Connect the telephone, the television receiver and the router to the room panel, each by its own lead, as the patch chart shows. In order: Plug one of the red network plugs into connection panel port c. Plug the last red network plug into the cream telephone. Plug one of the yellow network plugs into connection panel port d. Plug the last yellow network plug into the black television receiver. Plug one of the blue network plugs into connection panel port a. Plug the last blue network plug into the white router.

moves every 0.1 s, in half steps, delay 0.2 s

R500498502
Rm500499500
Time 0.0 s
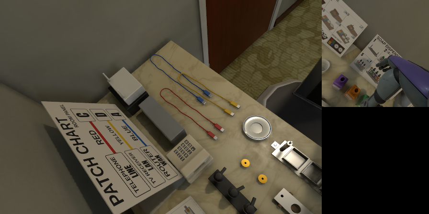C561 R549631213500600500427500431093t515490622i521603619m504605623r487605619l472601598e579587255

Ri498500500m500485501r500493502l500498501
Ri496500500m500461494r500464501l501481507
Ri495500500m501443477r501442485l504457503
Rm502449466r503439464l509440482
Rm502471471r504462462l509452467
Rm501489484r503484472
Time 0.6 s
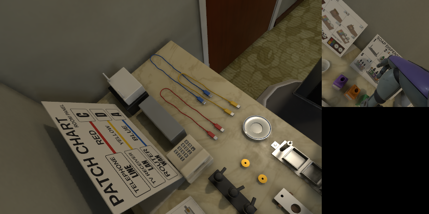C561 R549631212500600500427500431074t515490622i517603619m505555611r487557615l474570605e579587255

Rm501497494r501496488l502495487
R500498504r500499495l502498494
R494500520498502498500t500504500i499497501r500500497
R485504544496504496500t500508500i499494502m500500499
R474508575494508494500t500510500i500491503
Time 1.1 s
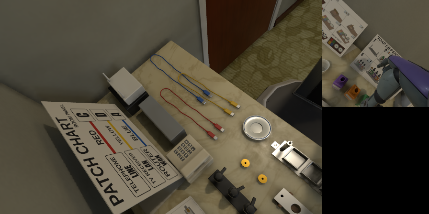C561 R549631213500600500427500431065t515490622i516603619m506536588r491531580l481533572e579587255

R466512597492510494500t500511500i500490503
R462514609490510492500t500511500i500490502
R460516615490510492500t500511500i500490502
R458516615490512492500t500510500i500489501
R460518613492512492500t500507500i500489501
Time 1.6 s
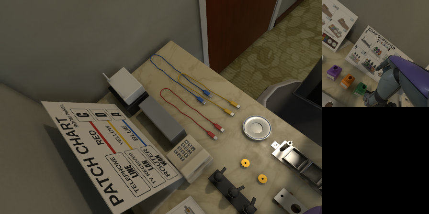C561 R542634232505600493423500436042t515506622i515589622m506536587r491532578l482532571e574590273

R460520611492512492500t500506500i500489500
R460524611492512494500t500504500i500490500
R460524613490512494500t500505500
R460524611490512494500t500506500i500494500
R458524611490512492500t500508500
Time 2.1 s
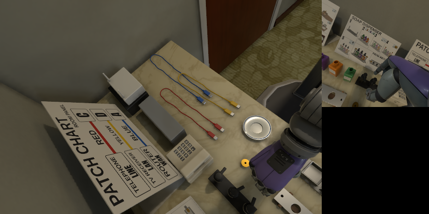C561 R532639259510598484417500445023t515516622i515573623m506536587r491532578l482532571e567596299

R456526609490512492500t500508500
R454526609490512494500t500503499i500494499
R452526607490512496500t501512496i502485497m500499497r500499496l501500497
R454526607490512494500t500502500i500501500m499500500r500500499l500501500
R454528609490512494500t500505499i500498500m500500499r500500499l501500500
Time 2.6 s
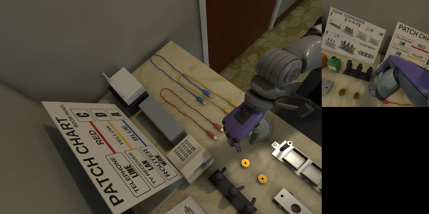C561 R521646286514595473412500453010t515526622i516565623m506536587r491532578l482532570e560603323

R458526609490512496500t501510497i501492498m500499497r500499496l501500498
R462528611490512496500t501516494i502484495m501498496l502499496
R466528611490512496500t499495502i499508501m500500502r500500502l500500502
R470530613490510494500m500501504r500501503
R472530613490510496500l500501502
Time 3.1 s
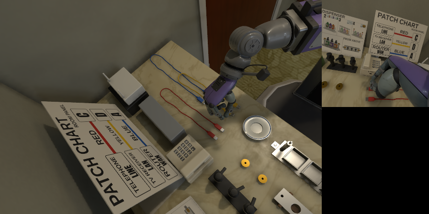C561 R510652312515592463408500462000t516540618i517552620m507535583r492530574l482531566e552610346

R472532611490512496500t500495501r500500501l500501501
R472532609490512496500
R470534611490512496500
R468534607490512496500
R466536605490512496500
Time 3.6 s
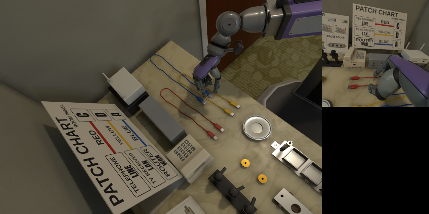C561 R502660339514587452404500471009t515528622i515567623m506536587r492531578l481532570e547618370

R470532591492510498500
R475526573494508498500
R485516546496506500500
hold
hold
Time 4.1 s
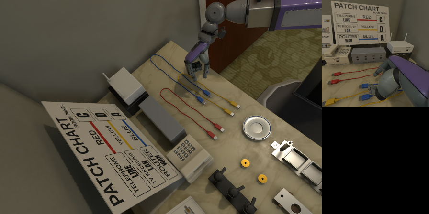C561 R495668360512582444402500479009t515528622i515567623m506536587r492531578l481532570e540627390

hold
hold
hold
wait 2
R499496470500490500500
R497498440500480500500
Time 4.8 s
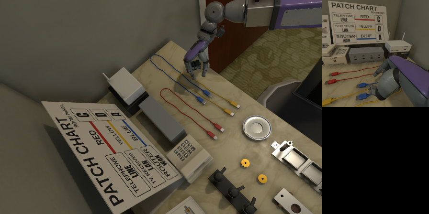C561 R494668362511582444402500480009t515528622i515567623m506536587r492531578l481532570e540628392

R492502412500470500500
R490508398500464500500
R490512388500460500500
R492516386500458500500
R492520388498460500500
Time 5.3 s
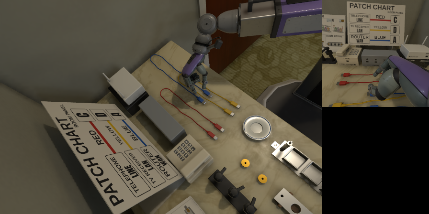C561 R493669344523582448409500459009t515528622i515567623m506536587r492531578l481532570e532628383

R492524392498462498500
R494524410500468500500
R495520432500474500500
R497512462498484500500
R500504484498494500500
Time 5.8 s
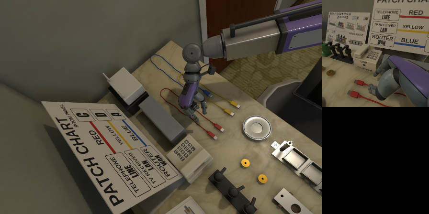C561 R492675319539582458426501433009t515528622i515567623m506536587r492531578l481532570e518633363

hold
hold
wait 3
R500498504
hold
hold
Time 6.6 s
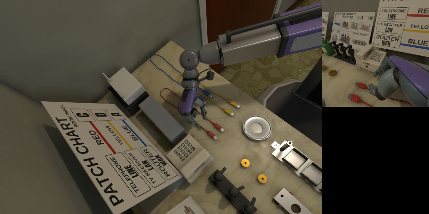C561 R492676316541582459429500430009t515528622i515567623m506536587r492531578l481532570e515634359

hold
R510518490
R520536480
R529550471
R529550471
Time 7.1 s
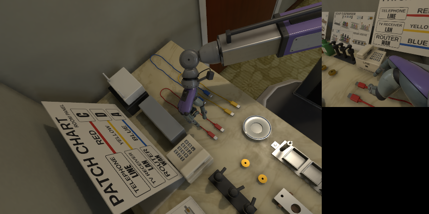C561 R493677316541582459429500430009t515528622i515567623m506536587r492531578l481532570e515635359

R524544476
R516536484
R510530490
R508526494
R506516496
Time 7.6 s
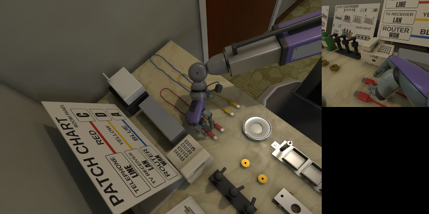C561 R498688310541582459429500430009t515528622i515567623m506536587r492531578l481532570e520645354

hold
hold
Rt499502500i500499500
Rt499504501i500498500
hold
Rt499504500i500497500
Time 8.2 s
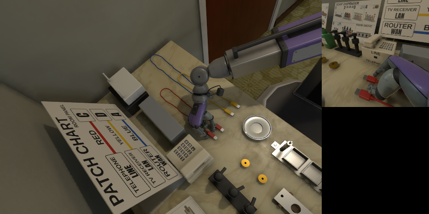C561 R499692309541582459429500430008t516528621i515567623m506536587r492531578l481532570e521648353

Rt499506500i501496500
Ri501495499
Rt499505499i501495499
Rt498503499i499500500
Rt499509497i500494499m500500499r500500498l501500500
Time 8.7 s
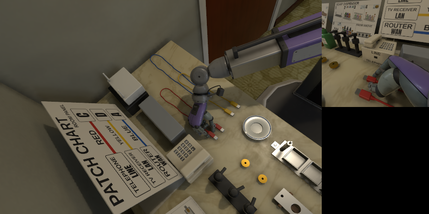C561 R499692309541582459429500430001t517533623i516562622m506536587r492531578l481532570e521648353

Rt500516493i502485496m500498496r500499496l501499497
Rt501522490i504478493l502499496
Rm500498496r500499496
Rt500515494i502484495m500498496r500499496l502500496
Rt499509497i499490497m500498496r500499496l501499496
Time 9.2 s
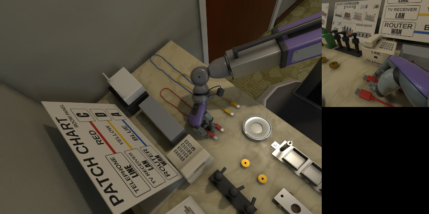C561 R499692309541582459429500430000t517536621i516561622m506535584r492530575l482532568e521648353

R500496500t500509497m500499496r500499496l501499496
R500480502m500499496r500499496l501499496
R498464504500498500500m500499496r500499496l501500496
R498454504m501499496r500499496
R498456502m501499496r500499496
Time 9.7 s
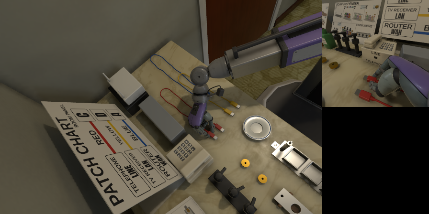C561 R499691309541582459429500430000t516536622i516561622m506532578r492529570l483530561e521647353

R500470502r500500496l500501498
Rm500500497
hold
hold
R496498508500510500500m500501498r500501498
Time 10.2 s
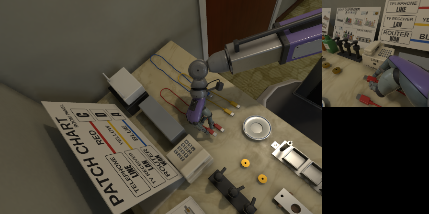C561 R499683309541582460430500429000t516536622i516561622m507531572r492528565l483531557e521640354

R490494516500520500500
R487492526500530500500
R485492530500534500500
R483492534500538500500
R481492532500540502500t501511496i502488497
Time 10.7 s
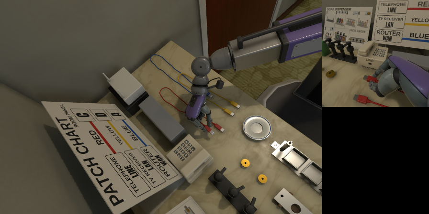C561 R496682313535582454420500440000t516536622i516561622m507532570r492529564l483531556e523639356

R481492532500540502500
R483494532500540500500t501513495i502486496
R481496534500540500500t502515494i503484495
R481496532500540500500t502518493i503482494
R481496532502540502500t502520492i503480493
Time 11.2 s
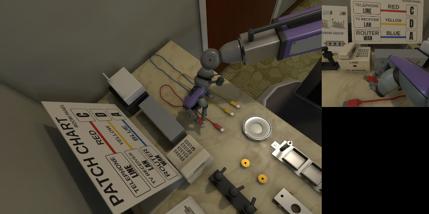C561 R491680320518582445405500469000t516536622i516560622m507532570r492529564l483531556e532638360

R483498530502540502500t502522491i503478492
R483498530500540500500
R483500530500540500500
R481500532502540500500t503521491i500477492
R481500532502540500500
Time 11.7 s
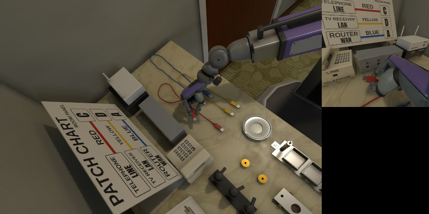C561 R485680328499581442400500503000t515536622i520560622m507532570r492529564l483531556e538638361

R481498530502540500500t507521491i498477491
R481500528500540500500t510522490
R481500528500540500500
R481502530502540500500
R481502530502540500500
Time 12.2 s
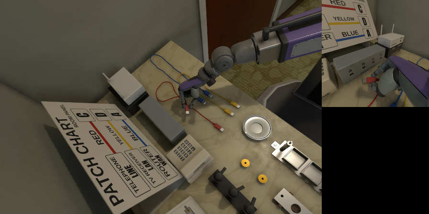C561 R479680336480582446407501536000t514536622i521559622m507532570r492529564l483531556e541637358

R481504528502540500500
R481506526502540500500
R481506526502540500500
R478506520502536502500
R476506510502530502500
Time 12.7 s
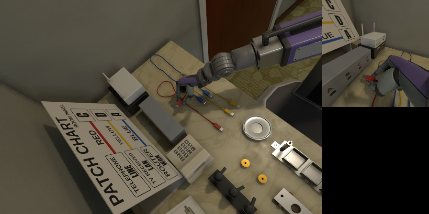C561 R474681343463582456424501564000t519535622i520559622m507532570r492529564l483531556e540638354

R470508495500518500500
R466508483t504520491i499482493
R476504482t502513495i498489497r499500498
R492502492502500500500t500511496i499492498
Rt497510496
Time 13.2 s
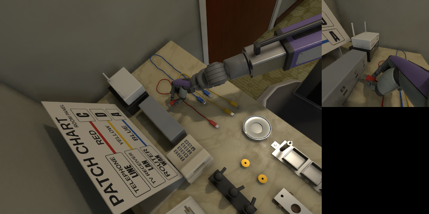C561 R466683344456582463436500577000t521535622i516559622m507532570r492529564l483531556e534640348

hold
R500498500
hold
hold
R500500496500494504500
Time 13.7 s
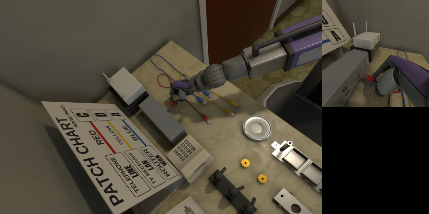C561 R466683343456582463436500577000t519535622i516560622m507532570r492529564l483531556e533640346

R498502494500490506500
R498504494500486506500
R498502494498488506500
Rt498511497
hold
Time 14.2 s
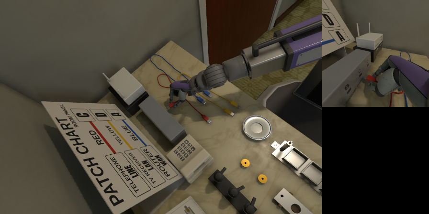C561 R465684342456581460431498572000t519535622i516560622m507532570r492529564l483531556e533641347

hold
hold
hold
R496498498
R490498496
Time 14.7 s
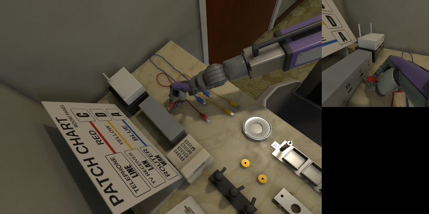C561 R465684341456580459429497571000t517535623i516560622m507532570r492529564l483531556e534642348

R486498494
R488498494
R490498494
R494498494
R496498496
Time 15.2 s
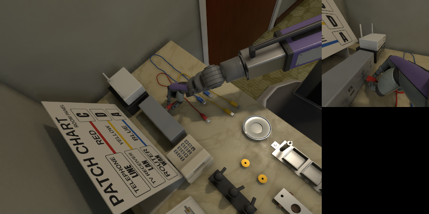C561 R463684340456580459429497571000t517535623i516560622m507532570r492529564l483531556e531642347

hold
Rt501514495i502489497r500500499
R500500498t502516494i502486496
Rt502518493i503484495
R500500498500502500500t503524488i504476491l500500501
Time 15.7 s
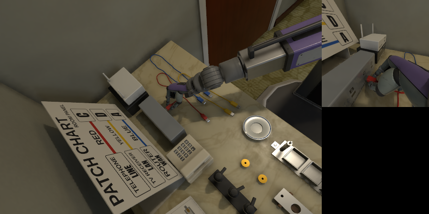C561 R462683340456580459429497571000t516535622i516560622m507532570r492529564l483531556e530642347

R498498496498510498500t505533481i507466484
R496498492496516496500i506465484
R494498488496522498500t504532482i506465483l501500501
R494500488496524498500
R494500490496524498500
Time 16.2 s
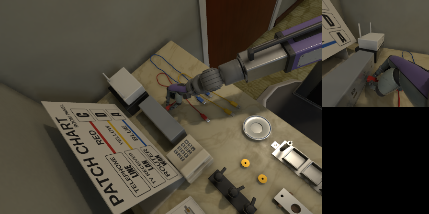C561 R462683339454580461435499576000t516537622i516560622m507532570r492529564l483531556e530642344

R492500490496520498500
R490502488498516498500
R490502488498510500500
R490504488500506500500t510531482i507466484
R488504488
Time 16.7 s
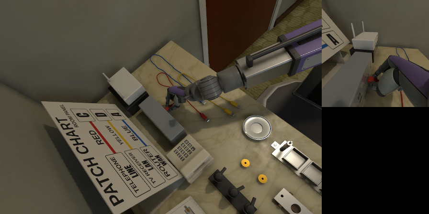C561 R461683338449580468449502586000t512538621i516561622m507532570r492529564l483531556e527641338

R488504490500498500500
R490502494498494500500
R490504494498494500500
R492504496500490502500
R496502500502484502500
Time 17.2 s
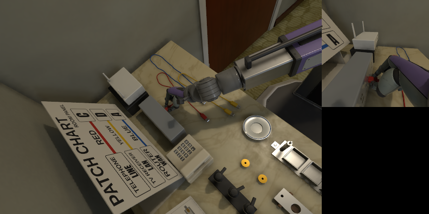C561 R460683337450580467449503586000t513538621i516561622m507532570r492529564l483531556e526641336

R498502504504478504500t511530483i507465483
R500502508506474504500
R502500508506476506500
hold
Rt507533482i507468485
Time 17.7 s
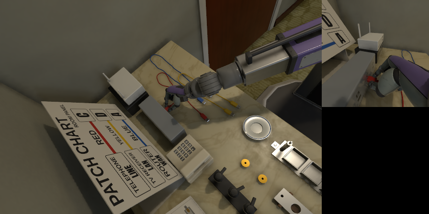C561 R460683338453580462436499577000t517536622i516559622m507532570r492529564l483531556e528642341

R502498502
hold
Rt505529486i506472488
Rt502513495i502488496
Rt499500500i500501500r500500499l501500500
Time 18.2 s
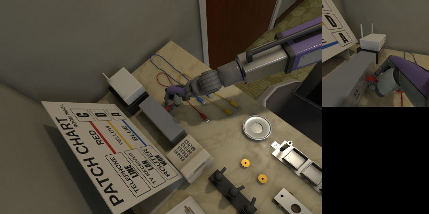C561 R460684338454580461433497574000t518536622i516559622m507532570r492529564l483531556e529642344

Rt500499500r500500501l500500501
Rr499500500l500500501
Rt500500499i500501500r500500499l500500501
Rt500499499i500502500r500500499l500500499
Rt499494499i499506501m500500503r500500502l500500502
Rt498493500i499506501m500500507r500501507l500500504
R506482504t498495500m499500509r500501506l500500509
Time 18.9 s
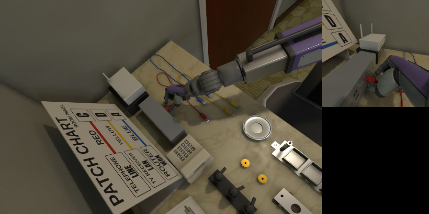C561 R460683338454580461433497574000t518532622i516562622m507533570r492529564l483531557e529642344

R510462506t498499500m499502510r499502509l500501510
R514452504500494500500r499502507l500501509
R516458498500484498500m500501505r500501504
R516464492500474498500m500501503r500501502
R518468484500466498500m500501503r500500501l500501502
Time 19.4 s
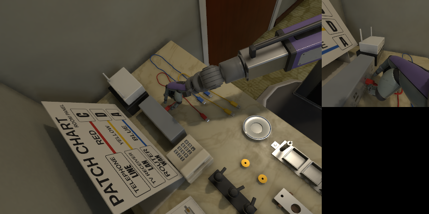C561 R462678339454580461432497573009t515527622i515568623m506534582r491531576l482532567e530637345

R518468478500462500500
R520470476500460500500m500501502
R520474476500460500500m500502501
R519476474500460500500m500501501
R521478472500460498500
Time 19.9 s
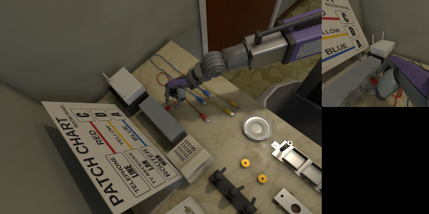C561 R467670334468581451415498552009t515527622i515568623m507535586r491531578l482532570e533631350

R521480472500460498500
R523482470498460498500
R523484470498460500500
R523484468500460500500
R523486468500460500500
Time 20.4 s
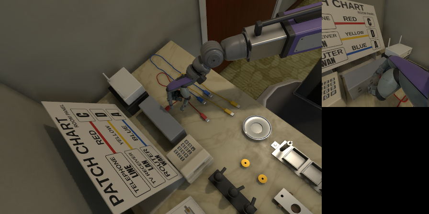C561 R472665327486581443402499522010t515527622i515568623m507536587r491531578l482532570e532626355

R523488468500460498500
R523488468500460498500
R523490466500458498500
R523492466500460498500
R525494465500460498500
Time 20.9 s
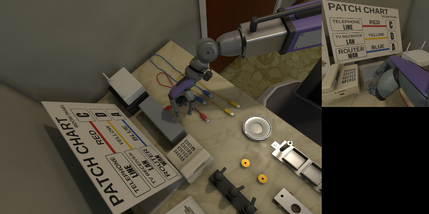C561 R479662319506582442401499488010t515527622i515568623m507536587r491531578l482532570e528623356

R525496465500460498500
R525500465500460498500
R523504466500460498500
R523508466500460500500
R521512468500462500500
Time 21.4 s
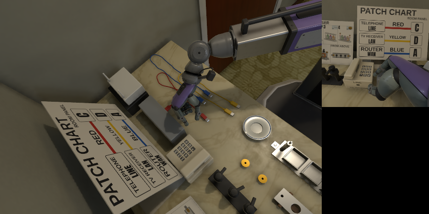C561 R485661311525582448410499456010t515527622i515568623m507536587r491531578l482532570e522622354

R519512472500468498500
R516508480502474498500
R510504488500484500500
hold
hold
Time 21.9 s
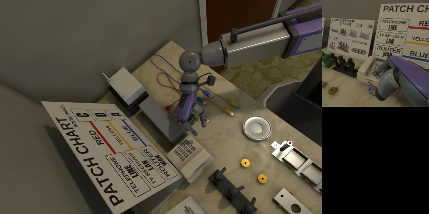C561 R491663304539582458427500432010t515527622i515568623m507536587r491531578l482532570e515624349

hold
B497499500
B488494500
B474486500
R502496506500500500500 B463481500
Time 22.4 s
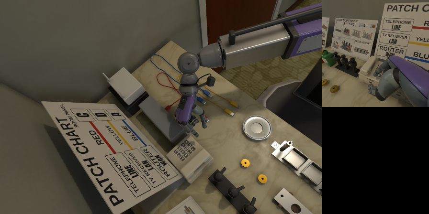C561 R491664303540582459429500430010t515527622i515568623m507536587r491531578l482532570e514624349

R502496506 B460480500
B466483500
B478489500
hold
hold
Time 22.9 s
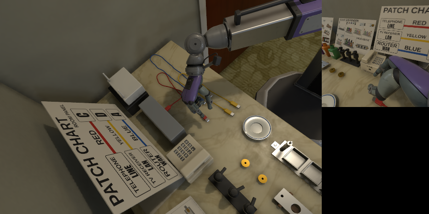C561 R498663322540582459429500430010t515527622i515568623m507536587r491531578l482532570e520624367

hold
hold
hold
R488510518500504500500
R473524537500508500500
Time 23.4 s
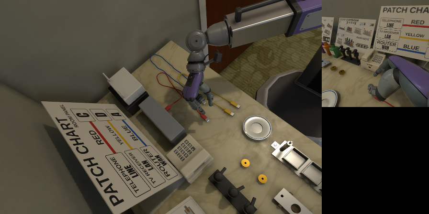C561 R499664324540582459429500430010t515527622i515568623m507536587r491531578l482532570e521624369

R459540553500510500500
R455548559500512500500
R461546551500512500500
R471540541500510502500
R484522522
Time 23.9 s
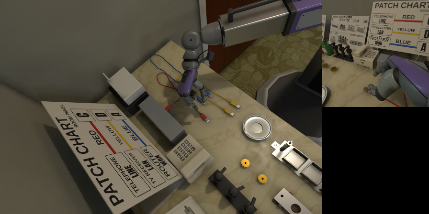C561 R492671332538582457425500434010t515527622i515568623m507536587r491531578l482532570e517630376

R494508510
hold
hold
hold
R502498500
hold
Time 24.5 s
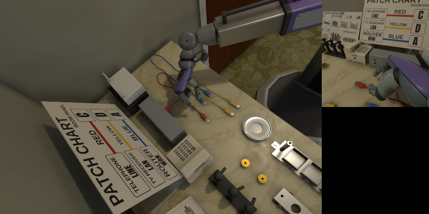C561 R487676337536582455422500437010t515527622i515568623m507536587r491531578l482532570e514635381

R502498498
hold
R502498500
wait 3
R510516488500502500500
R520534476
R527546467500504498500
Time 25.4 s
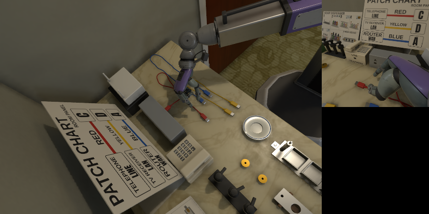C561 R488676337536582455422500437010t515527622i515568623m507536587r491531578l482532570e515635380

R527548467
R523544474500502500500
R516536482
R510530490
R508524492
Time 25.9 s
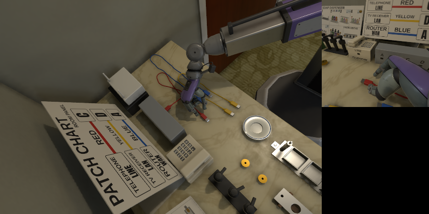C561 R493686330535582454421500439010t515527622i515568623m507536587r491531578l482532570e520643375

R506516496
hold
hold
Ri500499500
Rt499503501i500496500
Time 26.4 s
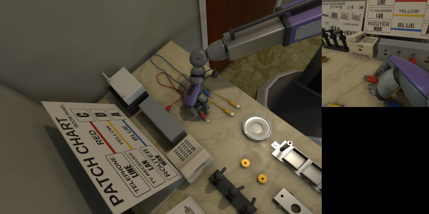C561 R494692329535582454421500439009t516528621i515568623m507536587r491531578l482532570e522648373

hold
Rt499504500i500495499
Rt499505500i501495500
Rt499506500i500497500
R500500500i500501500
Rt499505500i500499500
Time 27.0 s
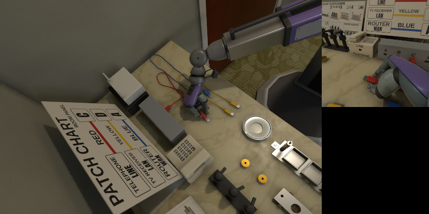C561 R494692329535582454421500439004t516530622i516562622m507536587r491531578l482532570e522648373

Rt499501499i501497499
Ri499503500
Rt499510496i500498499m500500499r500500498l501500499
Rt500517494i501491498m500498496r500499496l501499496
Rt501517494i502487497l502499496
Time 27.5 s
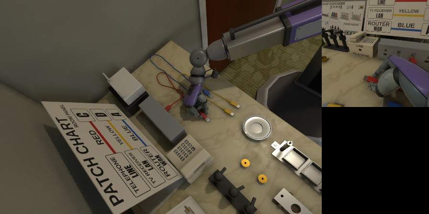C561 R494692329535582454421500439001t517533622i516562622m507536587r491531578l482532570e522648373

Rt500507498i501492499m500498496r500499496l502499496
R500488500m500498496r500499496l501499496
R500472502m500498496r500499496l501499496
R498458502t501510497i502490498m500499496r500499496l501499496
R498454504i501491498m500499496r500499496l501500496
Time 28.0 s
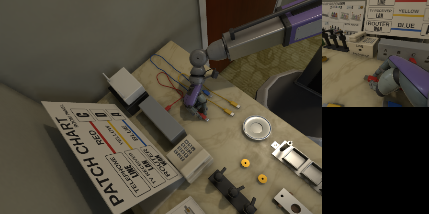C561 R494691329535582454421500439000t516537621i516563622m507534582r492530574l483531564e522647373

R500462502m500499496r500499496
R502480502t501511496m500499496r500499496l500500498
Rm500499496r500499496l500500498
hold
Rt502511496m500500497r500500496l500501499
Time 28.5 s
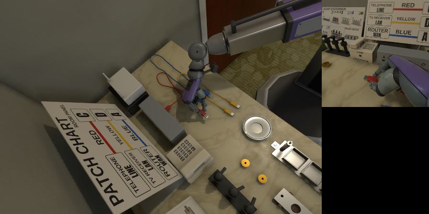C561 R494683329535582454421500439000t515537622i516562622m507532576r492529568l484530559e522640374

R500498500500502500500
R504496496500510500500
R506496492500518500500m500501498r500501498
R512494488500528500500
R514494484500536500500
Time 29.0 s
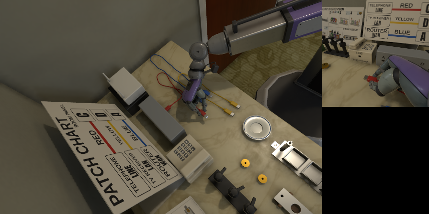C561 R494683329533582453418500443000t516537622i516562622m507532572r492528565l483531556e522640374

R516494482500540500500
R514496480500540500500t502514495i502490497
R514496480500540502500t502516494i502487497
R516496480500540502500t502517493i502484496
R516496480500540500500t502518492i503481494
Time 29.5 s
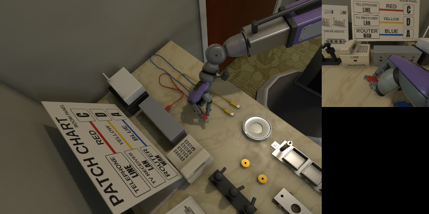C561 R496682324518582445405501470000t516538622i516563622m507533570r492529564l483531556e536639368

R516496480500540500500t503521491i504479494
R514498480500540500500t503522490i504478493
R516498480500540500500m500500499
R514498478500540500500
R516498476502540500500t503520492i500480494
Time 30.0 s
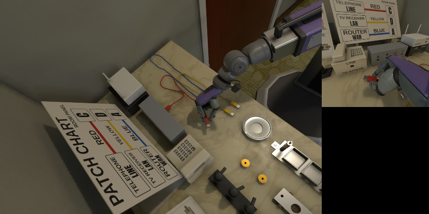C561 R499681319499582442400501503000t516538622i518562622m507533570r492529564l483531556e550638358

R516498476502540500500t504522490i501478493
R516498478500540500500t505522490
R514500478500540500500i503481494
R514500478500540500500t504524489
R514500478500540500500
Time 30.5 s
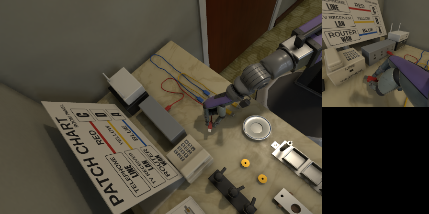C561 R502681314480582446407501536000t516537622i517561622m507533570r492529564l483531556e561638345

R512502478500540500500
R512502478500542500500
R510502478500540500500
R506502478500536500500
R498504476502528500500
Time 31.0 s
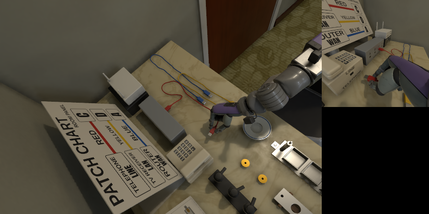C561 R504681308463582456424500565000t517538622i516562622m507533570r492529564l483531556e566638330

R483506474502516500500
R473506473500506500500t503519491i503482495
R480504480t502512495i501489497
Rt502510496i501492498
Rt502511496
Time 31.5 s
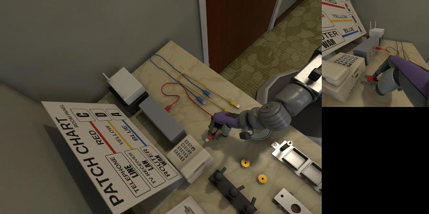C561 R501683302456582463436500577000t517538622i516562622m507533570r492529564l483531556e564640317

R500498502
hold
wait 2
R500498504
hold
hold
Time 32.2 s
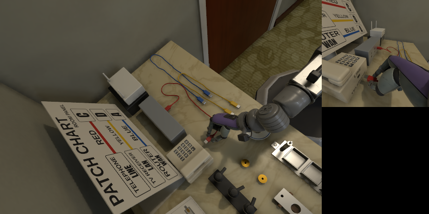C561 R501683302456582463436500577000t517537622i516562622m507533570r492529564l483531556e563640316

hold
R500500500
R498500498
R490502490502498500500
R486502484502496500500
R484502484502496500500
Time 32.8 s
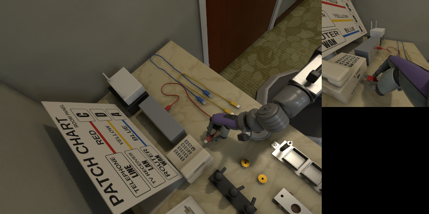C561 R500683302456582463436500577000t517537622i516562622m507533570r492529564l483531556e562640316

R486500488
R488498490
R492498492
R496498496
Rt501512495
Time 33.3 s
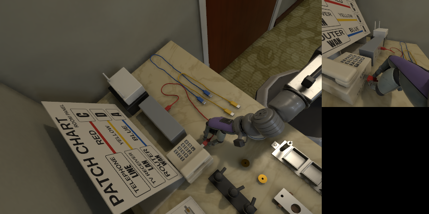C561 R497684298457582463434499575000t517537622i516562622m507533570r492529564l483531556e559641313

Rt501515494i502489497
Rt501517493i502487496
Rt502515494
R498498500498502498500t502513495i502487497
R498498498498508498500t502515494i502485496
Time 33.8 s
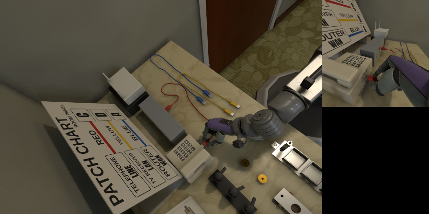C561 R496683298457582463434499575000t516538622i516563622m507533570r492529564l483531556e558641312

R496498494496516498500t503518492i503482495
R496500492496522498500t504521490i504478493
R494500490496524496500t505525488i505474491
R492500490496524496500t505527486i505470489
R490500490496522498500t507530483i507467486
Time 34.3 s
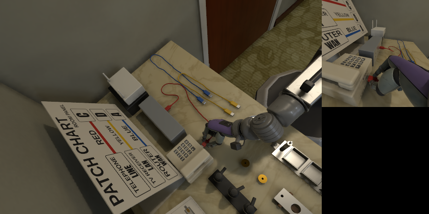C561 R496683297455582466441502581000t515539622i516563622m507533570r492529564l483531556e557640309

R490502490496516500500t508532482i507465485
R490502490498510500500t509532482
R488502490500506500500t510531482
R488502490500502500500t511531482i507466485
R488502492500498500500
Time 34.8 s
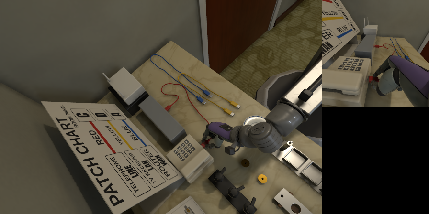C561 R495683296451582471455505589000t512540621i516563622m507533570r492529564l483531556e554640303

R490502494500496500500
R490504496498494500500
R492504498498492500500
R494502502502484502500
R498502506504478502500
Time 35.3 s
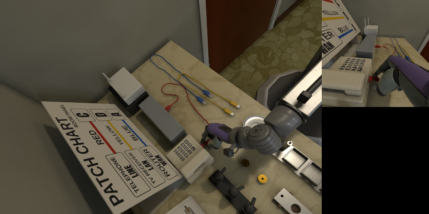C561 R494683295451582471454504589000t512541620i516563622m507533570r492529564l483531556e553639302

R500502510506474504500t512530483i507465485
R502500510506478504500
R502500508504486504500
Rt508532481
hold
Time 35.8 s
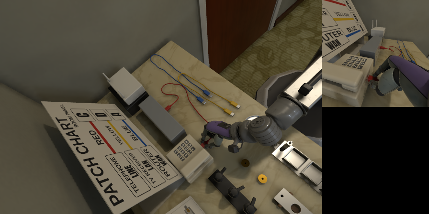C561 R495683296455583466440500580000t517539622i516562622m507533570r492529564l483531556e556640308

hold
Rt504522489i504478492
Rt501505498i501495499r500500499
Rt500499500i499500500r500500501
Ri499501500r499500500
Ri499501500r500500499
Rt500500499i500501500r500500499
Rt500498499i500503500
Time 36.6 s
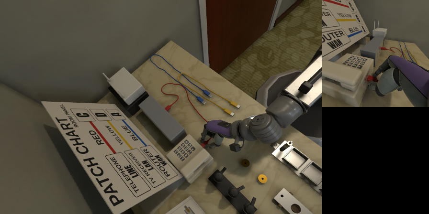C561 R495683296455582465438499579000t518536622i516564622m507533570r492529565l483531557e556641309

Rt499493499i500506500m500500505r500500503l500499504
Rt498490500m500501505r499501507l500500504
Rt498494500m500502511r499501505l499501507
R502492504m500501506r500500503l500500505
R506472508i499499500m500501504r500501503l500501508
R512458514500498500500m500501503r500501503
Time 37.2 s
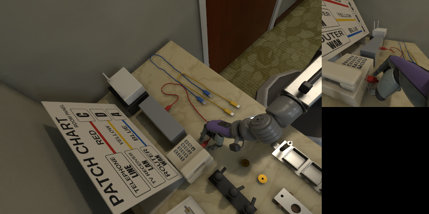C561 R495683296455582465438499579010t516527621i516570623m507534578r492530571l482531562e556641309

R512458518500490500500t500501501i500498500r500501503l500501506
R512472524500480500500m500501503r500501503l500501502
R511482528500470500500i500499500m500501503r499501503l500501502
R509488532500462500500m499501504l500501502
R509492534498460500500
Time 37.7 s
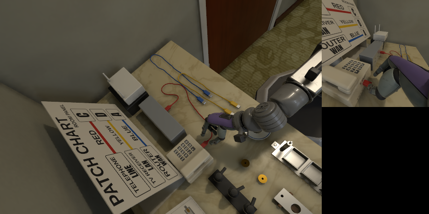C561 R497676300459583462431499573009t515528622i515568623m507535583r492531577l482532569e559634315

R509494536498460500500m500501502
R509494536498460500500
R509494536500458500500
R509496536500458500500
R509498536500460500500
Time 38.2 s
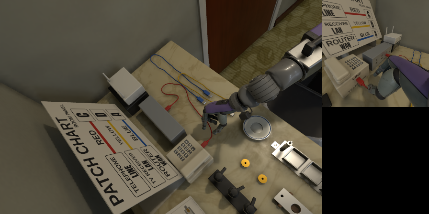C561 R500675308474582450411500546009t516528622i515568623m506536586r491532579l482532570e561633333

R509498534498460500500
R509498534498460500500
R507498534500460500500
R507498532500460500500
R509498532500458500500
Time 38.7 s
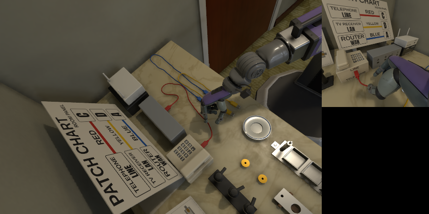C561 R502674316492582443401500514009t516528622i515568623m507536586r491532579l482532570e558632350

R509498532500458500500
R509500532500458500500
R509500532498460500500
R509502532498460500500
R509502532500460498500
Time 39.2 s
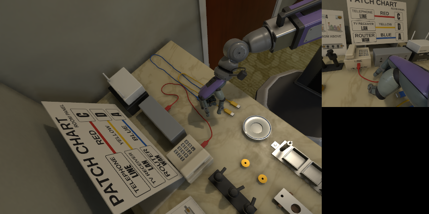C561 R505674323512582444402500479009t516528622i515568623m507536586r491532579l482532570e551632364

R507502532500458498500
R507500530500458500500
R509502530500458500500
R509504530500460500500
R509506530500460498500
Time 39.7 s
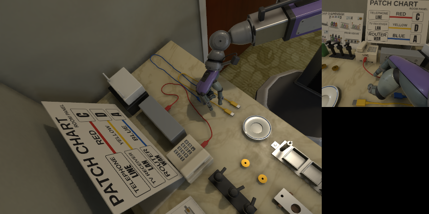C561 R507675331530582451415499447009t516528622i515568623m507536586r491532579l482532570e540633374

R509506528500464498500
R506504522500470498500
R504502516500478500500
hold
R502500502
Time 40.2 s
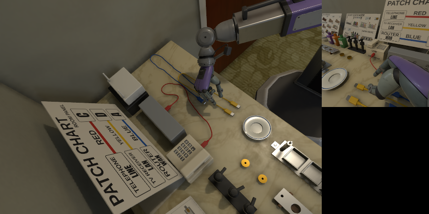C561 R510676338543582462434499425009t516528622i515568623m507536586r491532579l482532570e530635381

hold
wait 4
R502500498
hold
hold
hold
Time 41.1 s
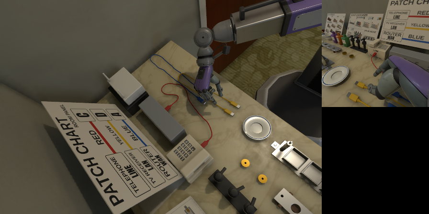C561 R510676338544582463437499423009t516528622i515568623m507536586r491532579l482532570e528635381

R512516492502502500500
R524534484502504500500
R534546475500506500500
R534548475500508500500
R528542477500508500500
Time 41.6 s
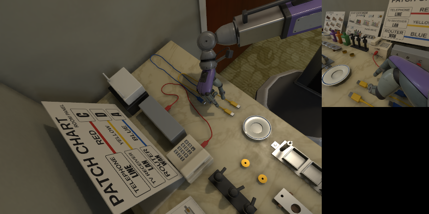C561 R513681336544582463435500424009t516528622i515568623m507536586r491532579l482532570e530637380

R520536486
R512530492
R508526494
R504516496
hold
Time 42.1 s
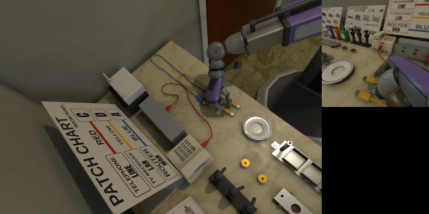C561 R518691332542582461432500426009t516528622i515568623m507536586r491532579l482532570e538646376

R502502500
Rt498504500i500495500
Rt498505500i501494499
hold
Rt498505500
Rt498505499i500502500
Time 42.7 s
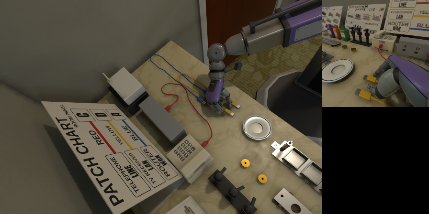C561 R518692332542582461432500426005t517530622i515564622m507536586r491532579l482532570e538647376

Rt498505500
Rt498506500i499503501
Rt498505500i499503501
Rt498506499i500501500
Rt497507499i500497500
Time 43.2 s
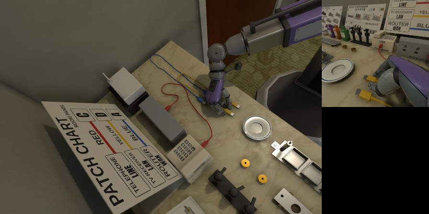C561 R518692332542582461432500426001t517535623i516564622m507536586r491532579l482532570e538647376

hold
Rt498505498i500498500r500499499
Rt499513494i502489498m500498497r501499496l501499498
R500498500t500520490i503480495m500498496l502499496
R498482500t500521490i503478494m500498496r500499496
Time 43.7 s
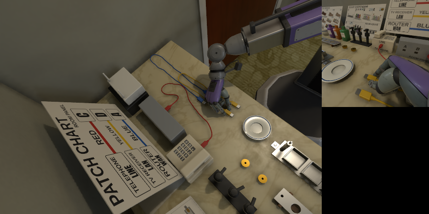C561 R518692332542582461432500426000t518539623i515566623m506537587r491532579l482532570e538647376

R498464502t500519492i503480495m500498496r500499496l502500496
R498454504t500512495i502487497m500498496r500499496l501499496
R498456504t499510496i501490498m500498496r500499496l501499496
R500472502i501491498m500499496r500499496l501499496
R500488500t500512495m500499496r500499496l501500496
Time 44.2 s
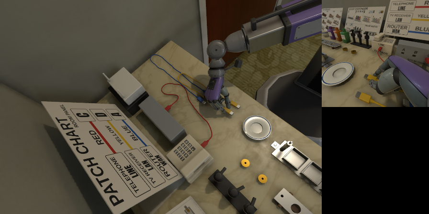C561 R518686332542582461432500426000t517540622i515564622m506534582r492530573l483531564e538643376

Ri501492498m500499496r500499496
Rm501499496r500499496l500500498
Rm501499496r500500496l500500498
R496492500500504500500m500499496r500500496
R486480500500514500500m500499496l500501499
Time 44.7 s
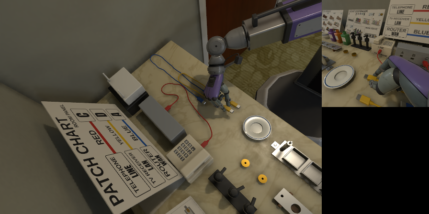C561 R518683332542582461432500426000t516539622i515564622m507533577r492528567l483530558e538640376

R474466499500524500500
R464454497500532500500t501512495m500500497r500500497
R458448495500538500500
R456448495500540500500t502514495i502489498m500500497
R456450497500542500500t502516494i502486497
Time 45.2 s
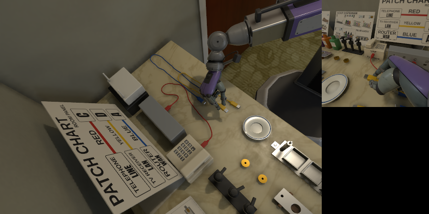C561 R512676331535582455421501439000t517539622i515564622m507532572r492529564l483531556e539635376

R452454501500542502500t502518492i502484496m500500499
R448460505500542502500t502520491i503482495
R444466507500540502500t502522489i503480494
R442472509500540500500t502523489i503478494
R438478513500542500500
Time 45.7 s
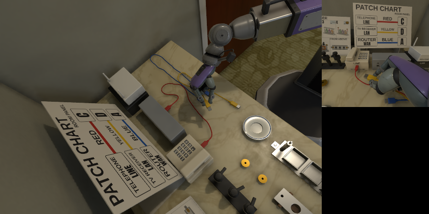C561 R499665331518582446405501470000t517540622i516564623m507532570r492528564l483531556e541626373

R438482517500542502500
R438488521500542502500
R443494527500540502500
R445502533500542502500
R447508537500542500500
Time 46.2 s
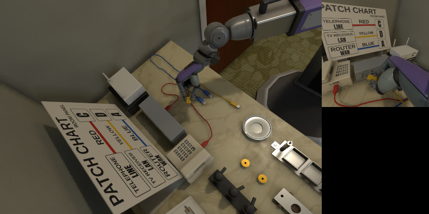C561 R483660334498582442400501504000t517540622i515564622m507532570r492528564l483531556e537622369

R451514541500542500500
R457520543502540500500
R463528543502540502500
R469538543502542502500
R477546538502542500500
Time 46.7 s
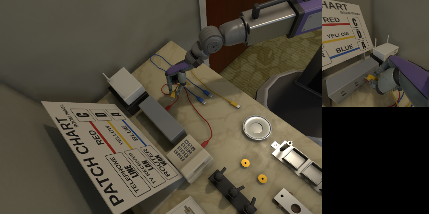C561 R470663344479582446407501537000t517540622i515564622m507532570r492528564l483531556e533623367

R485554536502542500500
R489558534502542500500
R491558532502540500500
R488552524502536500500
R480540506502526500500
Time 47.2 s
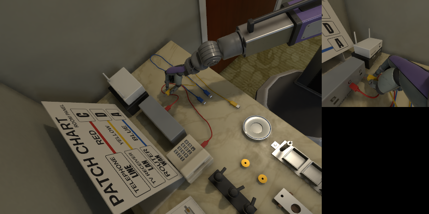C561 R464675353462582456425501566000t518540622i515563622m507532570r492528564l483531556e531633364

R470526489
R472514483t502520491i503483495
R484506488t501513495i501490498m500500499
R496500496500500500500t501510496i501492498
R502498500i501490498
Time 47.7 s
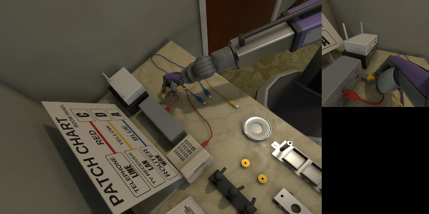C561 R458683353456582463436500577000t518540622i515564623m507532570r492528564l483531556e525640358

hold
Rt500510496
hold
R500498494504498500500
R496500484510494502500
R492500480514494502500
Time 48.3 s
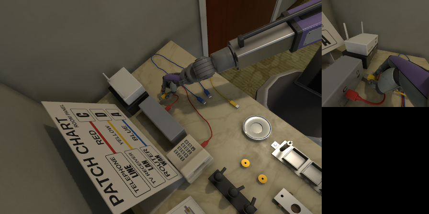C561 R458683353456582463436500577000t518540622i515565623m507533570r492528564l483531556e525640357

R490500482510496502500
R490498486
R490498488
R492498492
hold
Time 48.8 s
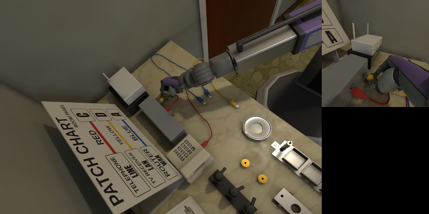C561 R456683349457584468433494574000t518540622i515565623m507533570r492528564l483531556e523641353

hold
Rt501512495i502487497
Rt501509497i501490498
Rt501513495i502485497m500500501l501500501
R498498498500508500500t502521490i503477493r499501500l501500502
R496498494498516498500t503527486i505471490
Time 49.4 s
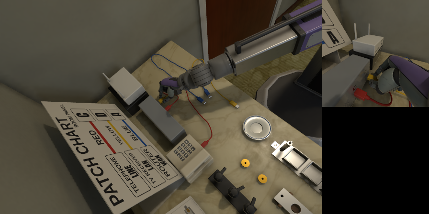C561 R455683348456584468433494574000t517540622i515565623m507533570r492528564l483531556e522641352

R494500490496522496500t504530483i506468488r500500499l501500501
R492500490496524496500t505533481i507466486r500500498
R492500490496522498500
R492500490496520498500m500500499
R490502490496518498500
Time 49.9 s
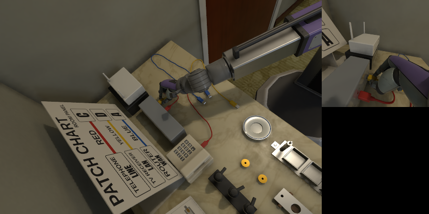C561 R454683347454584472445497583000t516540622i515564622m507533570r492529564l483531557e519641347

R488502488498514500500
R488502488500506500500
R488504488
R490504490500498500500t511531482
R490504492500496500500
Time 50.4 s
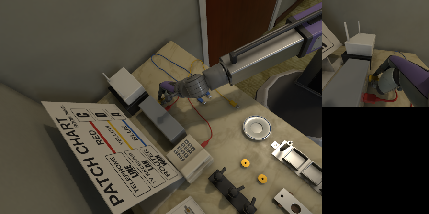C561 R453683346451584476454499589000t513542621i515565623m507533570r492529564l483531557e516640342

R492502494500494500500
R492502494500492500500
R496502498502486502500
R498502504504478504500
R502502506506474504500t512531482
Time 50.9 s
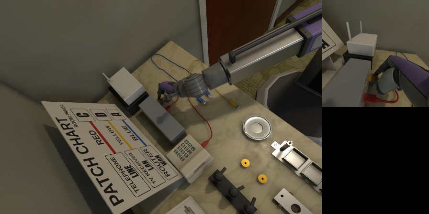C561 R452683345453584475451499587000t513542621i515565623m507533570r492529564l483531557e516640342

R504500508506476504500
R504500506504484504500
hold
hold
hold
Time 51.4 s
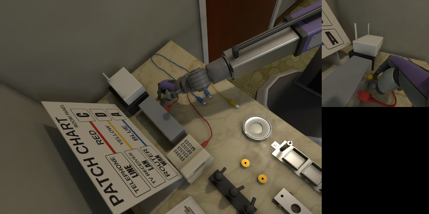C561 R453683346455584470437493577000t518541622i515564622m507533570r492529564l483531557e519641348

hold
hold
R502498504
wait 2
Rt505525487i505474491
Rt501509496i501491498r500500499l500500501
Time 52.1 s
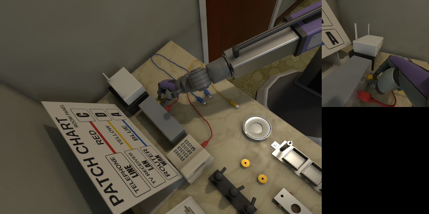C561 R453684346455584470437493577000t519540622i516564622m507533570r492529564l483531557e520642349

Rt500499500i500501500r500500501l499500500
Rr499500500l501500500
Ri500501500r500500499l501500500
R500498502t500500499r500500499
Rt500498499i500503500
Rt499493499i500507500m500500504r500500503l500500502
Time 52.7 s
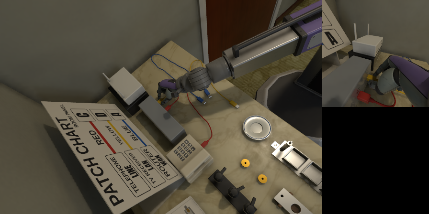C561 R453683347455584470437493577000t519538623i515566623m507533570r492529565l483531556e520641349

Rt497488499m500501507r500499505l500500509
Rt497491500i499503500m499502512r499501509l499500507
R502494502t498496500m500502507l499501509
R508476506i500498500m500502506
R516456510500498500500i500497500m500501503r500501503l500501506
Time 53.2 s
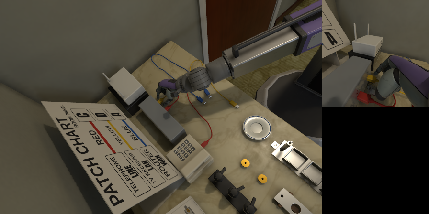C561 R453683347455584470437493577011t516527621i515572623m507534579r492529572l482531563e520641349

R524454510500490500500i500497500m500501503r500501503
R530464507500480500500i500497500m499501503
R540478505498470500500m500501503r500501501
R548486503498464500500
R550490503498460500500m500501502
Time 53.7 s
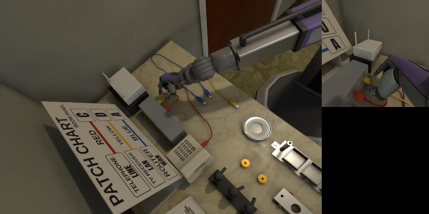C561 R458675349458584466430493572010t516527622i515568623m506536584r492531578l482532570e524635353

R550490501498458498500t499500500
R550492501498458498500
R552494501496458498500
R552496501496458500500
R552496501498458498500
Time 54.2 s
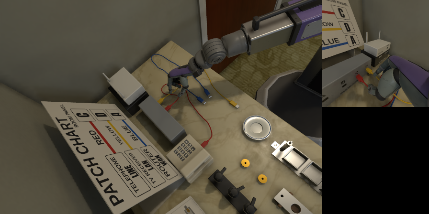C561 R471673348472584453411495545010t515527622i515568623m506537587r492531578l482532570e535632365

R550498501498458498500
R550498499498456498500
R550500499498456498500
R550500499498458498500
R550500499498458496500
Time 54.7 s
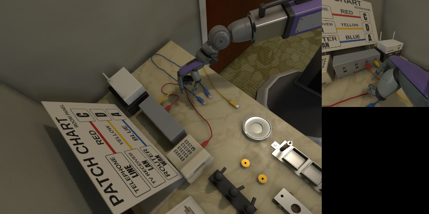C561 R484673348491583446401496511010t515527622i515568623m506537587r492531578l482532570e541632376

R552500497498456496500
R552502497498456496500
R552502497498458498500
R550504499498458496500
R550504499500456496500
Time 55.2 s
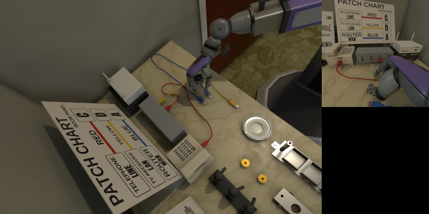C561 R497673348511583445403497476010t515527622i515568623m506537587r492531578l482532570e542632384

R550506497500456496500
R550508497500458496500
R550510497500458496500
R548510497500460496500
R540508497500466496500
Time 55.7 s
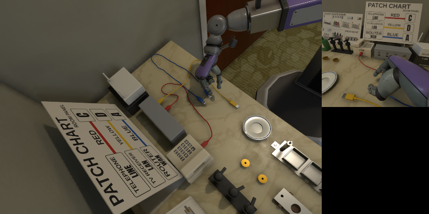C561 R510674347531583453417499444010t515527622i515568623m506537587r492531578l482532570e541633388

R530506497500474496500
R518504498500484498500
hold
hold
R500498502
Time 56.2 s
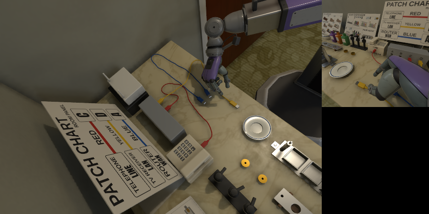C561 R518676347542582461432500427010t515527622i515568623m506537587r492531578l482532570e539634389

hold
R506508496500502500500
R516526486500506500500
R526540477500508500500
R531548473500510500500
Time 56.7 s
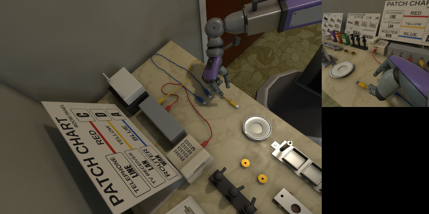C561 R518677347542582460431500427010t515527622i515568623m506537587r492531578l482532570e539635388

R528546477500510500500
R522540482502508500500
R512532488
R508528492500502500500
R506520496
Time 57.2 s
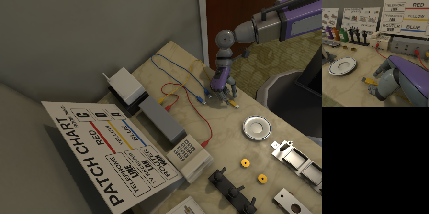C561 R524688341539582458426500433010t515527622i515568623m506537587r492531578l482532570e547643384

R504510498
hold
R500500500i500501500
Rt500504500i500498500
hold
hold
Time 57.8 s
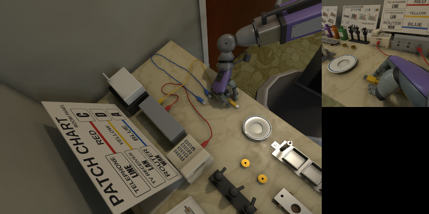C561 R525692340539582457426500433010t515527621i515568623m506537587r492531578l482532570e548647383

Rt499503501i500497500
Rt499503501i500497500
Rt499504500
Rt499505499i500496499
Rt499505499i501495499
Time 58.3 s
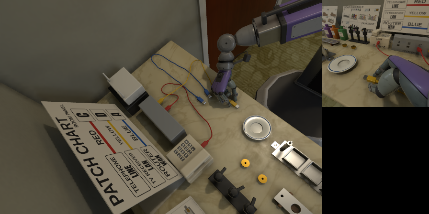C561 R525691340539582457426500433003t516532623i515564622m506537587r492531578l482532570e548647383

Rt499504500i500497500
Rt500507497i501497499m500499499r500500499
Rt501515494i502488497m500498496r500499496l501500497
Rt501518492i502483495l502499496
Rt500508497i501490498m500498496r500499496
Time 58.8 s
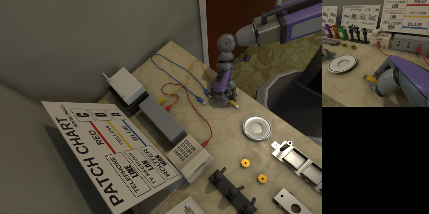C561 R525692340539582457426500433000t516536622i516562622m506536586r492531578l482532570e548647383

Rt500506498i501492499m500498496r500499496l502500496
Rm500498496r500499496l501500496
Rm500499496r500499496l501499496
Rt501507497m500499496r500499496l501499496
Rm501499496r500499496l501500496
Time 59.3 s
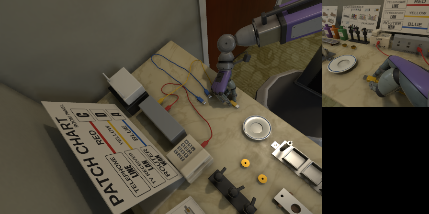C561 R525692340539582457426500433000t516536621i516561622m506533579r492529571l483531562e548647383

Rm501499496r500499496
R500500498i501494498m500499496r500499496
Ri501494499m500500496r500500496l500501498
hold
Rt501509497i501491498m500501498
Ri501490498m500501498r500501497
hold
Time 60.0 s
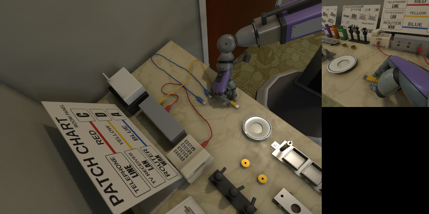C561 R525692340539582457426500433000t516536621i516562622m507532572r492528565l483531557e548647383

R500490500
R500472502
R498458502t501511497i501492498
R498454504
R498464502
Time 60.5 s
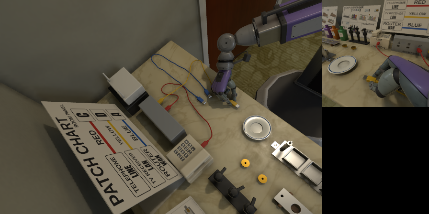C561 R525690340539582457426500433000t516535621i516561622m507533570r492529564l483531556e548645383

R500482502
R500494500
hold
hold
R486492508500510500500
R468484519500520500500
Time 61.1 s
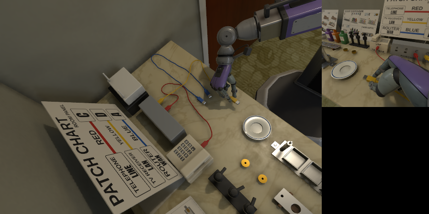C561 R524683340539582457426500433000t516535622i516561622m507533570r492529564l483531556e548640383

R451476527500530500500
R443472531500538500500
R437472535500542502500t501512496i501491498
R435476535500542502500t502514495i502488497
R435482535500542500500t502516494i502486496
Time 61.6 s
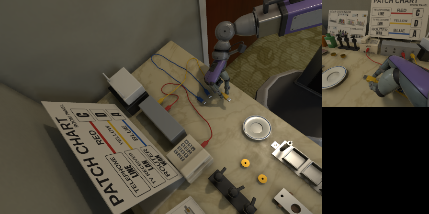C561 R515679345531582451415501447000t516535622i516561622m507533570r492529564l483531556e547637386

R433486535500542500500t503518493i503484495
R433490535500542502500t503520491i503481494
R431492535502544502500t503522491i504479493
R431494535502544502500
R431496535500542500500t502521491
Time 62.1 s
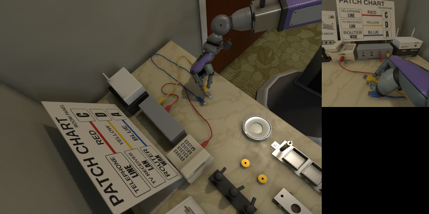C561 R498675353512582443402501480000t516536622i516561622m507533570r492529564l483531556e544633389

R433500535500542500500t503520491i499477492
R431500535502544502500
R431500533502544502500t507520491
R431502533502542502500
R431506533500542502500t509522490i498480493
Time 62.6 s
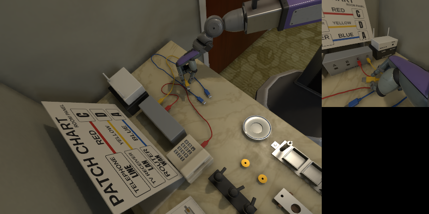C561 R480674362492582443401501516000t513537622i522559622m507533570r492529564l483531556e537633388

R431508533500544502500
R433512533502544500500
R433516531502544500500i503483494
R435520531502542500500
R437524529502542502500t501525489
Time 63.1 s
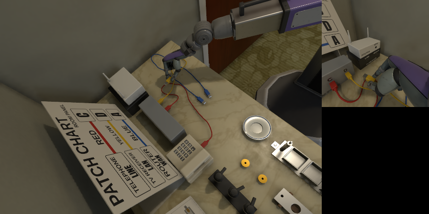C561 R462676370472582449413501549000t520535622i516558622m507533570r492529564l483531556e527634385

R440524521502538502500t499522490i503480493
R444522511502532502500
R450516495500520500500t499520491
R458512481
R474506481t498517493i503482494
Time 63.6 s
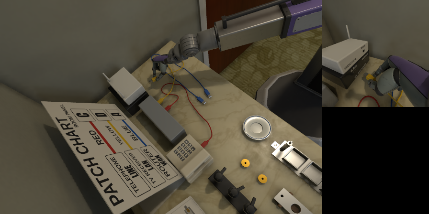C561 R446681376458582461433500574000t521538622i516561622m507533570r492529564l483531556e513639379

Rt497510496i502488497
Rt496508497i501491498
hold
Rt499508497
Rt500510497
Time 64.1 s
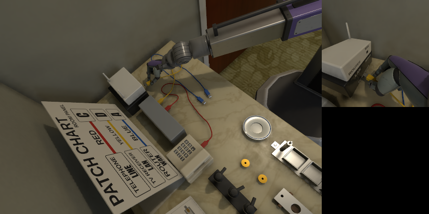C561 R440683374456582463436500576000t518537622i516562622m507533570r492529564l483531556e507641375

hold
R502496502
hold
hold
R502498500
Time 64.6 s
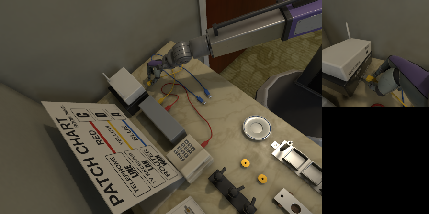C561 R440683374456582463436500576000t517535622i516561622m507533570r492529564l483531556e507641375

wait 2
R494500492502498500500
R488502486504494500500
R486502484
R490500488
R492498490
R492496492
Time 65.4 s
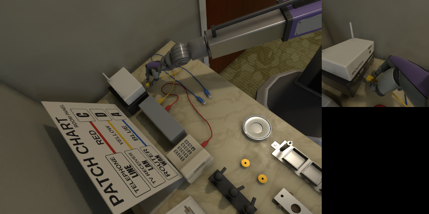C561 R438684372457583463434499575000t517536623i516561622m507533570r492529564l483531556e505641374

R494496494
hold
Rt501512495i501491498
Rt502514494i502488497
Rt502517493i502486496
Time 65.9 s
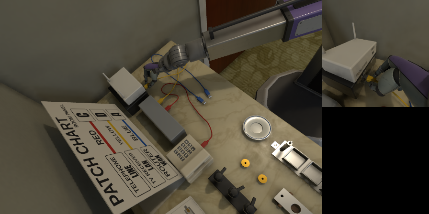C561 R437683370457583463434499575000t516536622i516561622m507533570r492529564l483531556e504641372

R500500498498504500500t503524489i504477492m500500501r499500499l500500502
R498500496498510498500t505532483i506469487
R498500492496518498500t505533481i506467485l501500501
R496498490496524498500t506534481i507465484m500500499
R494498490496524498500
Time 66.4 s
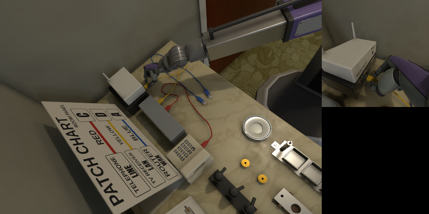C561 R437684370457582464436500577000t516537622i516561622m507533571r492529564l483531557e503641371

R492500490496522498500
R492500488496520498500
R492500488498516498500
R490502488500510500500
R488502488
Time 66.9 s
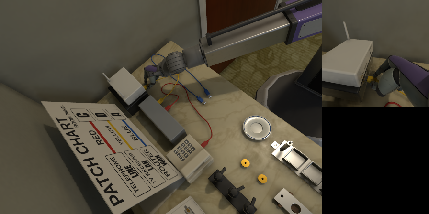C561 R436683368452582469451504587000t513538621i516561622m507533570r492529564l483531556e501640364

R488502488
R488502490500496500500t511533481i507466484
R490502492500494500500
R492502492500494500500
R494502496500490502500t512532482i507465484
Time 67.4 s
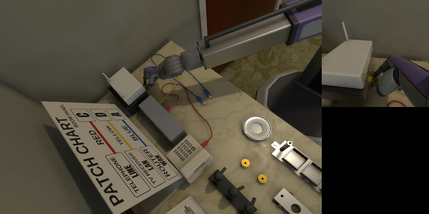C561 R434683368451582471455504589000t512538621i516561622m507533570r492529564l483531556e499640362

R498502500502482502500
R500502506504476504500
R502500508506474506500
R504500508506480504500
hold
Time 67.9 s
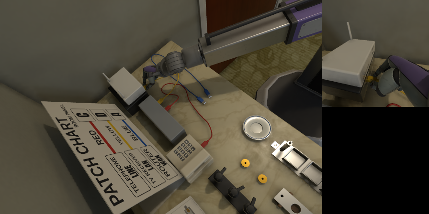C561 R435683368454582467445502583000t514538621i516562622m507533570r492529564l483531556e500640366

hold
hold
Rt504518492i503481494r500500499l500500501
Rt499500500i500501500r500500501l500500501
Rt500499500r499500500l501500500
Ri500501500r500500499l501500500
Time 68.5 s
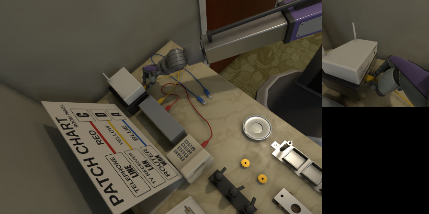C561 R435683368456583465438499578000t517537622i516561622m507533570r492529564l483531556e502641369

Rt500500499r500500499
Ri500501500
Rt499496499i499505500m500500501r500500501l500500501
R502498500500498502500t499492500i499507501m500502505r500500505l500499505
Rt498492500i499505501m499501510r499501509l500500509
Rt499496500i500501500m499502512l500499508
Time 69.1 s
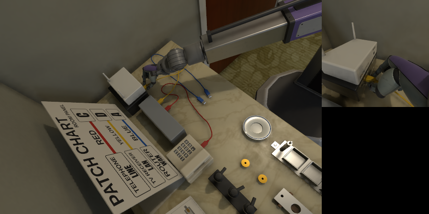C561 R435684369455583465438499578002t516533621i515566622m507533571r492529565l483531557e502641369

R504486502t499499500r500502506l500501507
R510464506m500501503r500501503l500501505
R518454508500496500500m500501503r500501503l500502504
R524460506500486500500m500501503l500501502
R530472499500474500500l500501502
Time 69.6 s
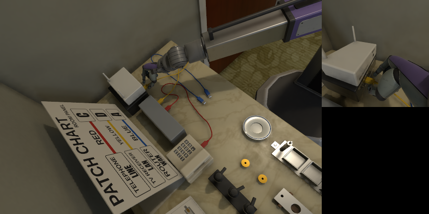C561 R436680369455582465437499578010t515527622i515568623m506535583r492531576l482531567e503639370

R534482493500464500500m500501502r500500501l500501502
R536488491498460500500
R538490491498458500500
R538492489498456500500l500500501
R538494489500456500500
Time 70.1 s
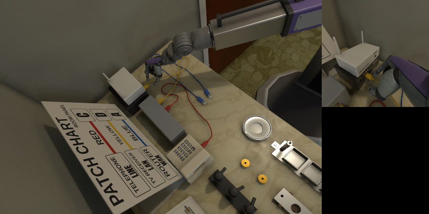C561 R444675368466582455420499560010t515527622i515568623m506536586r491531578l482533570e510634377

R538494489500456500500
R538494489498458500500
R538496489498458500500
R538498489498458500500
R538498489500456500500
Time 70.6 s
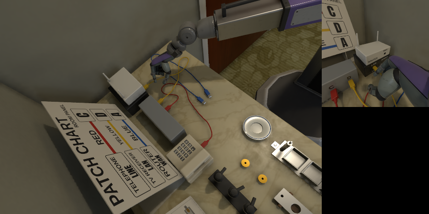C561 R454674365484582446404499528010t515527622i515568623m506536587r491531579l482532570e514633387

R538498487500456498500
R538498485500456498500
R536498487498458498500
R536500487498456498500
R538500487498456498500
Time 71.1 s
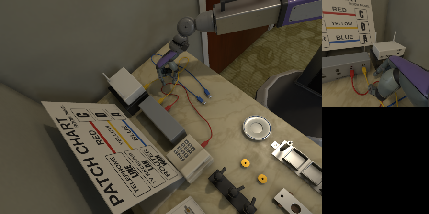C561 R464674362504583444400499492010t515527622i515568623m506537587r491531579l482532570e514633394

R538500487500456500500
R538500487500458500500
R538502485500458498500
R538504485500458498500
R538506485500456498500
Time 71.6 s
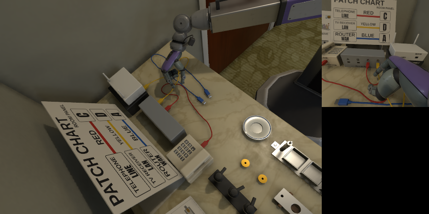C561 R473674359523583449410499457010t515527622i515568623m506537587r491531579l482532570e511633397

R538506485500456498500
R532506487500462498500
R526506489500470498500
R518504494500480498500
R510500498500490498500
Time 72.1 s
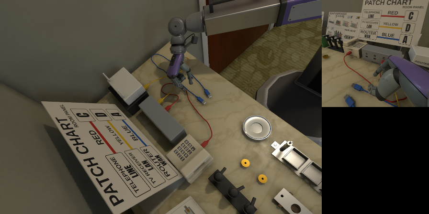C561 R482676356540582459429499430010t515527622i515568623m506537587r491531579l482532570e506634397

hold
hold
hold
hold
R514516490500506500500
R526534479500514500500
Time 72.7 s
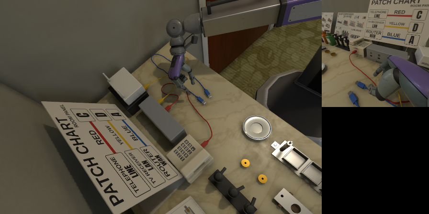C561 R484676356543582462434500425010t515527622i515568623m506537587r491531579l482532570e504635396

R535548473500518500500
R535548473500520500500
R530544479500516500500
R520536486500510500500
R512530490
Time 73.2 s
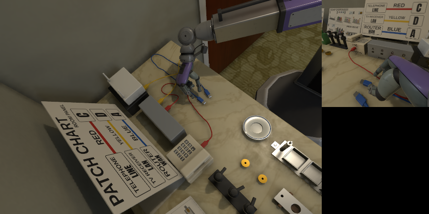C561 R490685351538582457425500434010t515527622i515568623m506537587r491531579l482532570e513642392

R508526492
R506516496
hold
hold
Rt500502501i500501501
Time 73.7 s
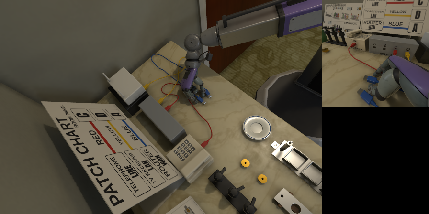C561 R492692349537582456423500436010t515527621i515568623m506537587r491531579l482532570e518648390

Rt500503500i500499500
Rt500503501i500498500
R500500498t499504500i500496499
Rt499504500i500497500
Rt499505500
Rt499505500
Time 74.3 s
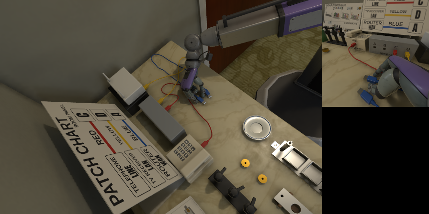C561 R493692349537582456423500436007t516530622i515566623m506537587r491531579l482532570e518648390

Rt498505500i500498500
Rt498505500i500496500
Rt499505499i501495499
Rt498502499i500499500
Rt499510496i501492498m500499499r500500498l501500499
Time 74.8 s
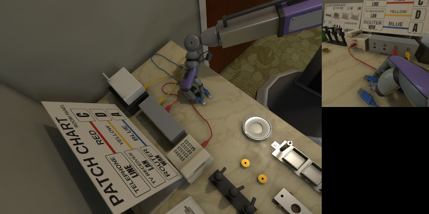C561 R492692349537582456423500436000t517535623i516563622m506537587r491531579l482532570e518648390

Rt501518492i503483495m500498496r500499496l501499496
Rt502522490i504477493l502499496
Rt500515494i502485496m500498496r500499496l502499496
Rt500508497i501491498m500498496r500499496l502500496
Rt500509497m500498496r500499496l501499496
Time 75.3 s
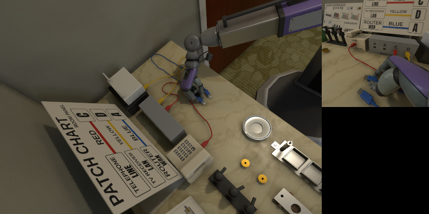C561 R492692348537582456423500436000t517537622i517562622m506535583r492530576l482532567e518648390

Rm500499496r500499496l501499496
Rm500499496r500499496l500499496
R502496500m501499496r500499496
R500482502m501499496r500499496l500500498
R500464502m500499496r500499496l500501498
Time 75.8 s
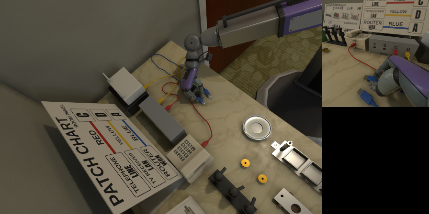C561 R492692348537582456423500436000t517537622i516562622m506533578r492529571l484530561e518648390

R498454504
R498454502m500500497r500500497l500501499
R500472502
hold
Rt501510496m500501498r500501498
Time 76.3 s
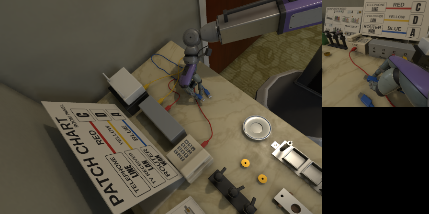C561 R492684349537582456423500436000t516536622i516562622m507531572r492528566l483531557e518641390

hold
hold
R500496496500510502500
R500496492500520502500
R500494488500530500500
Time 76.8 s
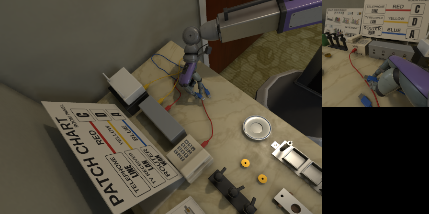C561 R492683349537582456423500436000t516537622i516562622m507532570r492529565l483531557e518640390

R500494486500536500500
R500494484500540500500
R500496482500542502500t502512496i501488497r500500498
R500496482500542500500t503514494i502486496
R500496482500542500500t503516493i502484495
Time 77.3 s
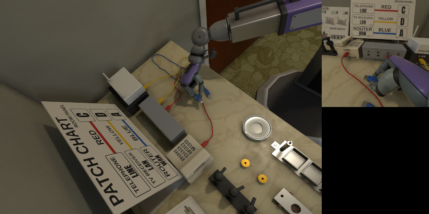C561 R491682346525582448410500456000t516537622i516562622m507532570r492529565l483531557e527639386

R500496482500542500500t503518492i503482494
R502498480500542502500t502520491i503480493
R502498480500542502500t502521491i503479493
R500498480500542502500
R500498480502540500500
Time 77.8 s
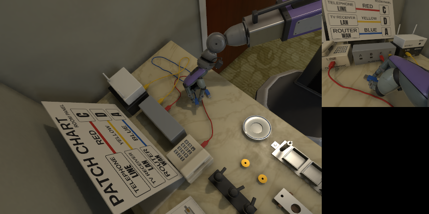C561 R490681341506582443400500491000t518537621i516561622m507533570r492529564l483531557e539639377

R500498480502540500500
R500498480500542500500
R500500480500542500500
R500500478500540500500
R500500478500540500500
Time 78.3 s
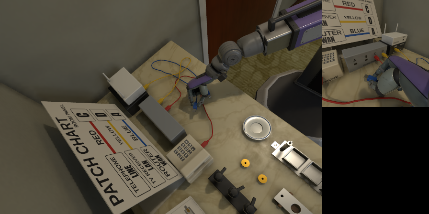C561 R489681336486582445403500525000t518538621i516562622m507533570r492529564l483531557e548638365

R500500478500542500500
R498500480502542500500
R498500480502542500500t501519491i504477492
R498502480500540500500
R494502480500536502500
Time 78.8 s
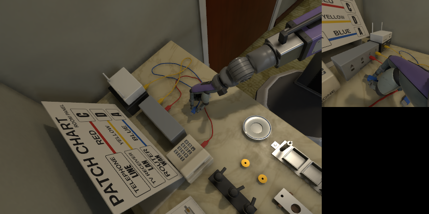C561 R488681331468582453418500557000t518538621i516562622m507533570r492529564l483531557e552638350

R490502478500530502500
R477504474500518500500t501517493i503480494
R469506473t500511496i502487497l501500500
R476504480t500507498i502490498
Rt500508497i501490498
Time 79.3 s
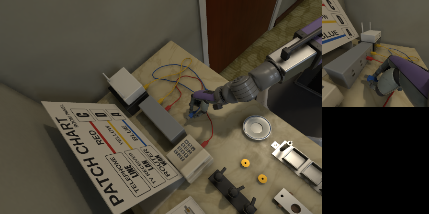C561 R485682326456582463436500577000t517538621i516562622m507533570r492529564l483531557e550639336

Ri501491498
Rt501510496i501492498
hold
R496500498
R488502490500500502500
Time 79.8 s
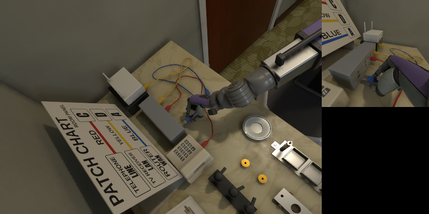C561 R482683324456582463436500577000t517536622i516561622m507533570r492529564l483531556e547640334

R484504486
R484502486
R488500490
R490498490
R494498494
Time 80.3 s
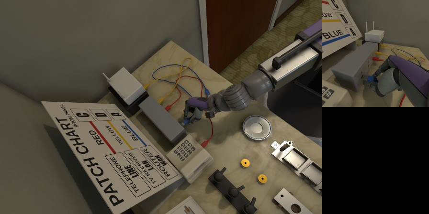C561 R479684321455582463436499577000t517536622i516561622m507533570r492529564l483531556e544641331

hold
hold
R498498496498508500500t502513495i502490497l500500501
R498498492496516498500t502516494i502487496
R496500490496522498500t503517493i503483495
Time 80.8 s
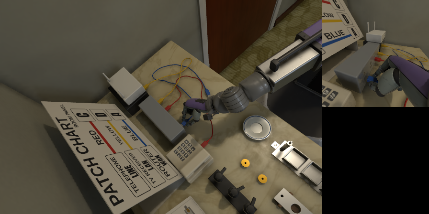C561 R478683320455582463436499577000t516536622i516561622m507533570r492529564l483531556e543641330

R494500490496524498500t503520491i503479493
R492500490496524498500t504523489i504475491
R492500490496522498500t505526487i505472489
R490500490496516498500t507528485i506469487
R490500490498512498500t508530484i506465484
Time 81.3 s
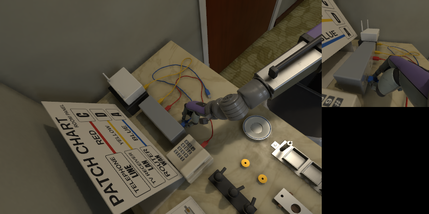C561 R477683318451581469450503586000t514538621i516562622m507533570r492529564l483531556e540641324

R490500490
R490502492t510530484
R488502492
R490502494500496502500
R490502494500494502500
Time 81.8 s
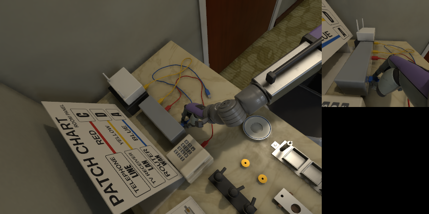C561 R476683317449581472458505591000t513539621i516562622m507533570r492529564l483531556e538640320

R490504496500492500500
R494502500500486500500
R498502504502480502500t512529484
R500502506506476504500
R502500508506476506500
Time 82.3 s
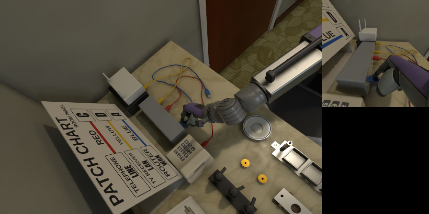C561 R476683317450581470453504588000t513539621i516562622m507533570r492529564l483531556e538640321

R502500506504484504500
hold
Ri507467485
hold
hold
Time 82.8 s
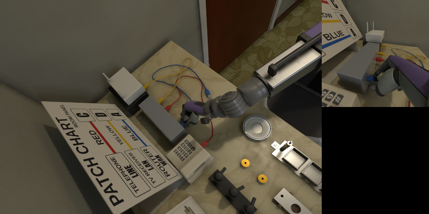C561 R476683318453581465440499580000t517537622i516561622m507533570r492529564l483531556e541641327

hold
R500498504500500500500t505524488i505474490
Rt501509497i501491498r500500499
Rt500499500i500501500r500500501
Rr499500500
Ri500501500r500500499
Rt501500499i500501500r500500499
Rt500498499i499503500
Rt499493499i499507500m500500504r500500503l500499504
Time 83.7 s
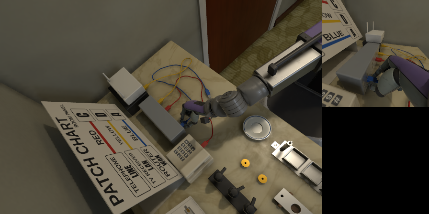C561 R476683319453581465440499580000t517534622i516563622m507533570r492529564l483531557e541641327

R502498500t498492500m500501507r500499505l500500504
Rt498495500i500503500m499502512r499501508l500500509
R502494502t499499501m499502507l500500505
R506478506i500499500m499502506r499501504l500500506
R512460512500498500500m500501503r500501503l500500504
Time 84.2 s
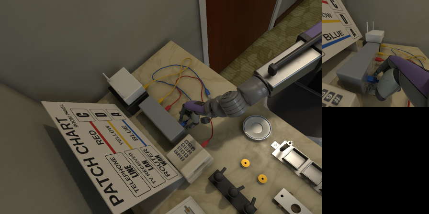C561 R476683318453581466440499580009t516527621i515569623m507534579r492529571l483531563e541641327

R514456520500492500500m500501503r500501503l500500504
R515466528500482500500m500501503r500501502l500501502
R515478538500472500500m500501503r500501502l500501502
R517484546500464500500
R519490550500462500500m500501502l500501502
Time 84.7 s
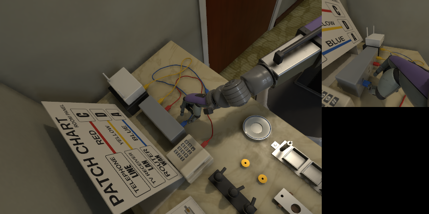C561 R479676322456582462434499575009t516528622i515568622m506536584r492530577l482531568e544635332

R517492550500460500500t499500500l500501502
R517494550500460500500m500500501
R517496552500460500500
R517496552500460500500
R517498550500460500500
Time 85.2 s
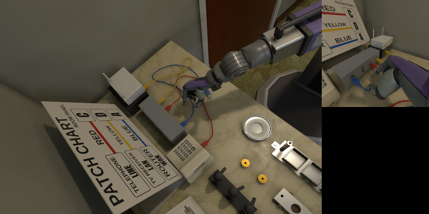C561 R484674334471582450413499549009t515528622i515568622m506536587r492531578l482532570e548633353

R517498548500460500500
R517498550500460500500
R515498548500460500500
R515500548500460500500
R517500548500460498500
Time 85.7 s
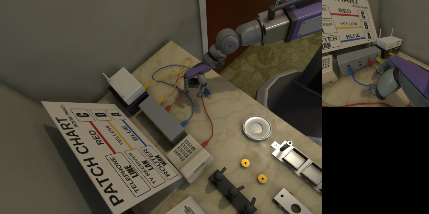C561 R488674346489582444402499518009t515528622i515568622m506536587r492531578l482532570e547633373

R517502548500458498500
R517502548500458500500
R515504546500458500500
R515506544500460500500
R515508542500462500500
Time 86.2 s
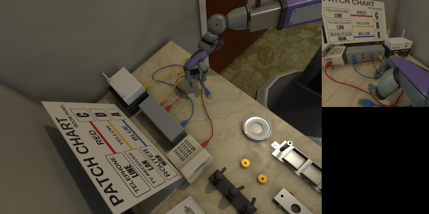C561 R493674357509582443401499484009t515528622i515568622m506536587r492531578l482532570e541633390

R513508536500468498500
R511506528502476498500
R506502516500486498500
hold
hold
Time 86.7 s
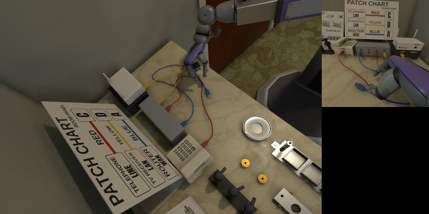C561 R496676366523582448409500458009t515528622i515568622m506536587r492531578l482532570e533635403

hold
hold
hold
R500500498
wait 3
R510516488502506500500
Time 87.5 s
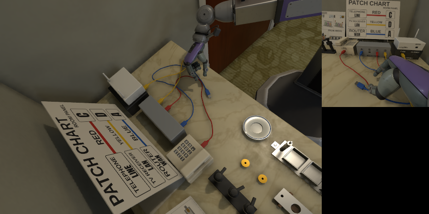C561 R496676366524582448409500457009t515528622i515568622m506536587r492531578l482532570e532635403

R517534474502514500500
R523546464500518502500
R523548462500520502500
R519542470500516500500
R514536478500510500500
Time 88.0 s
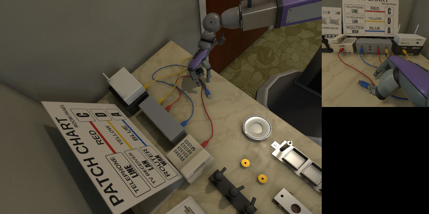C561 R499683361520582446406500466009t515528622i515568622m506536587r492531578l482532570e538639399

R508530488
R504526492
R502518496
hold
hold
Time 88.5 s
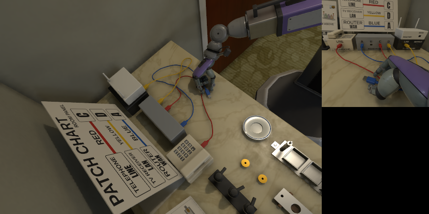C561 R501691357516582445404500471009t515528622i515568622m506536587r492531578l482532570e543646394

Rt499503500i500501500
Rt499504500i500500501
hold
Rt499505500i500498500
Rt498505500i500495500
Rt498505500
Rt498505500
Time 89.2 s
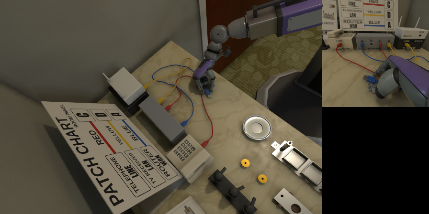C561 R502692357516582445404500471006t517531622i515568623m506536587r492531578l482532570e543647394

Rt498505499i501496499
Rt498505499i501495499
Rt498501499i500502500
Rt499509496i501495499m500500498r500500498l501500499
Rt500517493i502486497m500498496r500499496l501499497
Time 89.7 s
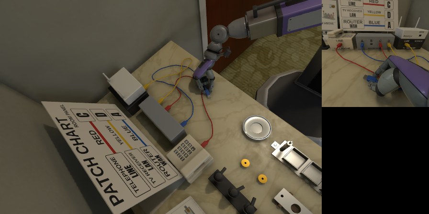C561 R502692357516582445404500471000t517535623i516562622m506536587r492531578l482532570e543647394

Rt500522490i503478493m500498496l502499496
Rt500520491m500498496r500499496l502499496
Rt501521491i504478493m500498496r500499496l502500496
Rm500499496r500499496l501499496
Rm500499496r500499496l501499496
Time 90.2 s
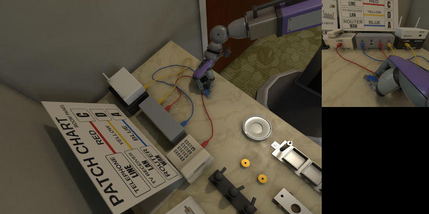C561 R501692357516582445404500471000t517538621i516562622m506534583r492530575l483531566e543647393

Rm500499496r500499496l501499496
Rm500499496r500499496
R500496500m501499496r500499496
R500482500m501499496r500499496l500501499
R500464502t502517493i501481494m500500496r500500496l500501499
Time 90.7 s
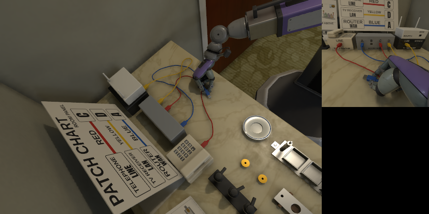C561 R501692357516582445404500471000t517538621i518562622m506532576r492529569l484530560e543647394

R500454504t502511497i500488497l500501499
R500456504t502508497i500490497m500501498l500501499
R500472502i500491498m500500498r499500497
Rt501511496
Rm500500499r500501498
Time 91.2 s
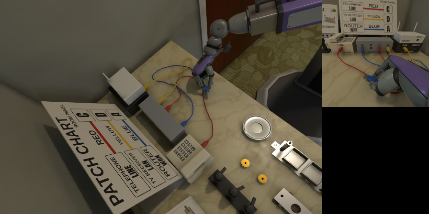C561 R501684357516582445404500471000t517536622i517561622m507532571r492528565l483531557e544641394

hold
hold
R482490510500510500500
R462482521500522500500
R445474531500532500500
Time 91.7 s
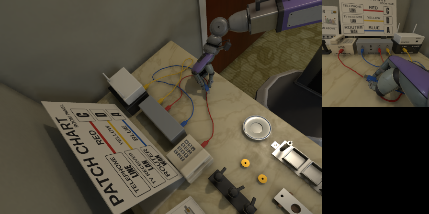C561 R501683357516582445404500472000t517536622i516561622m507532570r492529564l483531556e544640394

R435470535500536500500t501512496i501491498
R427470539500540500500t502515494i502489497
R423472542500542500500t502517493i502486496
R423476542500542502500t502518492i503483495
R421478542502542502500t501519492i503480494
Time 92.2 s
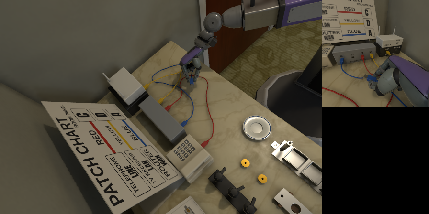C561 R485677365501582442400501500000t518537622i516562622m507532570r492529564l483531556e538635395

R423480542502542502500t502521491i504478493
R421480542500542502500
R421482540500544502500
R421484540500544500500
R423484538502542500500
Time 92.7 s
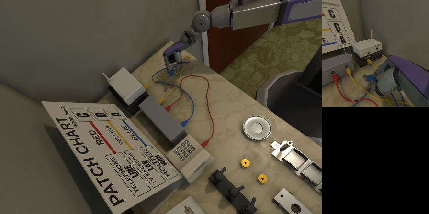C561 R465672376481582446406500534000t518538622i519562622m507532570r492529564l483531556e528631395

R421486540502542500500
R421490540502542502500
R421494540502542502500
R429498529502536502500
R434500517500530500500
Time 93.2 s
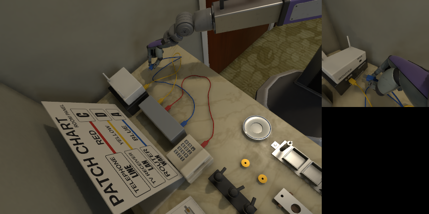C561 R445669386463582456423501564000t518538622i519562622m507532570r492529564l483531556e513629392

R446504497500518500500
R456504483
R474504483t503518493i500481494
Rt502511496i498488497
Rt501509497i498491498
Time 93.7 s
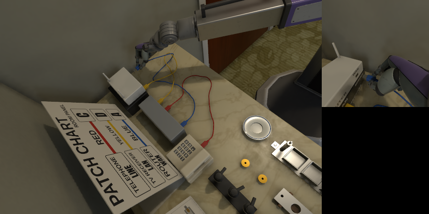C561 R430670387457582463435501576000t518538622i519562622m507532570r492529564l483531556e498629387

hold
Ri501492498
hold
hold
R502496500
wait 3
R498498492502494502500
R492500486504488504500
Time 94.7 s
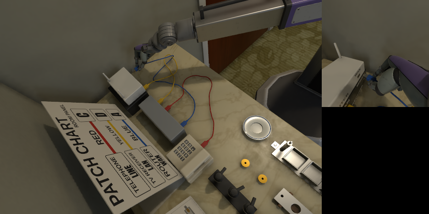C561 R429670387456582463436500576000t519536622i516561622m507532570r492529564l483531556e497630386

R490502484504488504500
R490500486502492502500
R490498488
R490498490t499510496
hold
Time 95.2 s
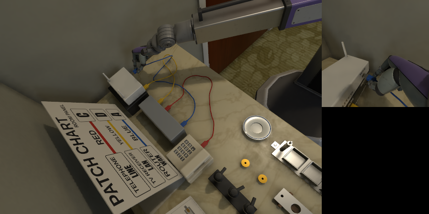C561 R427670384458582462430497572000t519536622i516561622m507532570r492529564l483531556e496631385

hold
Rt500512496i501491498
Rt500510496i501492498
hold
R500498498498504500500t500515494i502487496m500500501
R498498496498512500500t500516494i502486496
R496498494496518498500t501517493i503483495
R494498492496522498500t502520491i503479493
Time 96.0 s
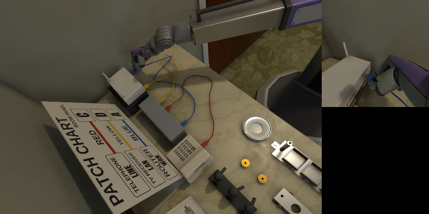C561 R426671383457582462431498572000t518537622i516562622m507532570r492529564l483531556e494631384

R494500490496524498500t503524489i504476492m500500499
R494500488496524498500t504527487i505472490
R492498488496520498500t506529484i506469487
R492498488498516498500t507532482i505465484
R490500488i506466485
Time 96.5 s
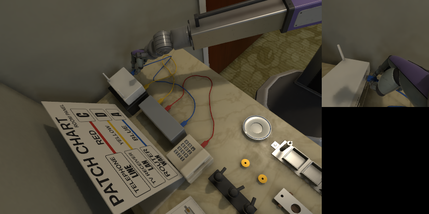C561 R425671382452581467445501583000t515538622i518562622m507532570r492529564l483531556e492630378

R490502488500504500500
R488502488
R490502490500498500500
R490500492500494500500
R492502494t511531482i507467485
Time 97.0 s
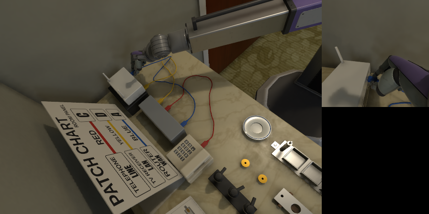C561 R424670380451582470451503587000t514538621i516561622m507532570r492529564l483531556e490630374

R494502496502490502500
R498502500502482502500
R500500504504476504500
R502500508506474506500
R504498508506480506500
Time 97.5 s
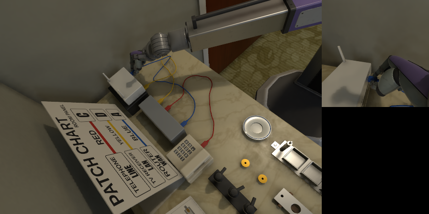C561 R424670381453582467445502583000t514539621i516562622m507532570r492529564l483531556e490630377

R504498504504488502500
hold
hold
hold
hold
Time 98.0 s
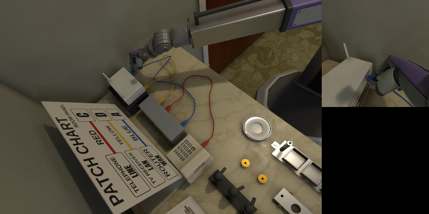C561 R424671381456582464434497575000t518538622i516561622m507532570r492529564l483531556e492631381

Rt504525488i505475491
Rt501509497i501491498
Rt500499500i500501500r500500499
Rr500500499
R502498502t500500499i500501500r499500500
Rt500500499i500501500r499500500
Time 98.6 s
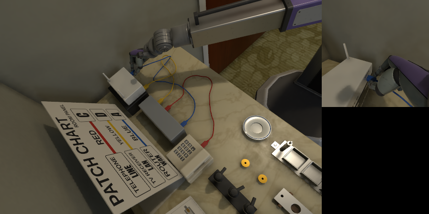C561 R424671382456582464434498575000t519535622i516562622m507532570r492529564l483531556e492631382

Rt500498499i500503500r500500499
Rt499493499i499507500m500500504r500500503l500499504
Rt497492500m500501507r500501506l499500505
Rt497495500m499502512l500500509
R502494500i500500501l500501505
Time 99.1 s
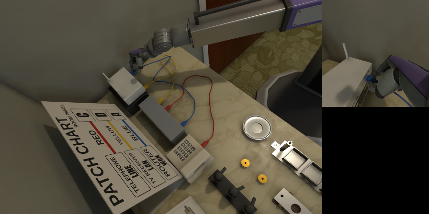C561 R424671382456582464434498575004t518531621i515567622m507532572r492529566l483531558e492631382

R506478504m500502506r499501503l501500506
R514460508i500498500m500502504r499501503l500500505
R528450505500496500500m500501503r499501503
R542452499500490500500m500501503r500501503
R562456489500482500500m500501502l501501502
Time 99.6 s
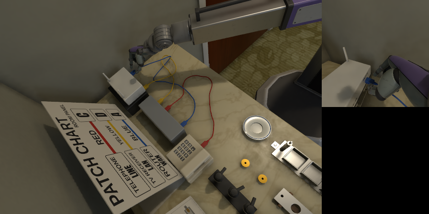C561 R426666383456582464434497575010t516527621i515568623m507535584r491531574l482531567e493628382

R580458480498476500500m500501502r500500502
R592464476498472498500l500501502
R596468476498472498500r500500501
R596472476498472498500l500501501
R593476474498472498500
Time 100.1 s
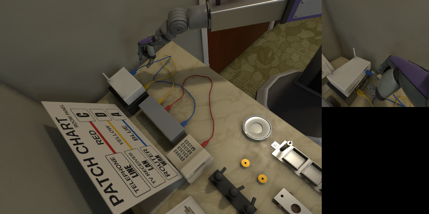C561 R443656379463582456422498563010t516527621i515568623m506536587r491531578l482531570e508619385

R580484478498476498500
R562490483500482498500
R534496491500490498500
hold
hold
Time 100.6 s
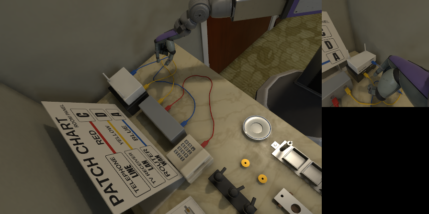C561 R462652374472582450412499547010t516527621i515568623m506537587r492532578l482532570e527615388

hold
R502498500
hold
hold
hold
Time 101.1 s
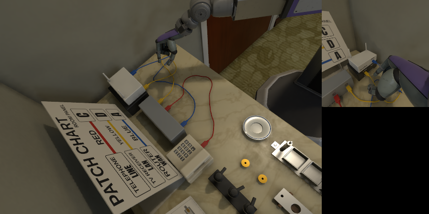C561 R463652373473582449411500546010t516527621i515568623m506537587r492532578l482532570e528614388

hold
hold
hold
hold
hold
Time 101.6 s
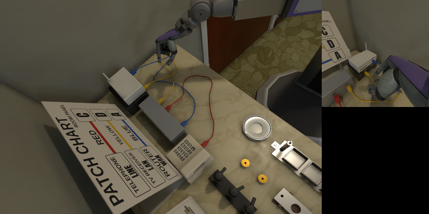C561 R463652373473582449411500546010t516527621i515568623m506537587r492532578l482532570e528614388

done
